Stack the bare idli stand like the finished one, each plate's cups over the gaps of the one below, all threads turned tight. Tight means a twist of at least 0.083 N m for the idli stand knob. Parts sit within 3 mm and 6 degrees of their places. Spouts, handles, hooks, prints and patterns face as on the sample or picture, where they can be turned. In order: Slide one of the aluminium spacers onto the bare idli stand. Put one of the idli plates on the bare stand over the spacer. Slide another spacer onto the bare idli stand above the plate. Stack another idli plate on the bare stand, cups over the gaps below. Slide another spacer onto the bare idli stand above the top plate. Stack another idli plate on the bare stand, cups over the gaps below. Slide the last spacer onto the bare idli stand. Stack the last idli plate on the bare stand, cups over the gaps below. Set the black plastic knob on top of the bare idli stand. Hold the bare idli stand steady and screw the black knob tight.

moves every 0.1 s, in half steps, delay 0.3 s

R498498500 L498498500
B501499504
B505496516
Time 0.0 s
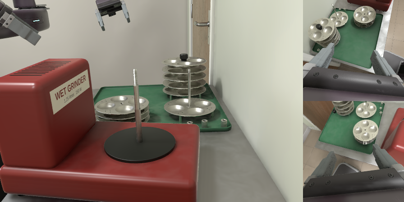C519 R419516448565569532540505409094e375408435 L462517540527568432404525486094e425412570

B509492532
B514488546
B517485558
B520483566
B521483570
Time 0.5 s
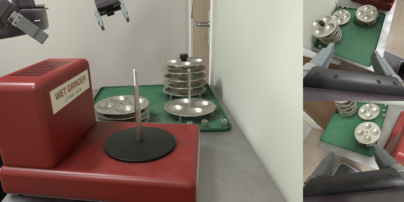C519 R424516450563569536546505411094e380408434 L461517545532567433405525480094e423412571

R500500500 B521483569
B519484565
B517486558
B514488547
B510491533
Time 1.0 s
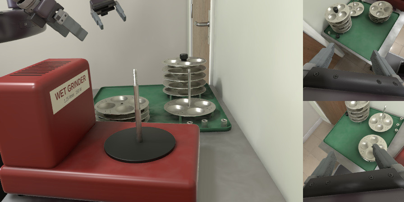C519 R445516458552569551567505426094e405408432 L457517559547568443413525457094e414412575

B505496517
hold
hold
hold
hold
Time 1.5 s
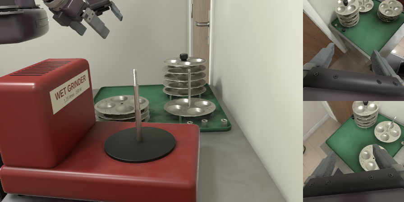C519 R455516464545569557576505435094e421408434 L454517566554568450419525446094e408412577

hold
R500502498 L500500498
R498510498e500512500 L498510500e500512500
R498526500e498528500 L498526500e500528500
R498540500e500540500 L498538498e500540500
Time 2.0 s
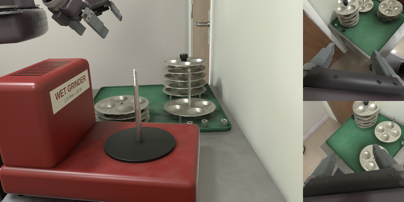C519 R454516464545569557576505435094e421408434 L453517566554568450419525446094e408412577

R500542500e502542500 L500542498e500542500
R500536498e496536502 L500536500e498538498
R498520498e494522502 L498520500e498524498
R498506498
L498500498
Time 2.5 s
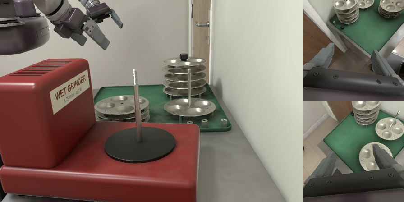C519 R454525464545569557576505435094e421416433 L453526566554568450419524446094e408420577

hold
hold
hold
R512504494498502502495 L500500490504504504500
R528510487496506504483 L503502478510510508500
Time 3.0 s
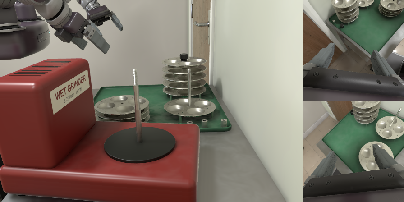C519 R454527464545569557576505435094e421419434 L453528566554568450419525446094e408423577

R553522474496514506500 L507506462516516515500
R575532463494518508486 L512510450519518519500
R587540459492520510500 L514510448523520521500
R589546459490522508487 L512510452525520519500
R587550459490524508500 L510510456527520515500
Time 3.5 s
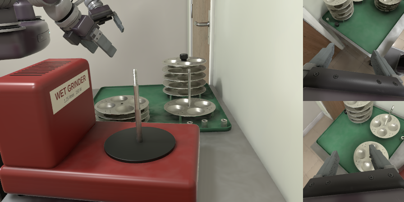C519 R463531461546572552571506430064e425420433 L454529561544576452413522455094e410421572

R585552459490524508492 L509510462530518513500
R583554459492524508500 L511510466532518509500
R583554459492522506491 L515510471534516503500
R583554459492522506500 L521510473534516497500
R583556461492520506500 L525510475532516493500
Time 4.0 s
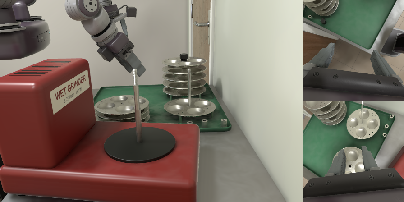C519 R487545450548580537555505417042e440430433 L458532549524592468404517477094e416417556

R583556461492520504500 L529510477530516489500
R581556461494520504500 L533510477529516485500
R577554465494518504500 L537510475527518483500
R571550466494516504500 L539512471523520481500
R555536474494512502500 L541518465517522477500
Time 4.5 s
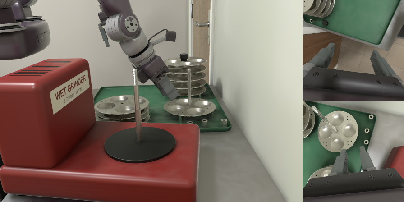C519 R510561439548585523539503408033e456445431 L466535542526596494403526498094e420417543

R537522483496508500500 L541522461513524474493
R516508493 L540526455507526474500
R504500498 L536528451503526476500
L519520469501518484500
R500498500 L504506490
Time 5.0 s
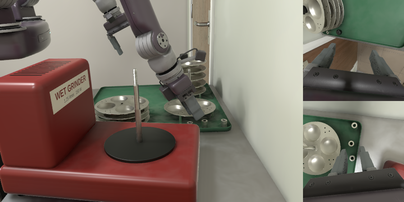C519 R525572433548587515529501404033e466459430 L478541532545589503413543523087e417427534

hold
hold
hold
L498498502500500500492
L504510486498508496500
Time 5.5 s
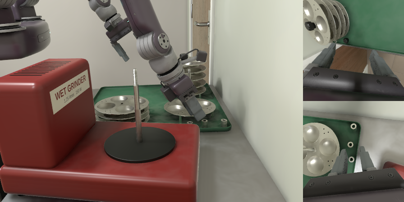C519 R525572433548587514529500404033e466460430 L482544527553585499420550532087e410439532

L515530461494520488492
L516544443489530484500e591508483
L508548438483532483493
L505562400467544483500
L488576380456550488493
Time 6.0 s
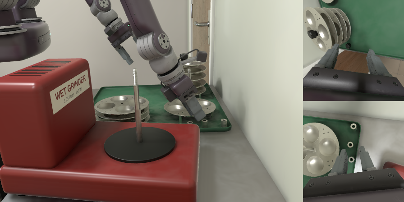C519 R525572433548587514529500404033e466460430 L484549523556583495425554538072e407446532

L479554411464538491500
L480538439472530489494
L478534447472528491500
L480530449472526493494
L482524453470526491500
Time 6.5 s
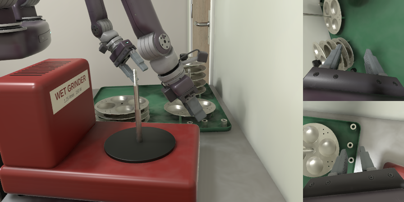C519 R526572432548587514529500404033e466460430 L484561504559570461445571544052e428453530

L479518457470526489500
L479512459472526489500
L479506463472526489500
L481502465472526487500
L483498469475524485500
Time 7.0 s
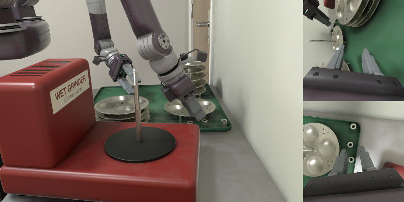C519 R526572432548587514529500404033e466460430 L479568490551552431461585535046e435469532

L485492471477524483500
L485488475477526481500
L487486478477526481500
L487484478479526481500
L489484482483522481500
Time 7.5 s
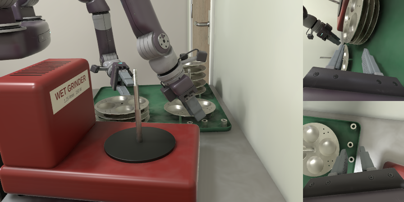C519 R525572432548587514529500404033e466460430 L475568481537528411480596521046e438483534

L490486488486518486500
L494490492490512492500
hold
hold
hold
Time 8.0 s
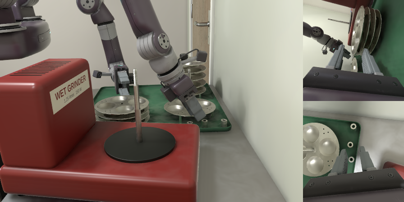C519 R525572432548587514529500404033e466460430 L473565476520508402497600508046e440494534

hold
L498498502
R496496502 L496496502
hold
R496496504
L498498502
hold
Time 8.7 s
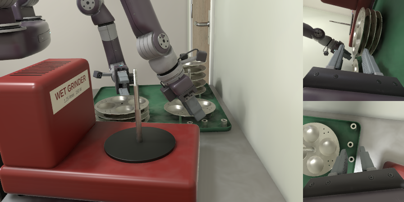C519 R525572433548587514529500404033e466460430 L472564476519507402498600507046e440495534

hold
R502504506 L502494496500500498500
R508510510500502500500 L504492490
R514518514 L504492488
R517524515 L504494490
R516520511 L500496494
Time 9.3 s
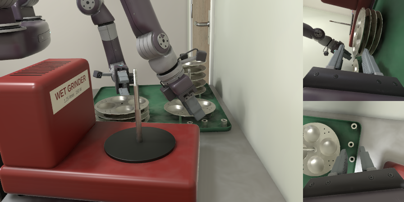C519 R525572433548587515529500404033e466460431 L473564476520507402499600507046e440494534

R510512506
hold
R498498502
hold
R498498502500500500492
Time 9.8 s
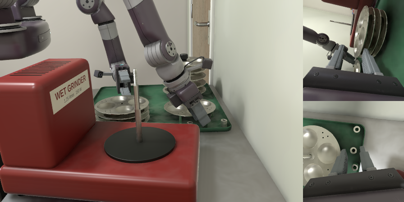C519 R530578436548587514528500404033e469466433 L474563473520507402499600507046e440494532

hold
hold
hold
R498496500500500498475
hold
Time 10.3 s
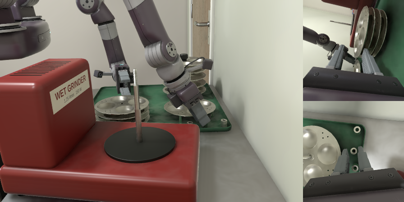C519 R530578436548587514528500404025e469466433 L474563473520507402499600507046e440494532

R498502502
hold
hold
hold
R498498500500500500533
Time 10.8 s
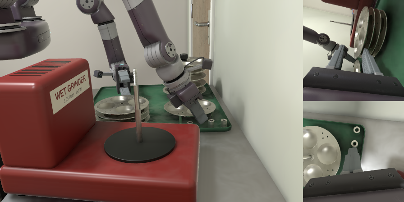C519 R530578436548586514528500404000e469466433 L474563473520507402499600507046e440494532

R498500498
R502500498
R506500498
R510502500498500500500
R516500501
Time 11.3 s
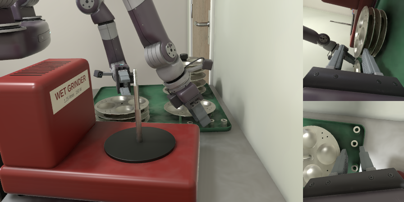C519 R530578436548586514528500404033e469467432 L474563473520507402499600507046e440494532

R518498503
R518498505
R516498507
R514498506
R508496504
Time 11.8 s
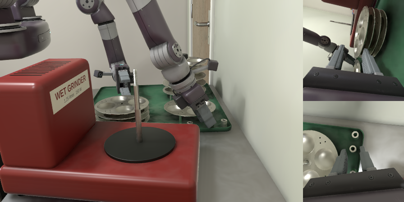C519 R534579435548587514528500404033e471468433 L474563473520507402499600507046e440494532

hold
hold
R498498502500500500492
hold
hold
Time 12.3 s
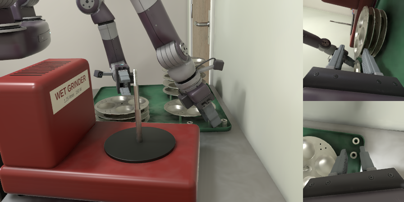C519 R537579436548587514528500404033e473469433 L474563473520507402499600507046e440494532

hold
R496496502500500500475
hold
hold
hold
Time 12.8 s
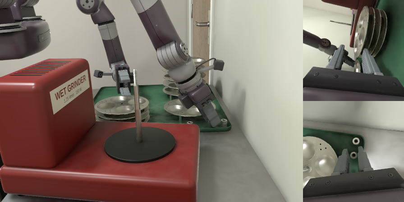C519 R537579436548587514528500404025e473470433 L474563473520507402499600507046e440494532

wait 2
R496484502
R496464506500498500500
R487442520500492500500
R475426535500486500500
R466414545500482500500
R460410551500476500500
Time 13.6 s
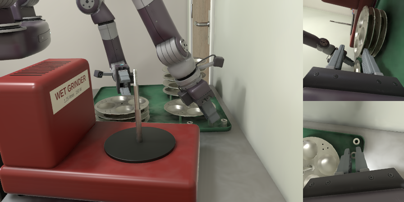C519 R537576437548587514528500404015e472466433 L474563473520507402499600507046e440494532

R460410551500474500500
R460412549500472502500
R460422555500470502500
R462438559502470502500
R472464551502476502500
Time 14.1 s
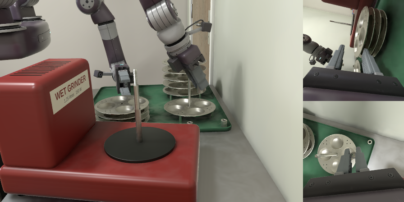C519 R530553448546586522545499411015e465445438 L474563473519507402499600507046e440494532

R483486537500484502500
R491496520500492500500
hold
hold
hold
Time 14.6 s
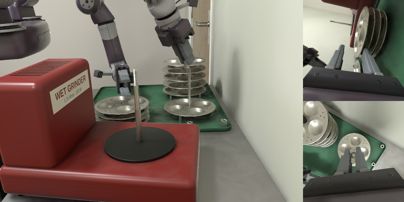C519 R522540460538587531564500423015e459433443 L474563473519507402499600507046e440494532

R502500508 L500496496
R507502516 L502496490
R511502518 L502498486
R511502516 L500498488
R506504508 L498498492
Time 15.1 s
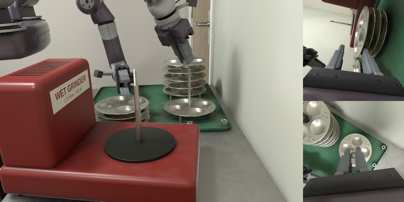C519 R522540462538587532565500424015e459433443 L474563473520507402499600507046e440493532

R500510504
R498516502
R496522500 L498498502
R496542500
R496562500
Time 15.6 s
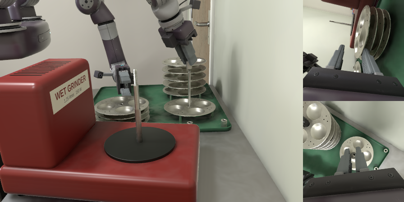C519 R525542465538587532565500424015e461436445 L474563470519507402499600507046e440494530

R498574502
R498576500
R496576500
R496570500
R496550502
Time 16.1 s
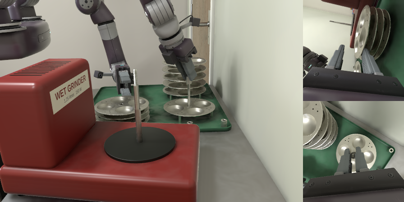C519 R524556465538587532565500424015e466446445 L474563470520507402499600507046e440494530

R496528502
R496512500
hold
hold
hold
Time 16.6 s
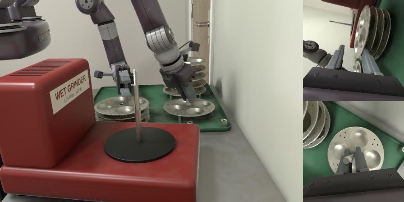C519 R524572465538587532565500424015e470459445 L475563470520507402499600507046e440494530

R498498502500500500518 L498498496
L498500492
hold
R498496500500500500505
R496486500
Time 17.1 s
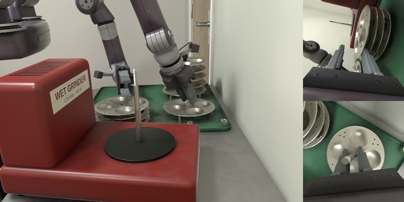C519 R524572465538587532564500424033e470460445 L474563470519507402499600507046e440494530

R494470498500500500512
R492442496
R490420494500500500514
R486408494
R486402494500500500513
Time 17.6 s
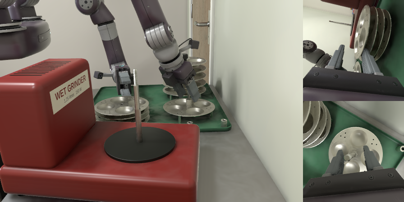C519 R524568464538587532565500424050e469457445 L475563469520507402499600507046e440494529

R488400492
R488402492500500500513
R486406492
R486414494500500500504
R490434496
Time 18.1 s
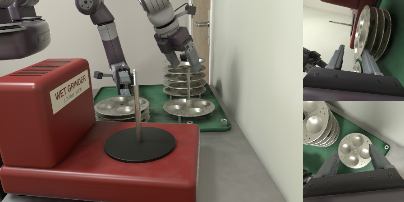C519 R521543462539586532564500423089e461437444 L474563469519507402499600507046e440494529

R494458498
R496480500
hold
hold
hold
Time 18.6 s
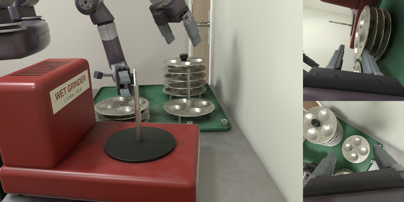C519 R519526460539586532564500423094e451424443 L474563469519507402499600507046e440494529

L498496498504500500485
L498496496508500502469
L498496496510500502500
L498496498510500502500
L498496498508500500500
L498498500
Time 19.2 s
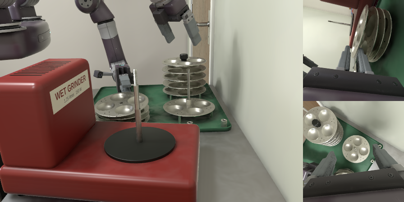C519 R519526460539587532564500423094e450423443 L475563469520510402498600510015e441492529

L498498500500500500500
L498498502500500500485
L498498502500500500500
hold
L498498500
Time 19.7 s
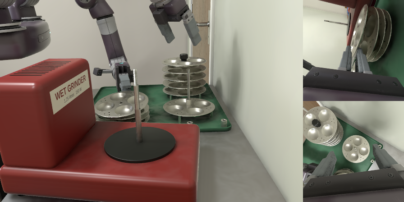C519 R519526460539587532564500423094e450423443 L475562468520515403497599515015e440489528

L498496500498500500500
L498482500494500500500
L498468500488500498500
L498460500486500496500
L498460502486500498500
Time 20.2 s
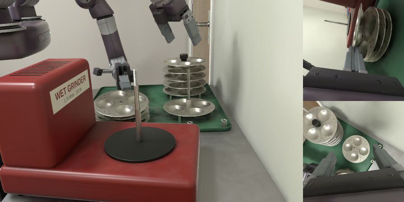C519 R519526460539587532564500423094e450423443 L475562468520515403497599515002e440489528

L498474502490500498500
hold
hold
L504488500498494500500
L512476500498486500500
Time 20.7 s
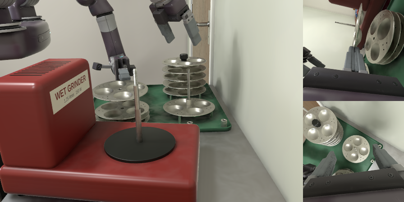C519 R519526460539587532564500423094e450423443 L475554468520505402499600505002e440486528

L520460501498476500500
L530450503498468498500e478454487
Re502498500 L538448507498466498500e476456487
L544452512496464498500
L553460518496464500500
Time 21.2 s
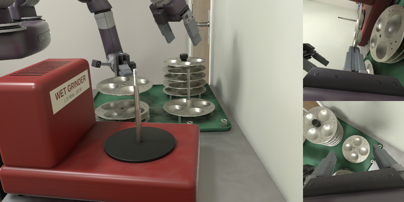C519 R519526460539587532564500423094e450423443 L478549468530504405499600504002e439482527

L561468520498464498500
L567480524498464498500
L569490528496464498500
L569498528498462500500
L563504524498464500500
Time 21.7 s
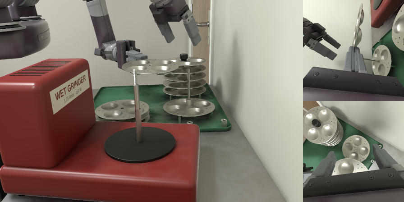C519 R519526460539587532564500423094e451423443 L492538471560502420499600502002e435472523

L547506518498472498500
L530506513498480498500
L512504506
hold
hold
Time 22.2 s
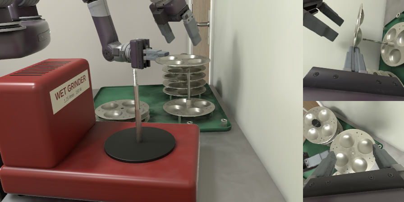C519 R519526460539587532564500423094e450423443 L509538478582500443500600500002e436475519

L500502502
L502508502500498500500
L502512502
L500514502
L498514502
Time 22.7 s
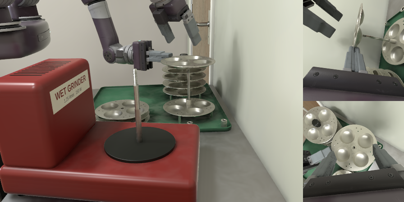C519 R519526460539587532564500423094e450423443 L511540478584500446500600500002e436476518

L498514502
L498516502
L498516502
L498524502
L496536502502500502500
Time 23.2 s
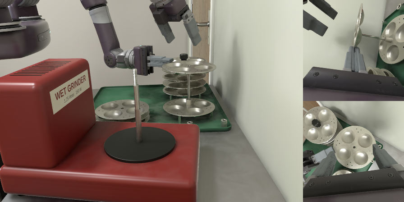C519 R519526460539587532564500423094e450423443 L512544478585500447500600500002e437480518

L498550500504500504500
L498562500504500506500
L496566502502500506500
L496564502502500506500
L496548502
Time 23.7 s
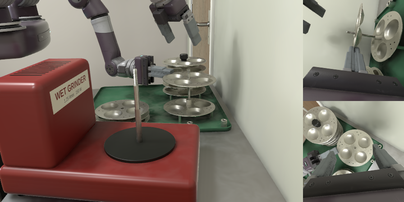C519 R519526460539587532564500423094e450423443 L512555478585503447498600502002e438488517

L496528502502500502500
L498512502
hold
hold
hold
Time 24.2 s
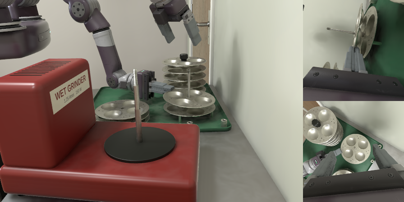C519 R519526460539587532564500423094e450423443 L512568478584507447494600504002e438500517

R504512494500502500494 L498498502500500500524
R511530482502504500479
R523554469502508496500
R534572455502512494481 L496498502
R542580445502514494500 L488496506
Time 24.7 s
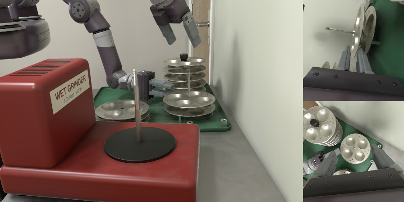C519 R520528459539587532564500423075e451424442 L512568479584507447494600504026e438500517

R544580442502514494485 L478496513
R544582440502514494500 L463494523500502498500
R542584441502516494494 L453488526500506498505
R538586449502514492500 L449484520500518500500
R533584459502512492500 L450482512500528500509
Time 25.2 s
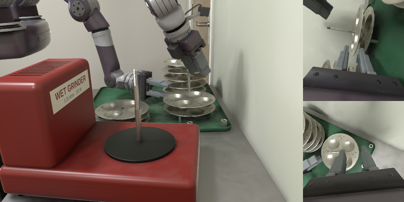C519 R531548446545584530555500416039e463440435 L509568480584507447494600504026e437499518

R523566471502510494500 L440488504498534498500
R513542482500508496500 L428496497498536498509
R504518490 L416504493498536500500
L412508489500536500500
L417508481500538500500
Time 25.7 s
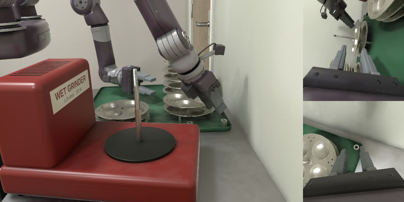C519 R539569435552581527546501411033e471464428 L494565484571507430495600505046e437494526

R500498502 L427506473500538500500
L435502466500536500500
L445498462500534498500
L459496469498528498500
L473496477498520500500
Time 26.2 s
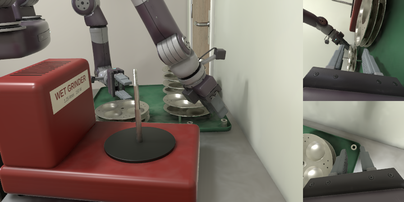C519 R540571434552581526545500411033e471466427 L473567479545508411496600507046e436495532

L486496490500510500500
hold
L498498502
hold
R498498502
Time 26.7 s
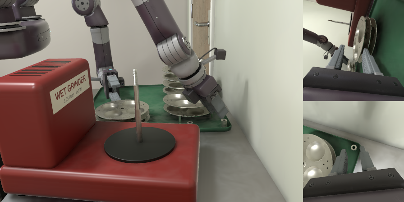C519 R540571434553581526545500411033e471467427 L466566472529507404498600507046e437495530

R502504504 L500500498
R508514506 L500500496
R516524511
R522530513 L500498500
R518526511
R512516508
hold
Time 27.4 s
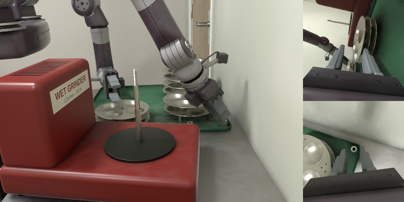C519 R542575435552581526545500411033e472471428 L466567472529507404498600507046e437495529

hold
hold
R498498502500500500492
hold
hold
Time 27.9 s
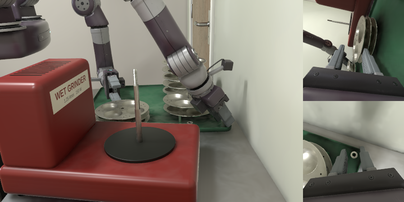C519 R545579437552581526545500411033e474476429 L466567472529507404498600507046e437495529

hold
R496498500500500498475
hold
hold
R498498502
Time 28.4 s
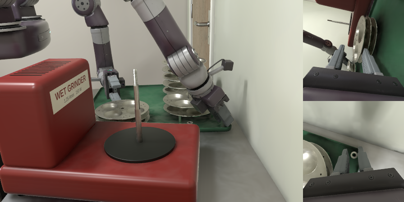C519 R546579437552581526545500411025e474476429 L466567472529507404498600507046e437495529

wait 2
R498480502
R494462506
R479438517500496500500
R463420531500490502500
R451412540500486502500
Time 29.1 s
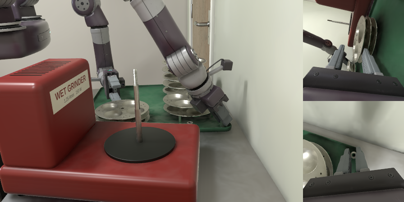C519 R546578436553581526545500411016e473475429 L466567472529507404498600507046e437495529

R440414544502486502500
R432416544502484502500
R430420546500482500500
R436430558500482500500
R446440566502482502500
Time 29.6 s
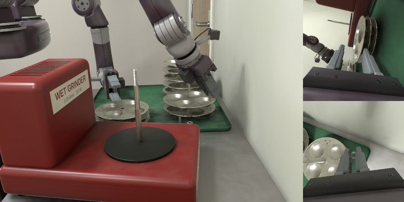C519 R536558444551581530551500414016e468453432 L466567472529507404498600507046e437495529

R462460559502486502500
R476480543500490502500
R489492522
R496496508
hold
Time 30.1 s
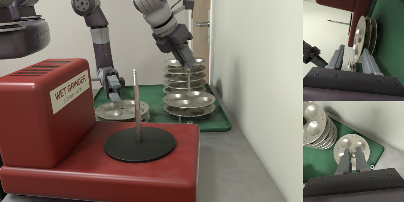C519 R522541458546581537563500422016e458435439 L466567472529507404498600507046e437495529

hold
R506498508 L498498494
R511500516 L500498490
R515502519 L502498488
R513504518 L502498488
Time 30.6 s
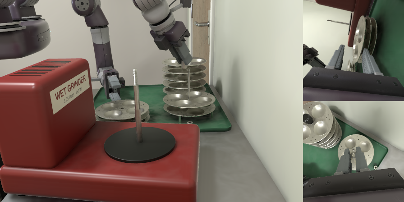C519 R521540461544581538565500424016e457434440 L466567472529507404498600507046e437495529

R508506512 L500498492
R500510504
R496516500
R496526500
R496548502
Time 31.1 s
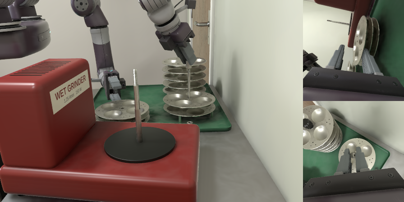C519 R524542464544581538565500424016e459437443 L467567469529507404498600507046e437495527

R496568502
R498576502
R496574500
R496554500
R496532500
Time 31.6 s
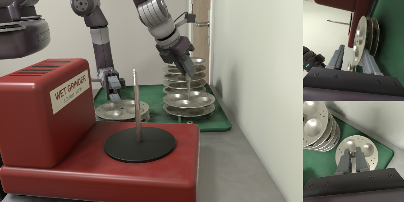C519 R524553465544581538565500424016e463445443 L467567469529507404498600507046e437495527

R496514502
hold
hold
hold
R498498500500500500517 L500498500504502502485
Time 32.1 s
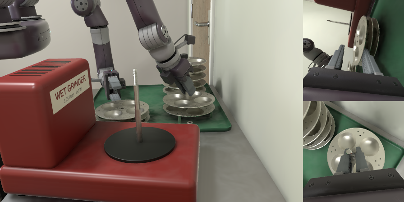C519 R524565464545581538565500424016e467456443 L467567469529507404498600507046e437495527

L500498498508502504469
L498496496510500502500
R498496502500500500506 L498496496510500502485
R496482500 L498498498506500502500
R494464498498500502516 L498494500
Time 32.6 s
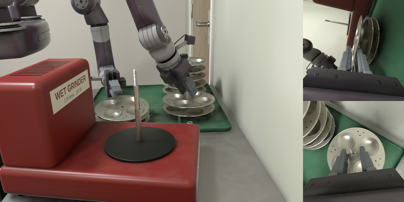C519 R524566464545581538565500424033e467456443 L467567468528511405496599511015e437493527

R490438494 L498480502494500498500
R486414492496498504517 L498466502488500496500
R484400491494498506500 L498460500486500496500
R486396490494500506516 L498462500486500496500
R486398490496500506500 L498476500
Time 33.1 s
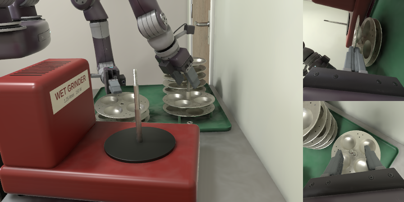C519 R523556463544582537565500424069e465449442 L467564468528512405496599512002e437490526

R486406492496500506506
R488428494496500506500
R492452496 L498498502
R496476498
hold
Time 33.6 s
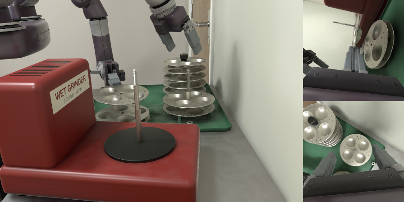C519 R520530461539586533565499424094e454427442 L467558467528505404499600505002e437488526

hold
L506488500498494500500
L514472498498488498500
L526454499498478498500
L538440499498470498500
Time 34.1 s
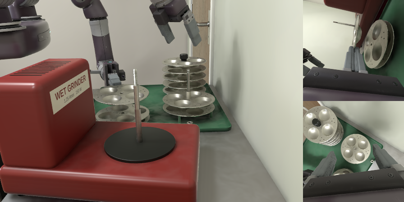C519 R519526460538586533565500424094e451424442 L467558468529505404498600505002e437488526

L546436500496466498500
L554438504496464498500
L562446512496462498500
L567456516498462498500
L573472519498464498500
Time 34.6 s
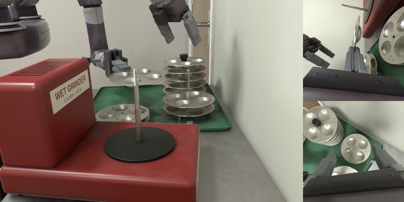C519 R519526460538586533565500424094e451424442 L478545467552503414499600503002e435477522

L577486519498464498500
L576498515498462498500
L568508506498464500500
L550510502498472500500
L530508501498480500500
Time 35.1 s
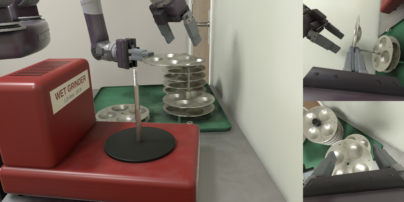C519 R519526460538586533565500424094e451424442 L498537471578501437500600501002e433470516

L512504500
hold
L498498502500500498500
hold
L498500500
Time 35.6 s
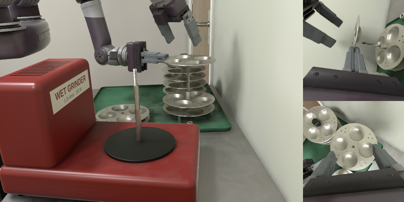C519 R519526460538586533565500424094e451424442 L508539472588500453499600500002e434474510

L498504500
L498508500
L498510500
L498512500
L498514500
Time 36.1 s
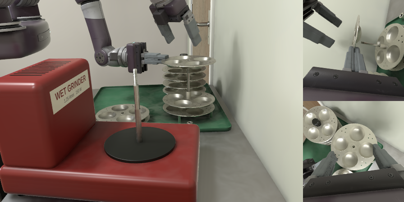C519 R519526460538586533565500424094e451424442 L508540471588500453500600500002e434475510

L496518502
L496518502
L498520502
L498528502500498500500
L498542502502498502500
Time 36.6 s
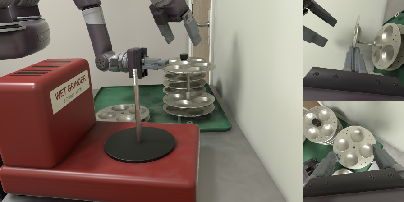C519 R519526460538586533565500424094e451424442 L508545471588500453500600500002e434480509

L498556502502500502500
L498562502502500504500
L496552502
L496532502
L496514502
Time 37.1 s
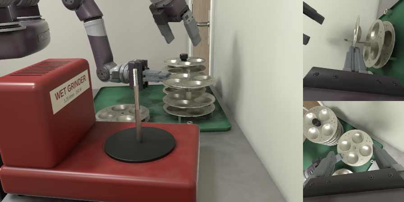C519 R519526460538586533565500424094e451424442 L508556471588502453499600501002e435489508

hold
hold
R496512494500496500495 L498498502500500500520
R497528484500492500479
R497552466500486500500
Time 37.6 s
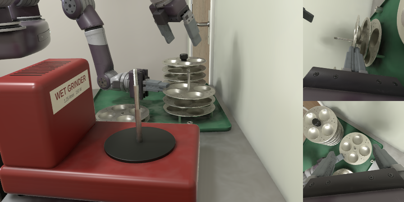C519 R519526460538586533565500424094e451424442 L508563471589503454498600501002e435496508

R498572450498478500480 L496498502
R496584442498474500500 L488498506
R496584436500472500485 L476498513
R494584436500472500500 L457496521500502500500
R494586438498474500495 L439496526500506500511
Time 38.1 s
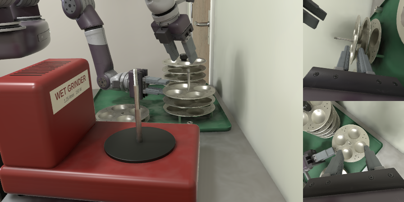C519 R519539451533587538575500434053e457431436 L507563471589503454498600501022e435496508

R496586444498476498500 L421498523500516500500
R496582450498478498500 L409498517500528500515
R497564464498486500500 L401500519502534500500
R497540478498492500500 L397504520502536500512
R498516490 L396508508500536500500
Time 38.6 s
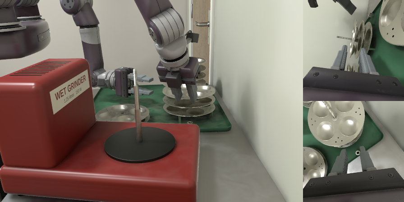C519 R518563435522586545589501455033e467454422 L492563477584504447496600502045e433493511

R498502500 L398514490500536500500
L411520467500534502500e486520506
L428522451500530502500
L450518454500522500500
L469512467500514500500
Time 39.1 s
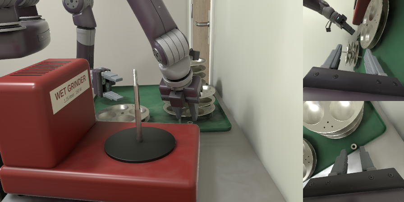C519 R518571430520587546592500460033e469464417 L465565478564506423496600505058e432493522

L485504483500508500500
hold
hold
hold
R500506504 L500500498
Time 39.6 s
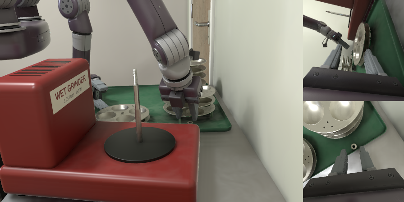C519 R518571430520587546592500460033e468464417 L456569469552507415496600506058e429496517

R504516512 L502500494
R507526520 L502500492
R509532524500498498500 L502498494
R507526520 L502498498
R504516514 L500498500
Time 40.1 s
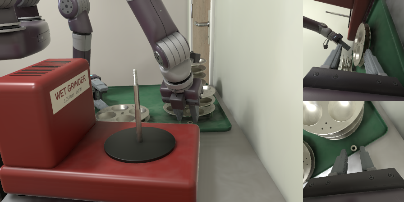C519 R519574432520587546592500460033e469466418 L457569468552507415496600506058e429497517

R500506508
hold
hold
R498498500500500500492
hold
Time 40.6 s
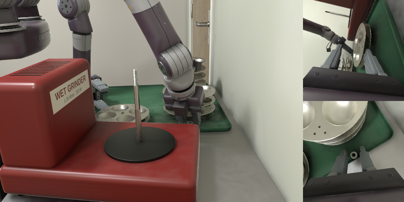C519 R520579436520587546592500461033e471472420 L457569467552507415496600506058e429497516

hold
hold
R498498502500502500475
hold
R498498502500500500500
hold
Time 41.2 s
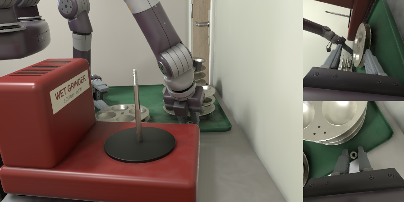C519 R521579435520587546592500461025e471472420 L457569467552507415496600506058e429497516

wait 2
R498482500
R498464498500502500500
R498448486500512500500
R501436476500522500500
R504420492500528500500
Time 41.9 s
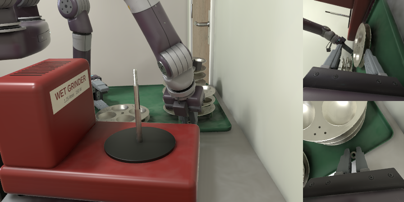C519 R521578435520586546592500460016e471471420 L457569467552507415496600506058e429497516

R505412518500530500500
R504412546500528500500
R502418564502526500500
R499426574502528500500
R497438580502530500500
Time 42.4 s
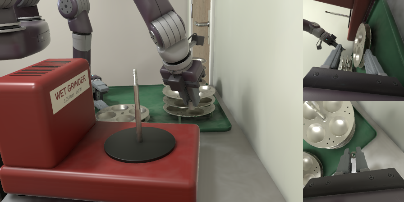C519 R522560434529587541582499442016e466453422 L457569467552507415496600506058e429497516

R493456580502532500500
R489470574500532500500e484464559
R490484556500524500500
R493492536500516500500
R493498518
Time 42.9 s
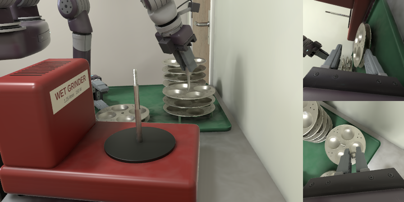C519 R522542453540586531562500422016e459436438 L457569467552507415496600506058e429497516

hold
hold
hold
R506500506 L500498496
R512500512 L504498490
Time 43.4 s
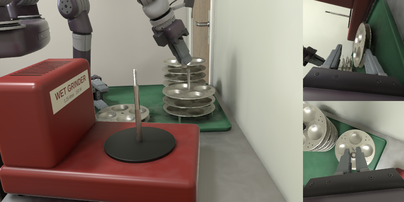C519 R521540461543586526551500414016e457432445 L457569467552507415496600506058e429497516

R514500514 L506498488
R514502512 L506498490
R508506508 L502498494
R500512504
R498520502
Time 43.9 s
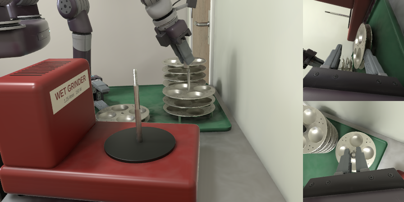C519 R523541463543587526552500414016e458433447 L458569465552507415496600506058e429496515

R496532500
R496554500
R496570502
R498558502
R498536502
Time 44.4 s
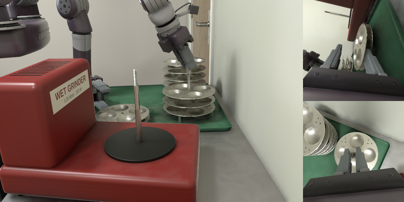C519 R524546464543586526552500414016e461438447 L459569464552507415496600506058e429496514

R496516502
hold
hold
hold
R498498500500502500517 L500498500504500502481
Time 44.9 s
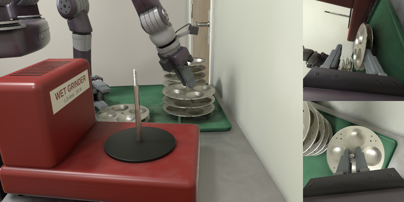C519 R524559464543586526552500414016e464449447 L459569464552507415496600506058e429496514

L500498498508500504462
R498498502500500500500 L500496496510500504500
R496496502500500500506 L498496498510500504480
R494486500 L498498500506500504500
R492472498500500500516
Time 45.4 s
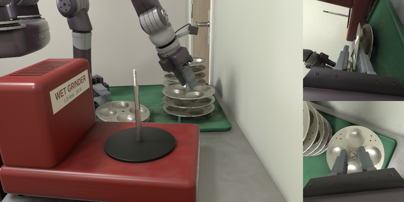C519 R524559464543586525551500414033e464449447 L459569464552510415495599509020e429494514

R490448496 L500490500498500498500
R488426494500500500518 L500480500494500496500
R482414493 L498468502490500494500
R482410493500500500515 L498462502488500492500
R482412491 L498466500488500494500
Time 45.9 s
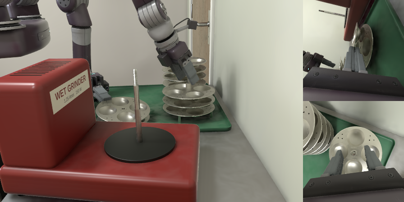C519 R523553463543586526551500414055e462443447 L459568463551515416492599513002e429491513

R484420491500500502506 L498476500492500496500
R488442496 L498488500496500498500
R492464498
R494482500
hold
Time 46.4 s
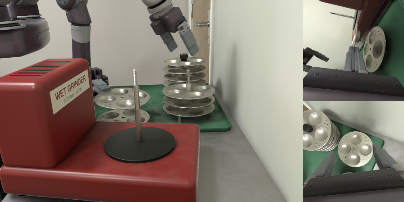C519 R519531461543586526551500414094e452425445 L459561463552506415497600505002e429489513

R498496502
hold
hold
Re494506500 L504486498498494498500
L512472492498486498500
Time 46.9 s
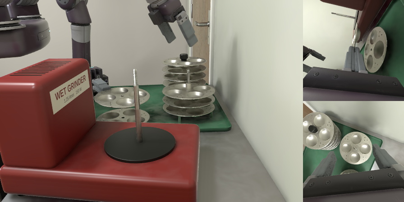C519 R518526461543587526551501414094e449422445 L459560463552505415497600504002e429489513

L525450485498478498500
L539434477498470498500
L551432472498464498500
L561434470498462496500
L573444473498462496500
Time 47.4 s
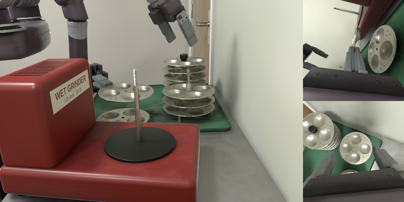C519 R518526461543587526551500414094e448422445 L463555462560504420498600503002e426484509

L583456479498462498500
L588470495498460498500
L588482513498462498500
L585494531498464498500
L579502541498464498500
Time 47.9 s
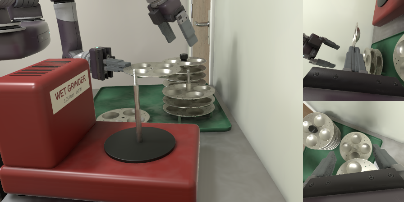C519 R518526461543587526551501414094e449422445 L481540454583502445499600502002e421472497

L559504536498472498500
L535504525500484498500
L516502515500492500500
hold
hold
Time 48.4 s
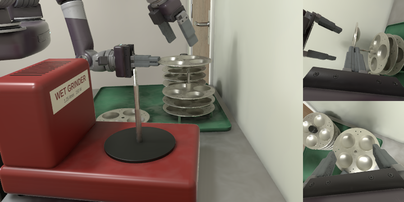C519 R518526461543587526551501414094e449422445 L503539461597500474500600500002e425476494

hold
L498504502
L500510502
L500512502
L498512500500502498500
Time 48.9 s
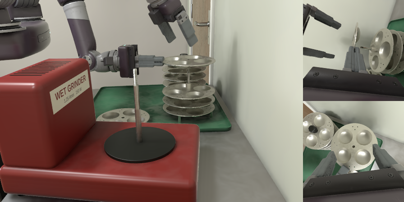C519 R518526461543587526551501414094e449422445 L505539462597500478500600500002e426476494

L498514500
L498516502
L498516502500500500500
L496520502
L496532502502500502500
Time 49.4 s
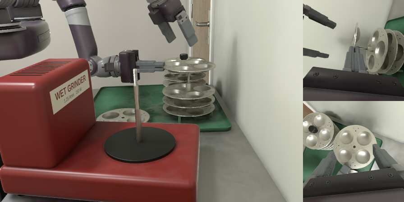C519 R518526461543587526551501414094e449422445 L505544462597500477500600500002e426481494

L498546502502500504500
L498542502
L498530502500500502500
L496514502
L496504502
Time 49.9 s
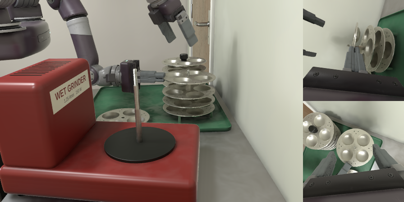C519 R518526461543587526551501414094e449422445 L505553462597502477498600501002e427488494

hold
hold
R504496486 L498498502500500500520
R513494468
R526492445 L498498500
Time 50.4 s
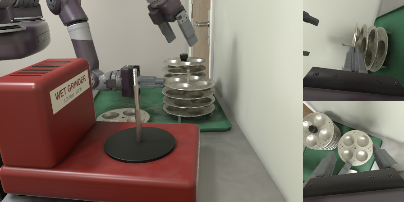C519 R518526461543587526551501414094e449422445 L505556462597502477498600501002e427492494

R539488423 L496498500
R543488411498500498500 L486498504
R541486415 L474496507
R530488437 L462490513498498500500
R519492461 L457484519498496502500
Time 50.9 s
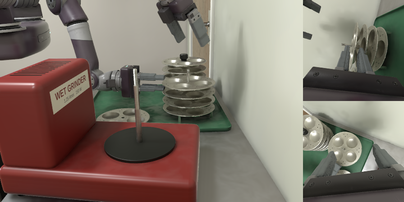C519 R526524447543587526551501414094e451424439 L505556462597503477498600501022e427491494

R509494482 L485466521496492504500
L519448525492484506500
L543432534486478510500
L552422546484472513500
L554422558484470513500
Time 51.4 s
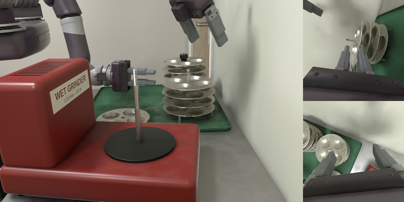C519 R532523434543587526551500414094e454428431 L499551466598505481495600498022e424485493

L552430566482470513500
L547444574481468515500
L545454580481468515500
L543466586481470515500
L543476592479470515500
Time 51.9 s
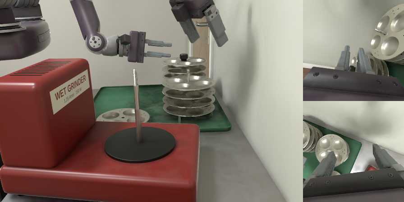C519 R532523434543587525551500414094e454428431 L513532481599515505486597480022e427466498

L541488593479470515500
L539502595479472517500
L539516599479474517500
L538528601477476517505
L537538597477480519500
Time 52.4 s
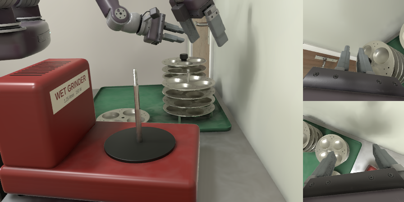C519 R532523434543587525551500414094e454428431 L525526504590533527480589458022e432455507

L533548593475484519511
L529560587471488519500
L525568581469494519500
L522572569469500519500
L516572557467504517500
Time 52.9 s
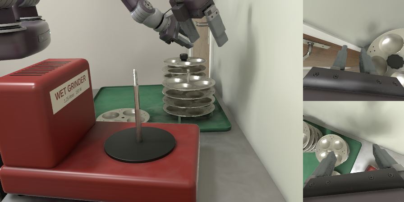C519 R532523434543587525551500414094e454428431 L536537530576555534476573436033e441456520

L507568542465508515500
L501564528466512513500
L494556514468516511500
L488550502468518509500
L484540491468520509500
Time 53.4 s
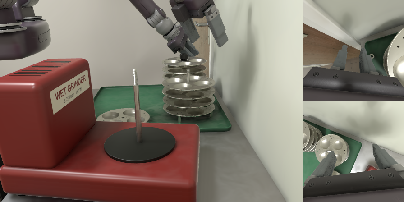C519 R532523434543587525551500414094e454428431 L541556546566574513464546418033e450466536

L479532483468520507500
L473524477468522507500
L471518475468522507500
L473514477474518505500
L479508481480514503500
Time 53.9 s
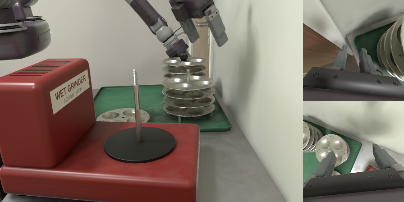C519 R532523434543587525551500414094e454428431 L538568544559578479448517416033e454473548

L486504490
hold
hold
hold
L502506496
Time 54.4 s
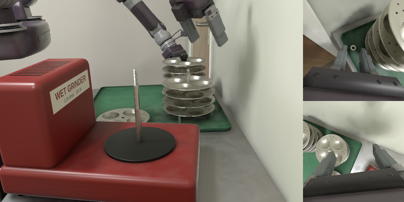C519 R532523434543587525551500414094e454428431 L533571540552575459438500422033e454479553

L508514492
L512524488
L516530487
L514526486498500498500
L508516490
L502506496
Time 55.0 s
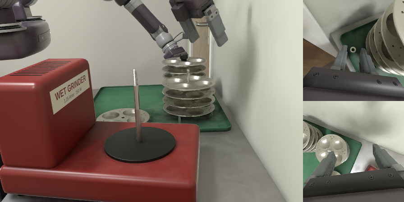C519 R532523434543587525551500414094e454428431 L536574538552575459438500422033e454484552

hold
hold
L498498502500500500492
hold
hold
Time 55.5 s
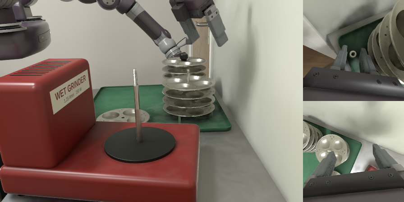C519 R532523434543587525551500414094e454428431 L538578536553574458438500422033e454491551

hold
L496496500500500500475
hold
hold
hold
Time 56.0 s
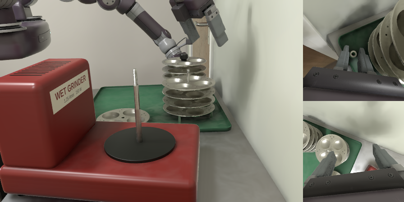C519 R532523434543587525551500414094e454428431 L538578536552574458438500422025e455491551

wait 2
L498482500
L498462504
L493434516500502500500
L491412528500504500500
L487398526500506500500
L484394511500506502500
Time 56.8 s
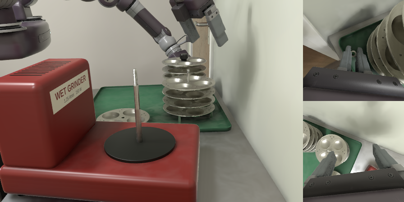C519 R532523434543587525551500414094e454428431 L538574536553574458438500422015e455487551

L483396481500506502500
L480406453500506500500
L478422429500506500500
L477436413500506502500
L477450403498506502500
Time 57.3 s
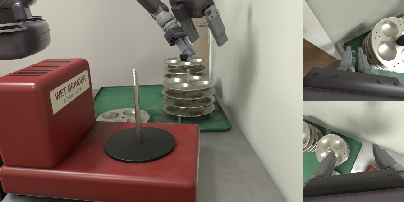C519 R532523434543587525551500414094e454428431 L536549539551574456435500424015e452463553

L478462397498506500500
L478472395
L478476395500504500500
L478482395500506500500
L478488393
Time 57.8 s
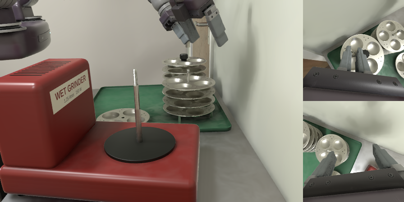C519 R532523434543587525551500414094e454428431 L531533516549574454431500427015e447447540

L480496393498506500500
L478508397498506500500
L477524405500506500500
L479538415500506500500
L486538439498506500500
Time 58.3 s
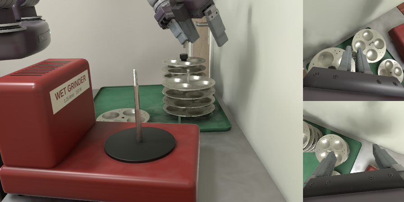C519 R532523434543587525551500414094e454428431 L526530487547574452428500430015e444444524

L491530468
L494514490
hold
hold
L496498502
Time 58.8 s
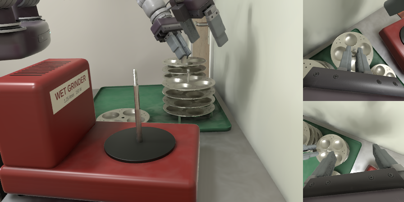C519 R532523434543587525551500414094e454428431 L522538467544574450425500434015e445451514

hold
L498500500
L504500494
L509502484
L511504480
L511504482
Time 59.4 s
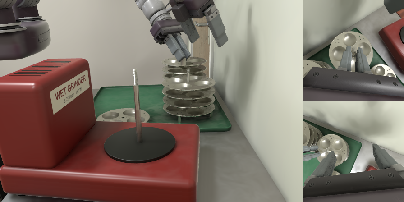C519 R532523434543587525551500414094e454428431 L522539467544574450425500434015e445451513

L506506490
L500510498
L498512500
L496518502
L496532502
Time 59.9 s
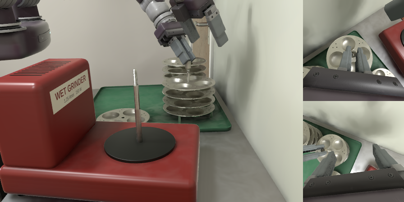C519 R532523434543587525551500414094e454428431 L525541462544574450425500434015e447456511

L498542502
L498536502
L498522502
hold
L496502504
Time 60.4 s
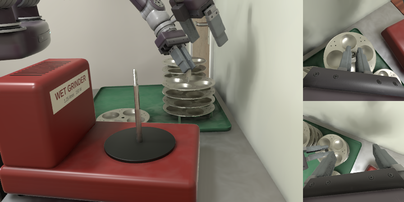C519 R532523434543587525551500414094e454428431 L525549462544574450425500434015e448461510

hold
hold
L496502502502500500518
hold
hold
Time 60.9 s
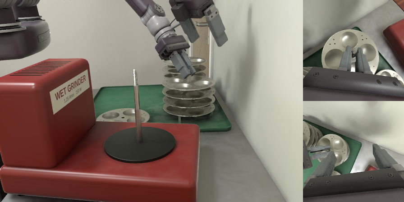C519 R532523434543587525551500414094e454428431 L525551462545574450425500434015e449464510

L498496502
hold
hold
hold
hold
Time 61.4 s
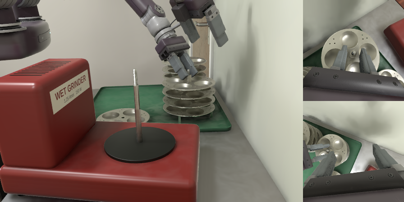C519 R532523434543587525551500414094e454428431 L525552462544574450425500434033e449464510

hold
Re502502502 Le492516504
hold
Re502502502 Le488522506
Re502502500 Le488524506
L488492510
L479482521
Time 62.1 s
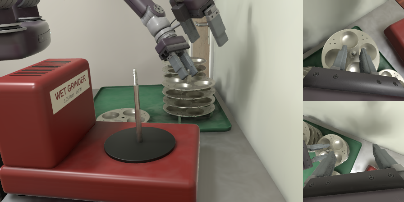C519 R532523434543587525551500414094e454428431 L525552462545574450425501434033e447466510

L473476527510504496500
L471474525522508491500
L473474521530508487500
L475478521533508485500
L481478523533510483500
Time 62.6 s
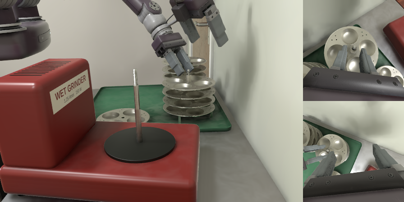C519 R532523434543587525551500414094e454428431 L522549466545575452424503435033e443463513

L485480527533510481500
L487480532531512477500
L487482534529514475500
L485486533527516475500e480486503
Re502502500 L483492533525518477500e478496509
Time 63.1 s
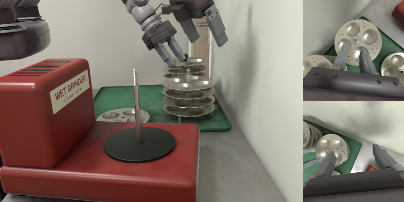C519 R532523434543587525551500414094e454428431 L517543472553579470422532446033e438450510

Re502502498 L481498529521520477500e471508517
Re502502498 L477504529519524477500e471516521
L469512527515528479500
L463520523513530482504
R492498512 L455528516509534484500
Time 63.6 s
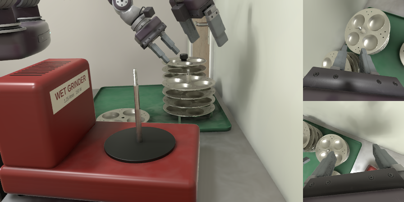C519 R532523434543587525551500414094e454428431 L513540479567571478426560470033e431448512

R485500527 L448534512504536486500
R472504553 L440540506502536490500
R457508579 L436542502498538490508
R451508588 L434542500494538492500
R451508590 L434542496492538492506
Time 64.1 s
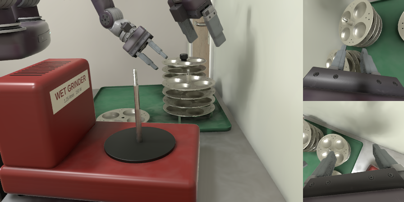C519 R531523437543586525551500414094e453427432 L502547484569562464432574497037e426453519

R462506571 L438540492490536490500
R474504547 L442536488488536488500
R485502525 L448532486489534484500
L455530484487532482500
L461528483487530480500
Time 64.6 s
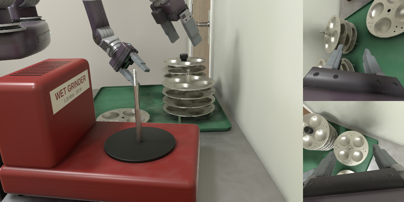C519 R520525458544587525551499414094e449422444 L485558483558554439442580515051e429461524

L465526483489530478500
L469524483489528476500
L471522483489526474500
L473522481491526474500
L475522483491526474500
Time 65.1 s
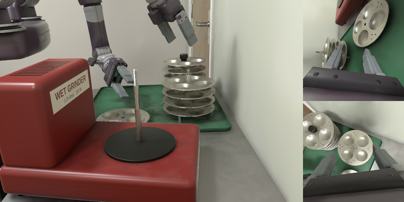C519 R518526461543587525551500414094e448422445 L474566479544537418462590521051e433478529

L478518487493522476500
L482514489495516482500
L488508494498508490500
hold
L498498502500500498500
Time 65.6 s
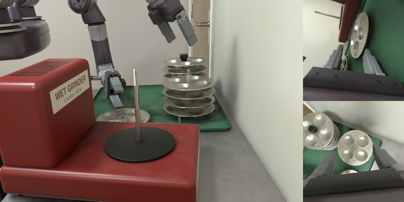C519 R518526461543587525551500414094e448422445 L467572474530520407490598518051e434494530

hold
L500498500
L500498496
L500500494
L500500492
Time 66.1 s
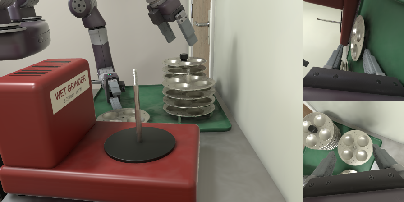C519 R518526461543587525551500414094e448422445 L466574473528518405496598517051e434496530

L500500492
hold
hold
hold
L498498496
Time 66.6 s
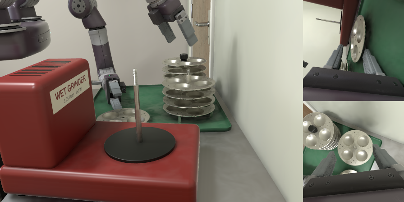C519 R518526461543587525551500414094e448422445 L466574471528518406495598517051e434497529

L500498492
L500500490
L500500490
L502498490
L502498488
hold
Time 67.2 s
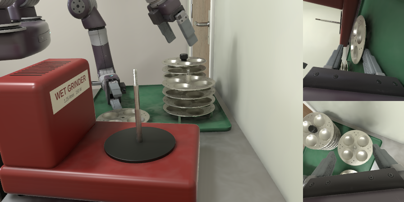C519 R518526461543587525551500414094e448422445 L467574470528518406495598517051e434497528

hold
hold
L498496498502500502483
L500494496504500502466
L500492496506498502500
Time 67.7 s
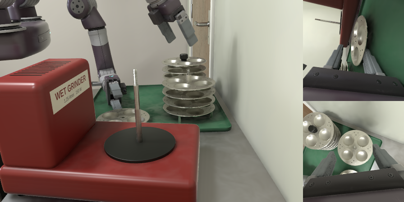C519 R518526461543587525551500414094e448422445 L467574468528518406496598517051e434497526

L498492498506500502500
L498492498
hold
hold
L498498502500500498483
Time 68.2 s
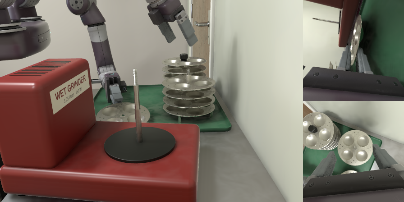C519 R518526461543587525551500414094e448422445 L467573467527522406494598521017e434494525

hold
hold
hold
L498498500
L498492500498500500500
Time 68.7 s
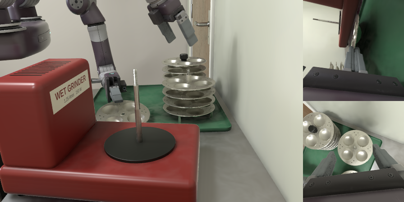C519 R518526461543587525551500414094e448422445 L467572467527522406494598521002e434493525

L498482500492500498500
L498468500484500495500
L498460500480500495500
L500466500484500495500
L498476500488500496500
L498486502
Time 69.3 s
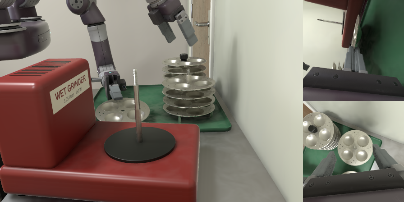C519 R518526461543587525551500414094e448422445 L467569467528516405496599515002e434493526

hold
hold
hold
L500488494498492500500
L502474490498484498500e483480483
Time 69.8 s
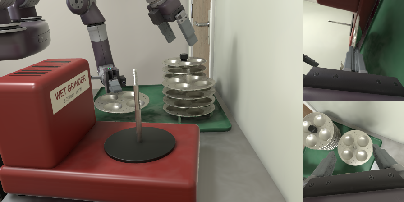C519 R518526461543587525551500414094e448422445 L467564467528507404498600507002e434493526

Re502500500 L508448492498476498500e475454479
L518424495496468498500
L526410501496464498500
Re500502500 L536408505496464496500e483418473
L552424510496464496500e491438474
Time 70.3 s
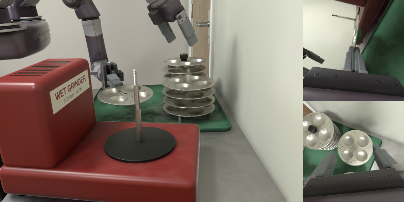C519 R518526461543587525551500414094e449422445 L470556465542506409498600506002e431488523

L568446512496462498500
L582468515496462498500
L589484517496462496500
L593500519496464496500
L591512519496468498500
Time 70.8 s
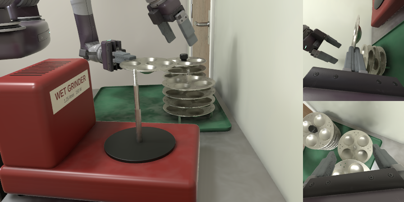C519 R518526461543587525551500414094e449422445 L484537467570503429498600503002e426470516

L569512516498476500500
L542508511500484500500
L520504507
hold
hold
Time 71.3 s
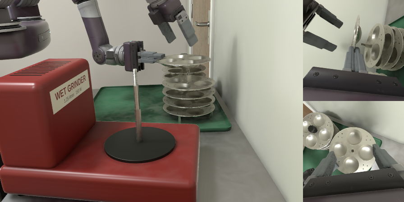C519 R518526461543587525551500414094e449422445 L506539471587500451500600500002e430475512

hold
L502500498
L504504496
L502512496500498500500
L498520500
L498522502
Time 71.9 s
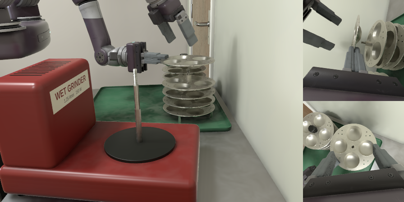C519 R518526461543587525551500414094e449422445 L508539471588500453500600500002e431477511

L498520502
L498518502
L496518502
L498516502500500502500
L498516502502500504500
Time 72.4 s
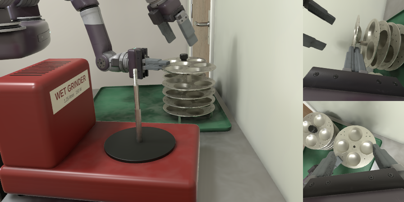C519 R518526461543587525551500414094e449422445 L509545471588500453500600500002e431482510

hold
hold
hold
R504496488 L498498502500500500520
R513494470
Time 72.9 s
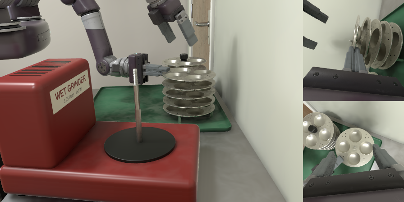C519 R518526461543587525551500414094e449422445 L509549471588503453498600501002e432485510

R526492443
R539488421 L496498502
R543486411 L486498506
R541488415 L474498513
R530488435500500498500 L463496525500498502500
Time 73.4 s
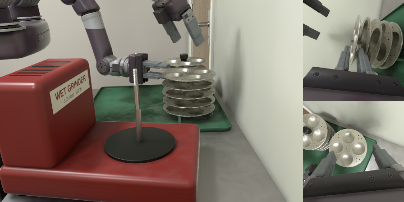C519 R523525452543587525551500414094e450423441 L509549471588503453497600501022e432484510

R517490461 L459496537502496508500
R507494484 L474494543505492518500
L496494546507486528500
R498498502 L504494548509482532500
L502494550509482532500
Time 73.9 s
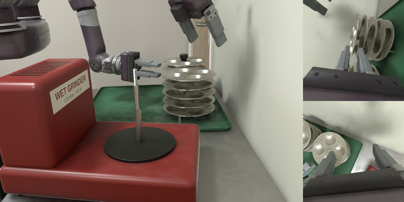C519 R532523434543586526551500414094e454428431 L501549477589508455492600503022e430480512

L498494554509480532500
L494496558509480532500
L490498562507480532500
L488498566507478532500
L484500567507478532500
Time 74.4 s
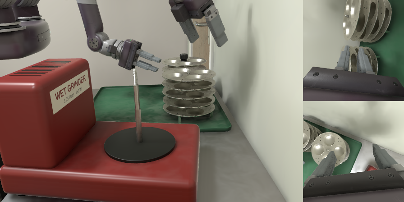C519 R532523434543586526551500414094e454428431 L501548490588537472463593507022e428463515

L482502567507478532500
L484504567507478534500
L486506568507478534500
L492510568505478532500
L496516566501478534507
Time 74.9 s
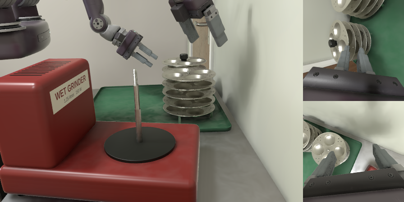C519 R532523434544586526551500414094e454428431 L498549508577563491437578503022e426450521

L504520564497480534500
L512524558495482532506
L518526547491488526500
L521524535489492522500
L523522531487492518508
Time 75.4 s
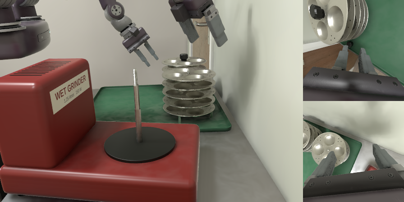C519 R532523434544586526551500414094e454428431 L498553525554584504417554489035e431444527

L525524529485492516500
L529522525482494513500
L529524521480496513500
L529526521478496513500
L531528521472496513500
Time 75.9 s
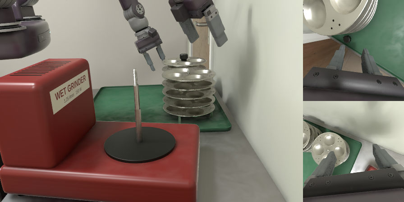C519 R532523434544586526551500414094e454428431 L504561534537593497409535477043e446446535

L529524515464496511500
L526520511462498507500
L520514507462500505500
L512506502462500505500
R498498500 L508500500466498503500
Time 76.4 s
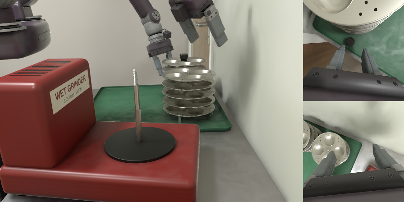C519 R532523434544586526551500414094e454428431 L512569538525593473407515467043e453459546

L504498498472498501500
L502498500482500499500
L500498500492500500500
hold
hold
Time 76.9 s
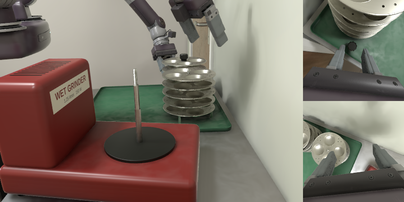C519 R532523434544586526551500414094e454428431 L515571539521582447407501463043e454474557

L502506496
L504514492
L507526484
L509532480
L507526482
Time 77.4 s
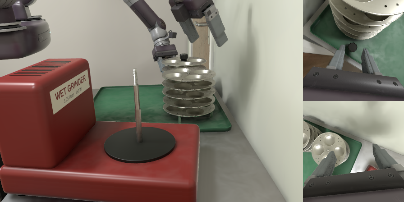C519 R532523434544586526551500414094e454428431 L515572538521581445407500463043e454476557

L502516488
L500506494
hold
hold
L498498502500500498492
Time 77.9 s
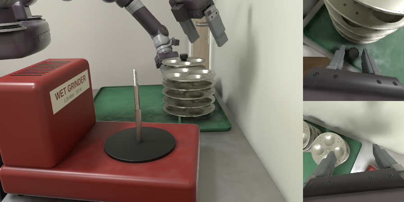C519 R532523434544586526551500414094e454428431 L517579534521581445407500464043e455484555

hold
hold
hold
L498498500500500500465
hold
hold
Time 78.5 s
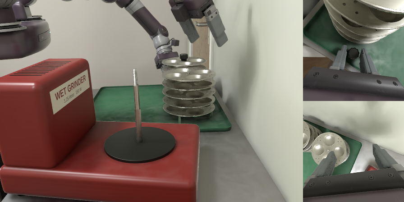C519 R532523434544586526551500414094e454428431 L518579534522581446407501463035e455485555

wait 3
L496484502
L490470502
L472474503498496500500
L452482502498492500500
L436474486500488500500
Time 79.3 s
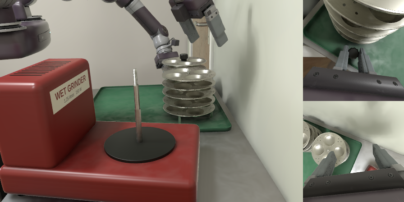C519 R532523434544586526551500414094e454428431 L518578534522581446407501463027e455483555

L429460468500486502500
L436446448500486502500
L448436436500488502500
L460430429500490502500
L471428427498492502500
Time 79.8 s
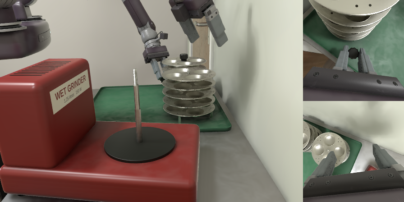C519 R532523434543586526551500414094e454428431 L505570531527581448411501455027e452465554

L483428421498492500500
L493432416498492500500
L507442412498492500500
L521452411498490500500
L535462409500490500500
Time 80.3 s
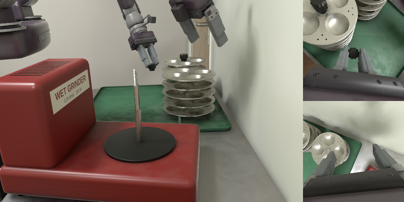C519 R532523434543586526551500414094e454428431 L496552513532581451416501446027e445443540

L545472412500492500500
L555480416498492500500
L561486418498492498500
L563492422500494498500
L560498432500494498500
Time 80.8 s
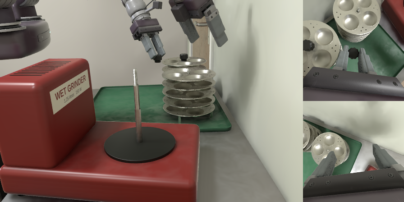C519 R532523434544586526551500414094e454428431 L503541489536581454421500439027e441438524

L548500450
L531498469498498498500
L516498489
L504498498
L498500502500498500500
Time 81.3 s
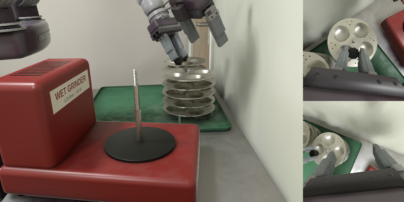C519 R532523434544586526551500414094e454428431 L519540469538581456424500435027e446448512

hold
hold
L502500494
L509500484
L513502480
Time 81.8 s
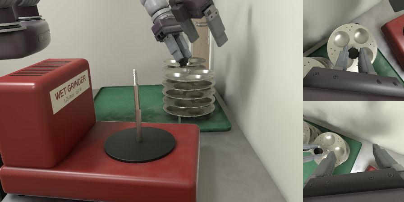C519 R532523434544586526551500414094e454428431 L521540467539581456425500434027e446450511

L511504482
L506504490
L502506498
L498508502
L496510502
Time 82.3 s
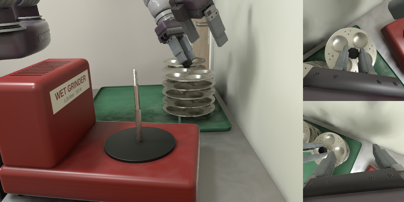C519 R532523434544586526551500414094e454428431 L524541463539581456425500434027e447455509

L498510502
L498508502
hold
L496502502
hold
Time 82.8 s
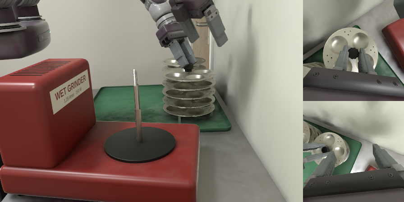C519 R532523434544586526551500414094e454428431 L525544462539581456425500434027e448457509

hold
L496502502500502502516
hold
hold
hold
R496496502488480494500
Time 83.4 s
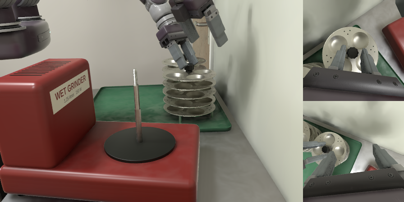C519 R532523434544586526551500414094e454428431 L524544463539581456425500434043e448458509

R496496502471444483500
R498498502459420477500 L492492506
R498498502455412474500 L483482515
R498498502455410474500 L473474527504500498500
R496496502455412474500 L459472539510502494500
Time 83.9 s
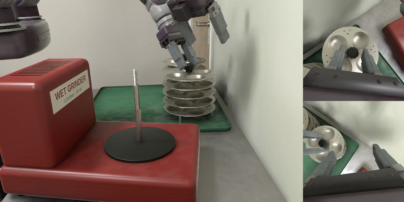C519 R532523434544586526572484432094e454428431 L524544463539581456425500434043e448458509

R496496502455412474500 L445478540518504491500
R496498502455412474500 L435486536526506487500
R498498500457416474500 L435498524529508485500
R498498500463426477500 L444508510527508485500
R498496502467434481500 L448514506523508485500
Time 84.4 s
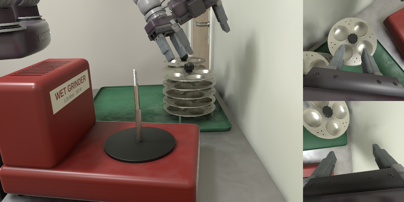C519 R532523434543586526586452518094e454428431 L515539471543583463424511436043e443445511

R498498502463430481500e502500500 L450522500523508483500e455518484
R496498502457420476500e506500500 L448530492523510477495e449534478
R496498502455414474500e504500500 L450540486525510475500e459542471
R498498502455412472500 L463542479523510473493
R498498502455412474500 L473546479523510473500
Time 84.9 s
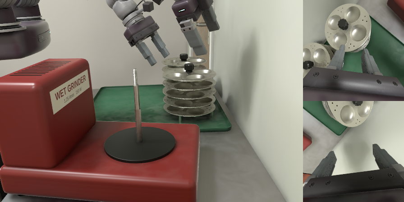C519 R532523434543587526538457582094e454428431 L502541472554582479423537447041e432440507

R498498500455412474500 L479546481523510473493
R498498502455410474500 L485544483521510473500
R498496502455412474491 L489544484519512471490
R494502508466438487500 L494546490519512471500
R491510516480474503480 L500546494521514471500
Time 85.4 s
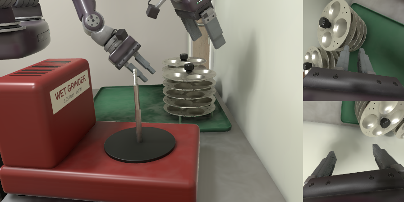C519 R532523434543586526454496589094e454428431 L494553466572569489432565466024e424453497

R487522538485494516500 L506546500521516473500
R482536561485500525484 L512546506519516473500
R477544581483502527500 L519544515517518473500
R473548589483502527494 L525542521517518475500
R473544585483500529500 L525534521515516481500
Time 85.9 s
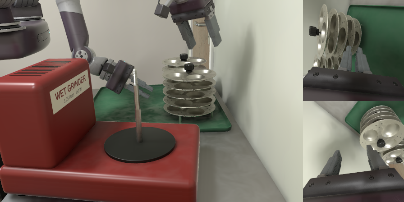C519 R530526439534592520424514564051e456429434 L495566463586550490450586488014e424472489

R475538571483500531500 L519524517510514486500
R480526551485500525500 L512512512504508492500
R485516533489500520500
R489506518494500512500
R494502506 L498498502
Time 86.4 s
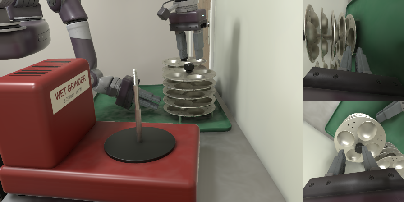C519 R524538460507600504422503563043e463438450 L501575467592535483466594506014e427490493

hold
hold
L506500500502500500500
L514502500
L516502499
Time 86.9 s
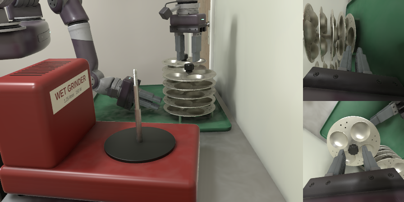C519 R523540463500600500422500563043e466443455 L501575467592534482466594506014e428491493

R498500502 L516500499
R500510502 L514500498
R502522504 L510498498500500498486
R504528504 L506498500
R504528502502500500500 L502500502
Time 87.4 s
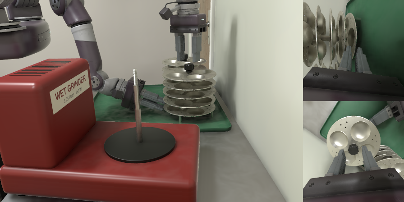C519 R523541463500600500422500563043e466443455 L505576467592535483466594507014e429492494

R502516502 L498504502
R498504502500500500500 L496506502
hold
L498502502
hold
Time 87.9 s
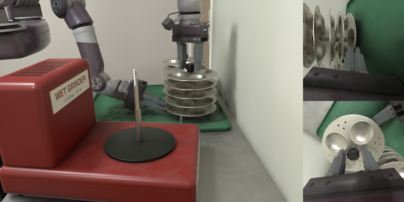C519 R524547463499600501422499563043e468448455 L506577467593533483468594507004e430494494

hold
R500498502500460500500
R500498502500420500500
R498498500500406498500
R496498500498404498500
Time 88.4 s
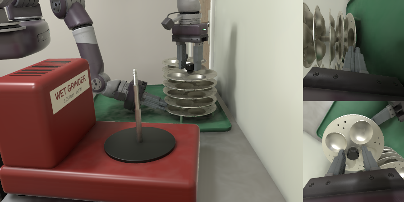C519 R524547463499600501420499560043e468449455 L506577467593533483468594507004e430495494

R498498502498402498500
R498498502500404500500
R498498502500404500500
R498498500498404498500
R498498502498404498500
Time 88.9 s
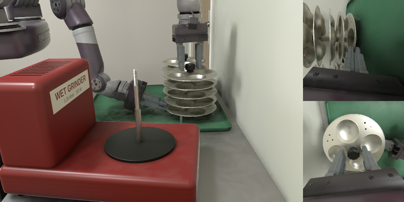C519 R524547464500600501403500475043e468449455 L506577467593533483468594507004e430495494

R498498502500404500500
R498498502500402500500
R498498500500410498500
R498498502500444498500
R498498502500480500500
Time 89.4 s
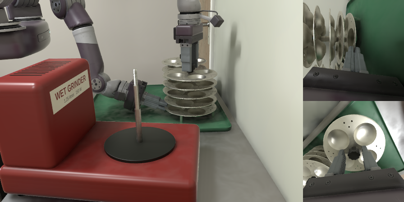C519 R524547463499600501460500408043e468449455 L506577467593533483468594507004e430495494

hold
hold
R498498498
R498498498500500500482
hold
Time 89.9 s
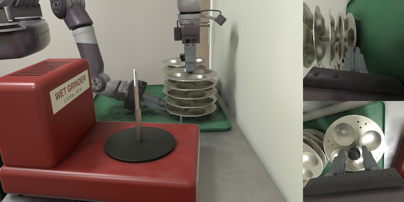C519 R524547464499600501493501400043e468449455 L507577467593533483468594507004e430495494

hold
R496498500500500500497
R496498500500508500500
R496498500500546500500
R498498502500586500500
R498498502500604502500
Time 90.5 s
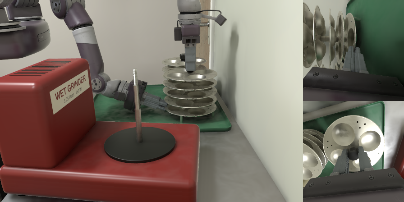C519 R524547463499600501493501400027e468449455 L507577467593533482468594507004e430495494

R496498502500608502500
R496498502500608500500
R496498502500606502500
R498498502502606502500
R498498502502608502500
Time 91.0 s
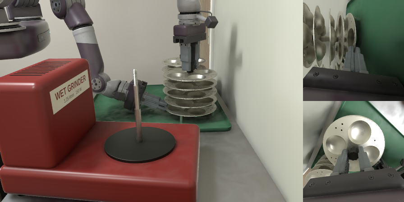C519 R524547463500600501421500438027e468449455 L507577467593533482468594507004e430495494

R498498502500608502500
R498498502500608502500
R498498502502608502500
R498498502502608500500
R498498502502608502500
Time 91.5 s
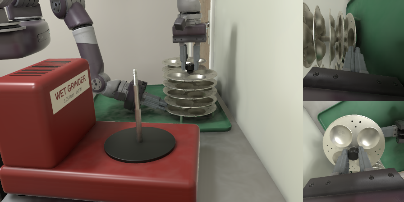C519 R524547463500600500406499533027e468449455 L507577467593533483468594507004e430495494

R498498502502606502500
R498498502502606500500
R498498502502608500500
R498498502502608500500
R498498502502608500500
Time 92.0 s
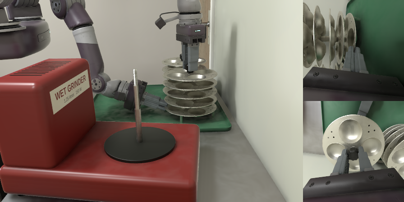C519 R524547463499600500478500597027e468449455 L507577467593533482468594507004e430495494

R498498502502608500500
R498498502502608500500
R498498502502606500500
R498498502502606500500
R498498502502608500500
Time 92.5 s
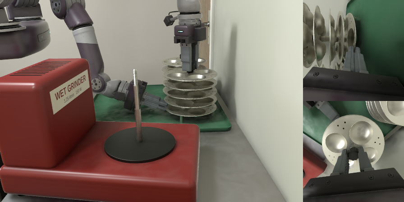C519 R524547463499600500571500570027e468449455 L507577467593533482468594507004e430495494

R498498500502608500500
R498498500502608500500
R496498502502608500500
R496498502502606500500
R496498502502600502500
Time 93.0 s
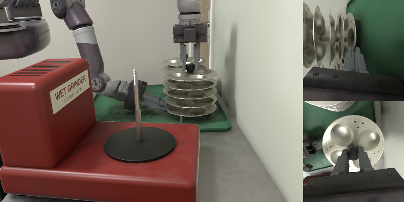C519 R524547463499600501597501477027e468449455 L507577467593533482468594507004e430495494

R496498502500562502500
R496498502500522500500
hold
hold
R498498502500500502516
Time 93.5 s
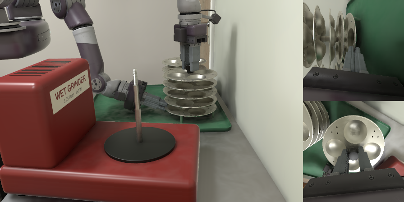C519 R524547463500600501553501415027e468449455 L507577467593533482468594507004e430495494

hold
hold
hold
R498498500500492500500
R498498500500454498500
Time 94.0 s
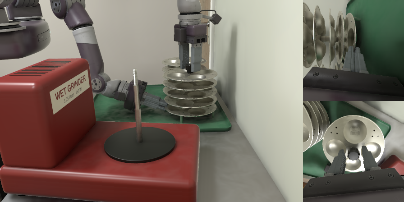C519 R524547463499600501553501415043e468449455 L507577467593533482468594507004e430495494

R498498502500414498500
R498498502498396500500
R498498502498394500500
R498498502500392498500
R498498502500392498500
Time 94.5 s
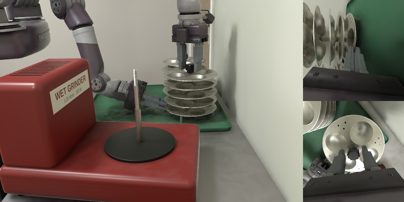C519 R524547463499600501583501445043e468449454 L507577467593533482468594507004e430495494

R498498500500392500500
R498498502500392500500
R498498502498394500500
R498498502498394498500
R496498500500392498500
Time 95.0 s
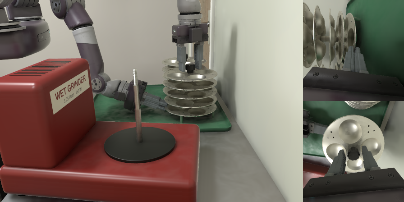C519 R524547463499600501591500541043e468449455 L507577467593533482468594507004e430495494

R496498500500392500500
R498498502498392500500
R498498502498392500500
R498498502500394498500
R498498502500394498500
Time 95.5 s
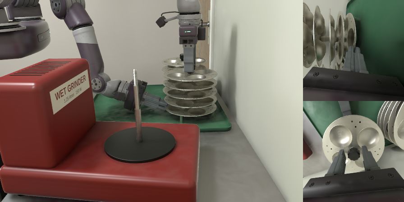C519 R524547463499600501514499599043e468449454 L507577467593533482468594507004e430495494

R498498500498392498500
R498498500498392500500
R498498502498392500500
R500498502500394498500
R498498502500394498500
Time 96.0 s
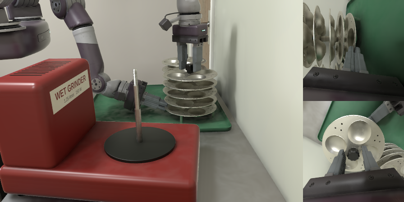C519 R524547463500600501423499564043e468449455 L507577467593533482468594507004e430495494

R498498502498392498500
R498498502498392500500
R498498502500392500500
R498498500500392498500
R498498500500394498500
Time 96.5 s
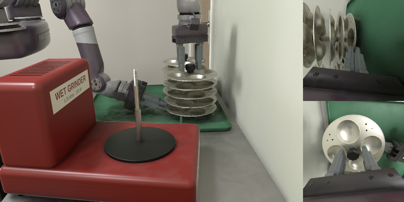C519 R524547463500600500405500469043e468450455 L507577467593533482468594507004e430495494

R498498502498394498500
R498498502498400498500
R498496502500436500500
hold
hold
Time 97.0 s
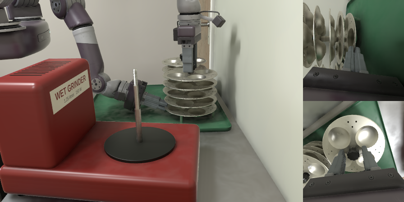C519 R524548463500600501475500403043e468450455 L507577467593533482468594507004e430495494

R498498500500500500482
hold
R498498502
R498498502500502498497
R498498502500508500500
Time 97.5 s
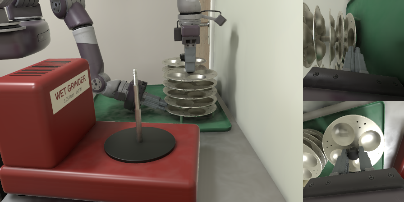C519 R524547463499600501493501400027e468450454 L507577467593533482468594507004e430495494

R498498502500544500500
R498498502500584500500
R498498502500604500500
R498498502500608500500
R498498502502608502500
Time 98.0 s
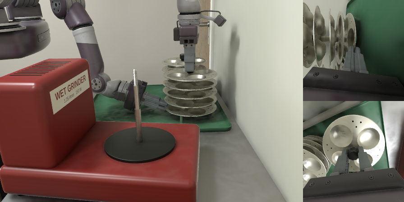C519 R524547463500600501471501404027e468450455 L507577467593533482468595507004e430495494

R498498500502608502500
R498498500500608500500
R498498500500606500500
R496498502502606502500
R496498502502608502500
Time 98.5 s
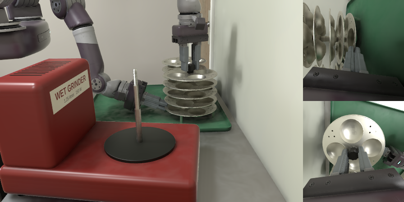C519 R524547463500600501403500474027e468450455 L507577467593533482468595507004e430495494

R496498502500608502500
R496498502500608502500
R496498502502608502500
R496498502502608502500
R496500502502608502500
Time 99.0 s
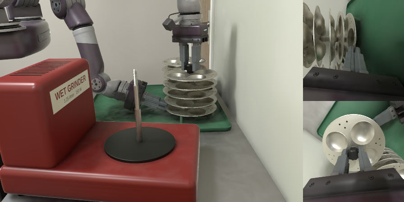C519 R524547463500600500426500568027e468450455 L507577467593533482468595507004e430495494

R496500502502606502500
R496500502502606502500
R496500502502608500500
R496500502502608500500
R496500502502608500500
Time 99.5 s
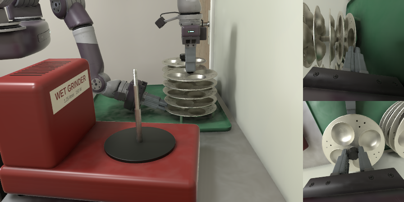C519 R524547463499600500518500598027e468450455 L507577467593533482468595507004e430495494

R496500502502608500500
R496500502502608500500
R498500502502608500500
R498500504502606500500
R498500504502606500500
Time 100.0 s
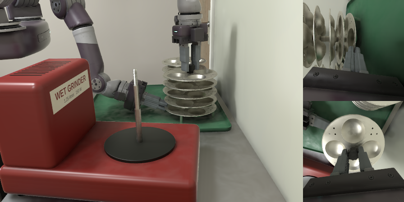C519 R524548463499600500593501537027e468450455 L507577467593533482468595507004e430495494

R498500502502608500500
R498500502502608500500
R498500502502600500500
R498500502500562500500
R498500502500522500500
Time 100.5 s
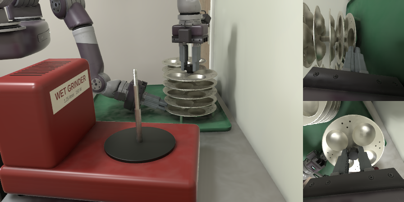C519 R524548463499600500581501441027e468451455 L507577467593533483468595507004e430495494

hold
hold
R498500502500500500516
hold
hold
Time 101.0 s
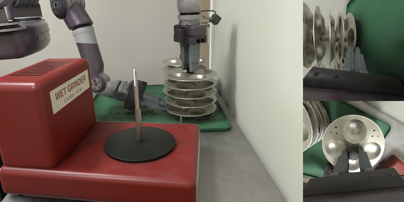C519 R524548463499600500553501415027e468450455 L507577467593533483468595507004e430495494

hold
R498496502500474500500
R498496502500432500500
R498498502500404498500
R498498500500394498500
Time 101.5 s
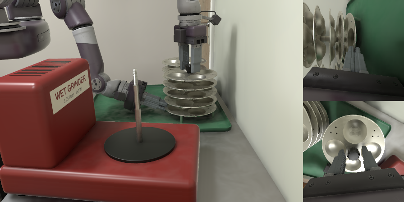C519 R524548463499600501555501416043e468451455 L507577467593533483468594507004e430495494

R498498500500392498500
R498498502498392500500
R498498502498392500500
R500496502500392500500
R500498500500394498500
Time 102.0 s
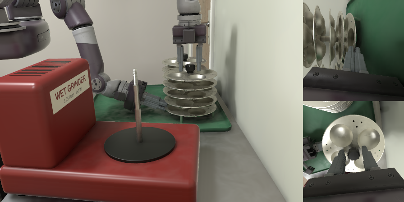C519 R524548463500600501600500492043e467450454 L507577467593533483468594507004e430495494

R498498500500394498500
R498498502500392500500
R498498502498392500500
R498498502498392498500
R498498502500392498500
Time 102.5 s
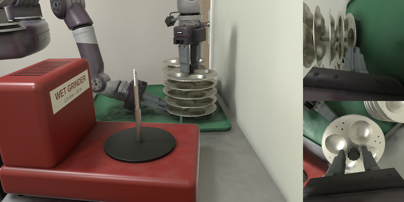C519 R524548463499600501560499580043e467451454 L507577467593533483468594507004e430495494

R498498502500394500500
R498498500498394500500
R498498502498392498500
R498498502500392498500
R498498502500392500500
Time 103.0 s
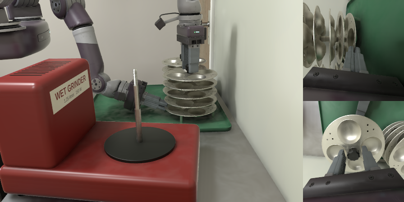C519 R524548463499600501464499593043e468451454 L507577467593533483468594507004e430495494

R498498500498392500500
R498498502498394498500
R498498502500394498500
R498498502500392498500
R498498500500392498500
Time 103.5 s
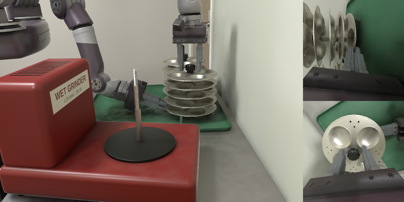C519 R524548463499600500402499519043e468451455 L507577467593533483468594507004e430495494

R498498500498392500500
R498498502498394500500
R498498502500394498500
R498498502500392498500
R498498502500416498500
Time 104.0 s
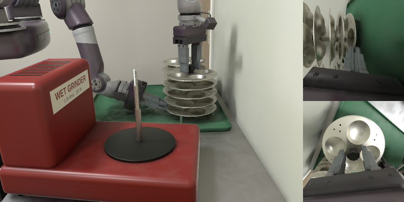C519 R524548463499600500432500427043e467451454 L507577467593533483468594507004e430495494

R498498502500460500500
hold
hold
R498498502500500500482
hold
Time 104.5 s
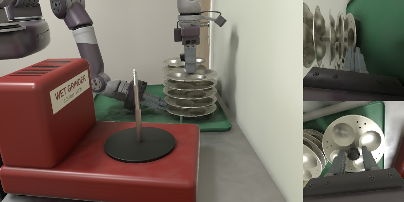C519 R524548463499600501493501400043e467451454 L507577467593533483468595507004e430495494

hold
hold
R498498500500524498500
R498498500500568500497
R498498500500598500500
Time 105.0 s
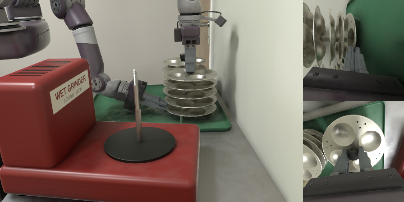C519 R524548463499600501493501400027e468451454 L507577467593533483468594507004e430495494

R498498502500606500500
R498498502500606502500
R498498502500608502500
R498498502500608500500
R496498500502608500500
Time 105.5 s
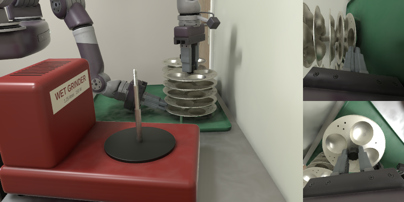C519 R524548463500600501428500430027e467451455 L507577467593533482468595507004e430495494

R496498500502608502500
R496498502502606502500
R496498502500606502500
R496498502500608502500
R496498502502608502500
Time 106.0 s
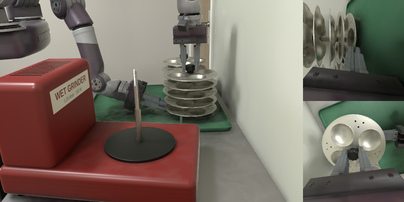C519 R524548463500600501403500524027e467451454 L507577467593533482468594507004e430495494

R496498502502608502500
R496498502502608502500
R496498502502608502500
R496498502502606502500
R496498502502606500500
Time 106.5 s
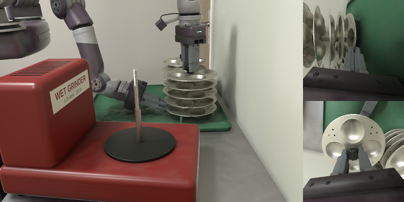C519 R524548463500600500468500595027e467451455 L507577467593533482468594507004e430495494

R496498502502608500500
R496498502502608500500
R498498502502608500500
R498498502504608500500
R498498502504608500500
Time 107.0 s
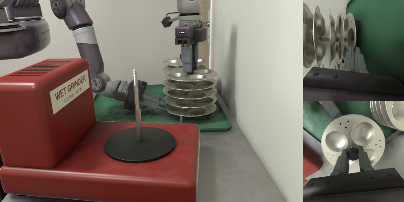C519 R524548463500600500563500577027e467451455 L507577467593533482468595507004e430495494

R498498502502608500500
R498498502500606500500
R498498502502606500500
R498498502502608500500
R498498502500608500500
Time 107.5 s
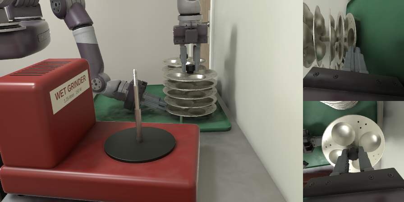C519 R524548463499600501599501487027e467451454 L507577467593533482468594507004e430495494

R498498502500584502500
R498498502502540500500
R498498502500510500500
hold
R498498502500502500500
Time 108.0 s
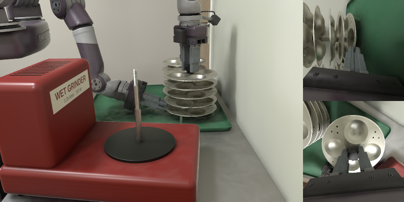C519 R524548463499600501555501416027e467451455 L507577467593533482468595507004e430495494

R498498502500502500516
hold
hold
hold
R498498502500476500500
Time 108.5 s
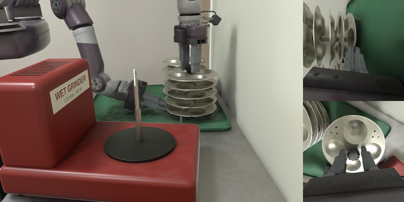C519 R524548463499600501553501415043e467451454 L507577467593533482468594507004e430495494

R498498502500434500500
R498498500500404498500
R496498500500394498500
R496498502498392498500
R498498502498392500500
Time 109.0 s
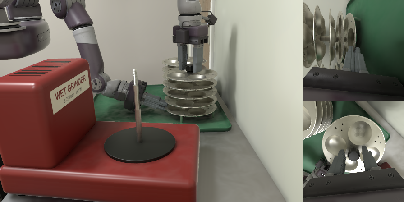C519 R524548463499600501577501437043e467451455 L507577467593533482468595507004e430495494

R500498502500392500500
R500498500500392500500
R496498500500392498500
R496498502500394498500
R498498502498394498500
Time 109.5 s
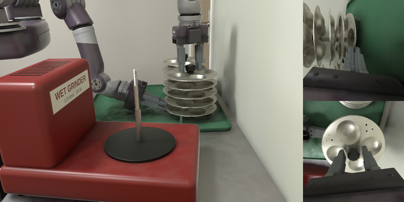C519 R524548463499600501595500532043e467451454 L507577467593533482468594507004e430495494

R500496502498392500500
R498496502498392500500
R498498502500392498500
R498498502500392498500
R498498500498394500500
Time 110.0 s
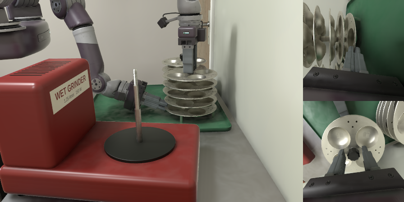C519 R524548463499600501523500597043e467451454 L507577467593533482468595507004e430495494

R498498500498394500500
R498498502500392498500
R498498502500392498500
R498498502498392498500
R498498502498394500500
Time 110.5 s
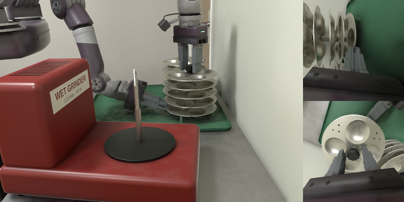C519 R524548463499600501430499572043e467452454 L507577467593533482468595507004e430495494

R498498500498394500500
R498498500500392498500
R498498502500392498500
R498498502498394498500
R498498502498392498500
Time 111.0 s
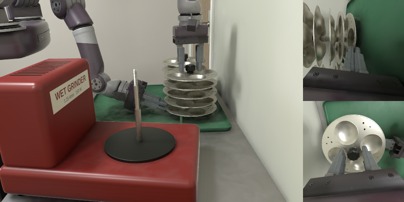C519 R524548463499600501402499479043e467452455 L507577467593533482468595507004e430495494

R498498502500392500500
R498498502500394500500
R498498500500418498500
R498498500500460498500
R498498502500490500500
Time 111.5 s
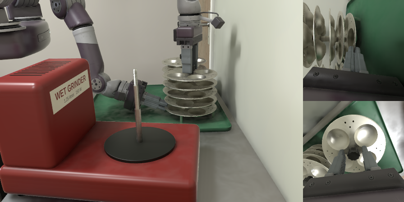C519 R524548463499600501466500406043e467452455 L507577467593533482468595507004e430495494

R498498502
R498498502500500500482
hold
hold
R498496502500500500496
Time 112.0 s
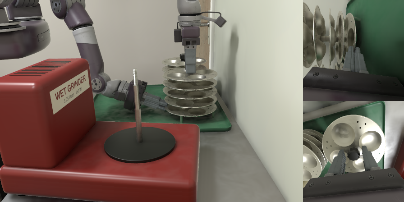C519 R524548463499600501493501400043e467452454 L507577467593533482468595507004e430495494

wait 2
R498498502500524500500
R498498502500568500500
R496498502500600500500
R498498502502610500500
R500498500502610502500
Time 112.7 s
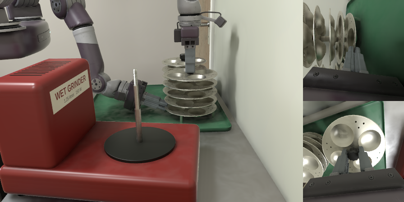C519 R524548463499600501481501402028e467452454 L507577467593533482468595507004e430495494

R500498500502608502500
R500498502502610500500
R498498502502610500500
R496498502502610500500
R498498502500610500500
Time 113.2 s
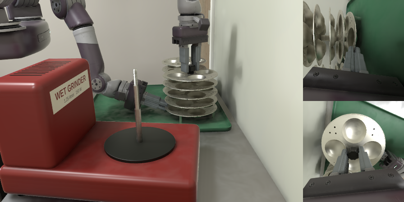C519 R524548463499600500407499463028e467452455 L507577467593533482468595507004e430495494

R498498502500608500500
R496500502502608500500
R494500502502610502500
R492500504502612504500 L500502500500498504500
R492502506502610504507
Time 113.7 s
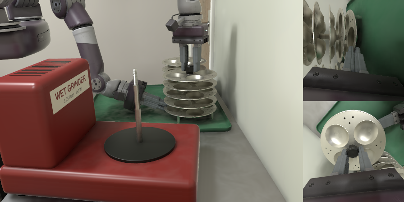C519 R524548463500600500419500559028e467452455 L506577467593533482468595507004e430495494

R492502506502610504505
R492502506504610504500 L500504500
R494502506504610502500
R496502506504610502500
R498500506504610502500
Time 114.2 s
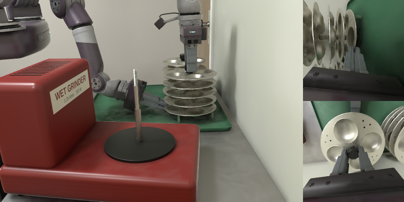C519 R524548463500600500508500600027e467451455 L506577467593533483467594506004e430494494

R500500506504610500500
R500500506502610498500
R500500504502610500506
R500500504502608500505
R500500502502608500500
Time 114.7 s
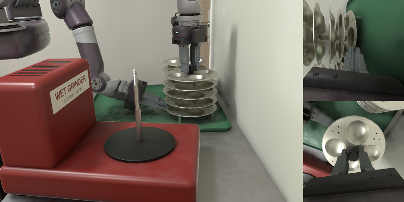C519 R524548463499600500588501547028e467452454 L507577467593533483468594506004e430495494

R498500502502610500506
R496500500500610500500
R494500502500610502500
R494500504500586502505
R492502504502542502500
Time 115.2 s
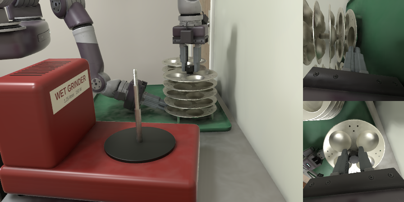C519 R524548463500600501587501450028e467452454 L506577467593533483468594507004e430495494

Re508498502 L502502498
hold
R492504506500502504500
hold
hold
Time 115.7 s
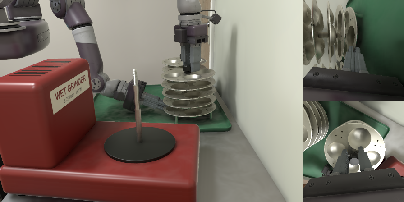C519 R525548463501600500554500416027e467451454 L506577467593533483467594507004e430495494

hold
R492504502502500502510
R490504500502500502517
R490500496502494502500
R492496492502488502510
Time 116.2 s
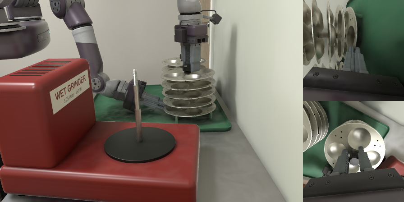C519 R525548463501600500553500415029e467451455 L506577467593533483467594506004e430495494

R492498490500480500500
R494500492500476500500
R496500496500484500500
R498498498
hold
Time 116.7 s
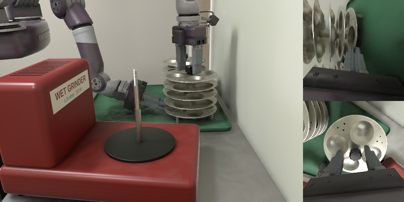C519 R523548461500600501562501422054e467450453 L506577467593533483467594507004e430495494

hold
R502498500500500500493
R504498500
R502498500500500500493
hold
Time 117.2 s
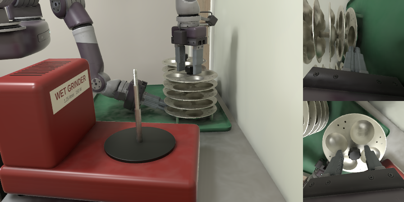C519 R523548460499600501566501425053e467450453 L506577467593533483467594507004e430495494

R498498502498500500493
hold
R498498502500500500493
hold
R496500500500500500493
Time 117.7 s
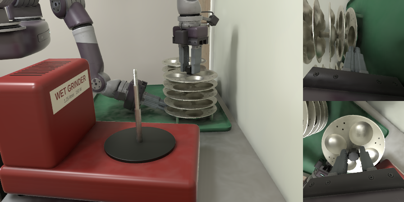C519 R524548460499600501566501425033e467451453 L506577467593533483467594507004e430495494

hold
R496500500500500500493
R496500500500502500500
R496500502500510500500
R498500502500518500500
R498500502500524500500
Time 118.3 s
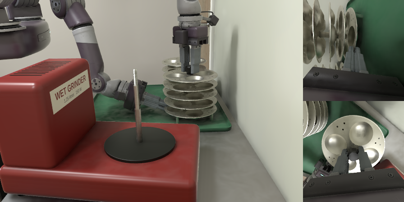C519 R524548460500600501566501425028e467451453 L506577467593533483468594507004e430495494

R498500502500524500500
R498500502500522500500
R498500504500518500500
R496500504502512500500
hold
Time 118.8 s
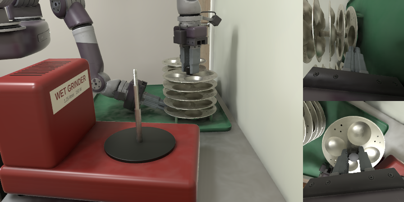C519 R524548460500600500553500415028e467451453 L506577467593533483467594507004e430495494

hold
R496500502500502502516
hold
hold
R498496502500500500500
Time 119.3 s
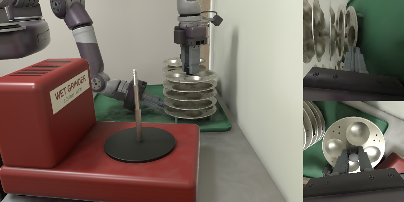C519 R524548460500600501547501412027e467450453 L506577467593533483467594507004e430495494

L498502502500500502510
R498498502 L498500502
R498496502500500500509 L498494500
R496484502500496500500 L498492500
R496470502500494498532 L496492502
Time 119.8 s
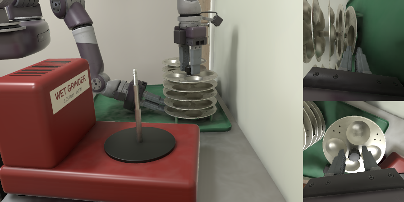C519 R523548460499600501547501412043e467451453 L506577467593534483467594507014e430495494

R496446502500488498500 L488492504
R494430500500482496540 L478494505
R484432499498478490534 L464486509
R476442499499474484513 L454472510
R472452499499472480500 L458452509
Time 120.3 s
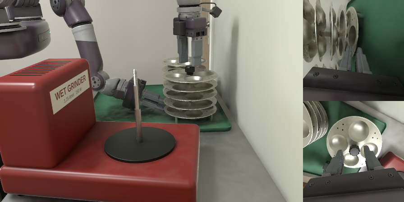C519 R523540460500600501553501415067e465446453 L505576467592534483466594507014e430493494

R472462497501474480500 L470432505
R478472499500480486500 L482420503
R484482499498488490500 L488420504
R492490502498494494500 L494436504
L496458502
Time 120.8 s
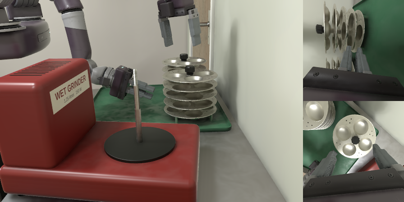C519 R517527459516599503571490430094e453430451 L495564469592534483466594507014e425481493

L498478502
L498492500
hold
hold
L486490504500500500540
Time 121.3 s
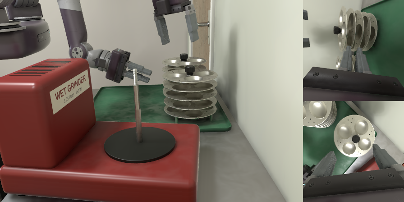C519 R516526459519598503573487433094e450427451 L494552469592534483466594507014e423467494

L476482507500500500540
L474480507500500500540
L480484505500500500540
L488490504
hold
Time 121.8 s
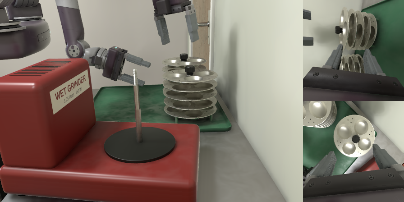C519 R516526459519598503573488433094e450427451 L491550470592534483466594507054e422465494

hold
hold
hold
hold
hold
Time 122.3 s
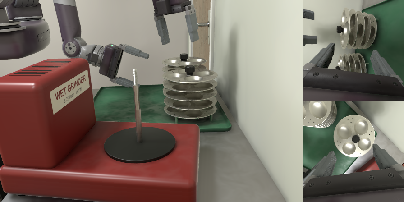C519 R516526459519598503573488433094e450427451 L489549470592535483466594507093e420463494

hold
hold
hold
hold
hold
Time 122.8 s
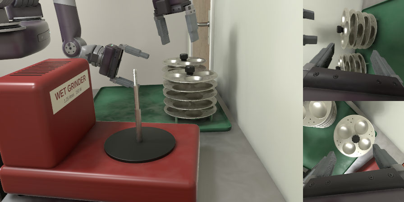C519 R516526459519598503573487433094e450427451 L489549470592535483466594507093e420463494

done
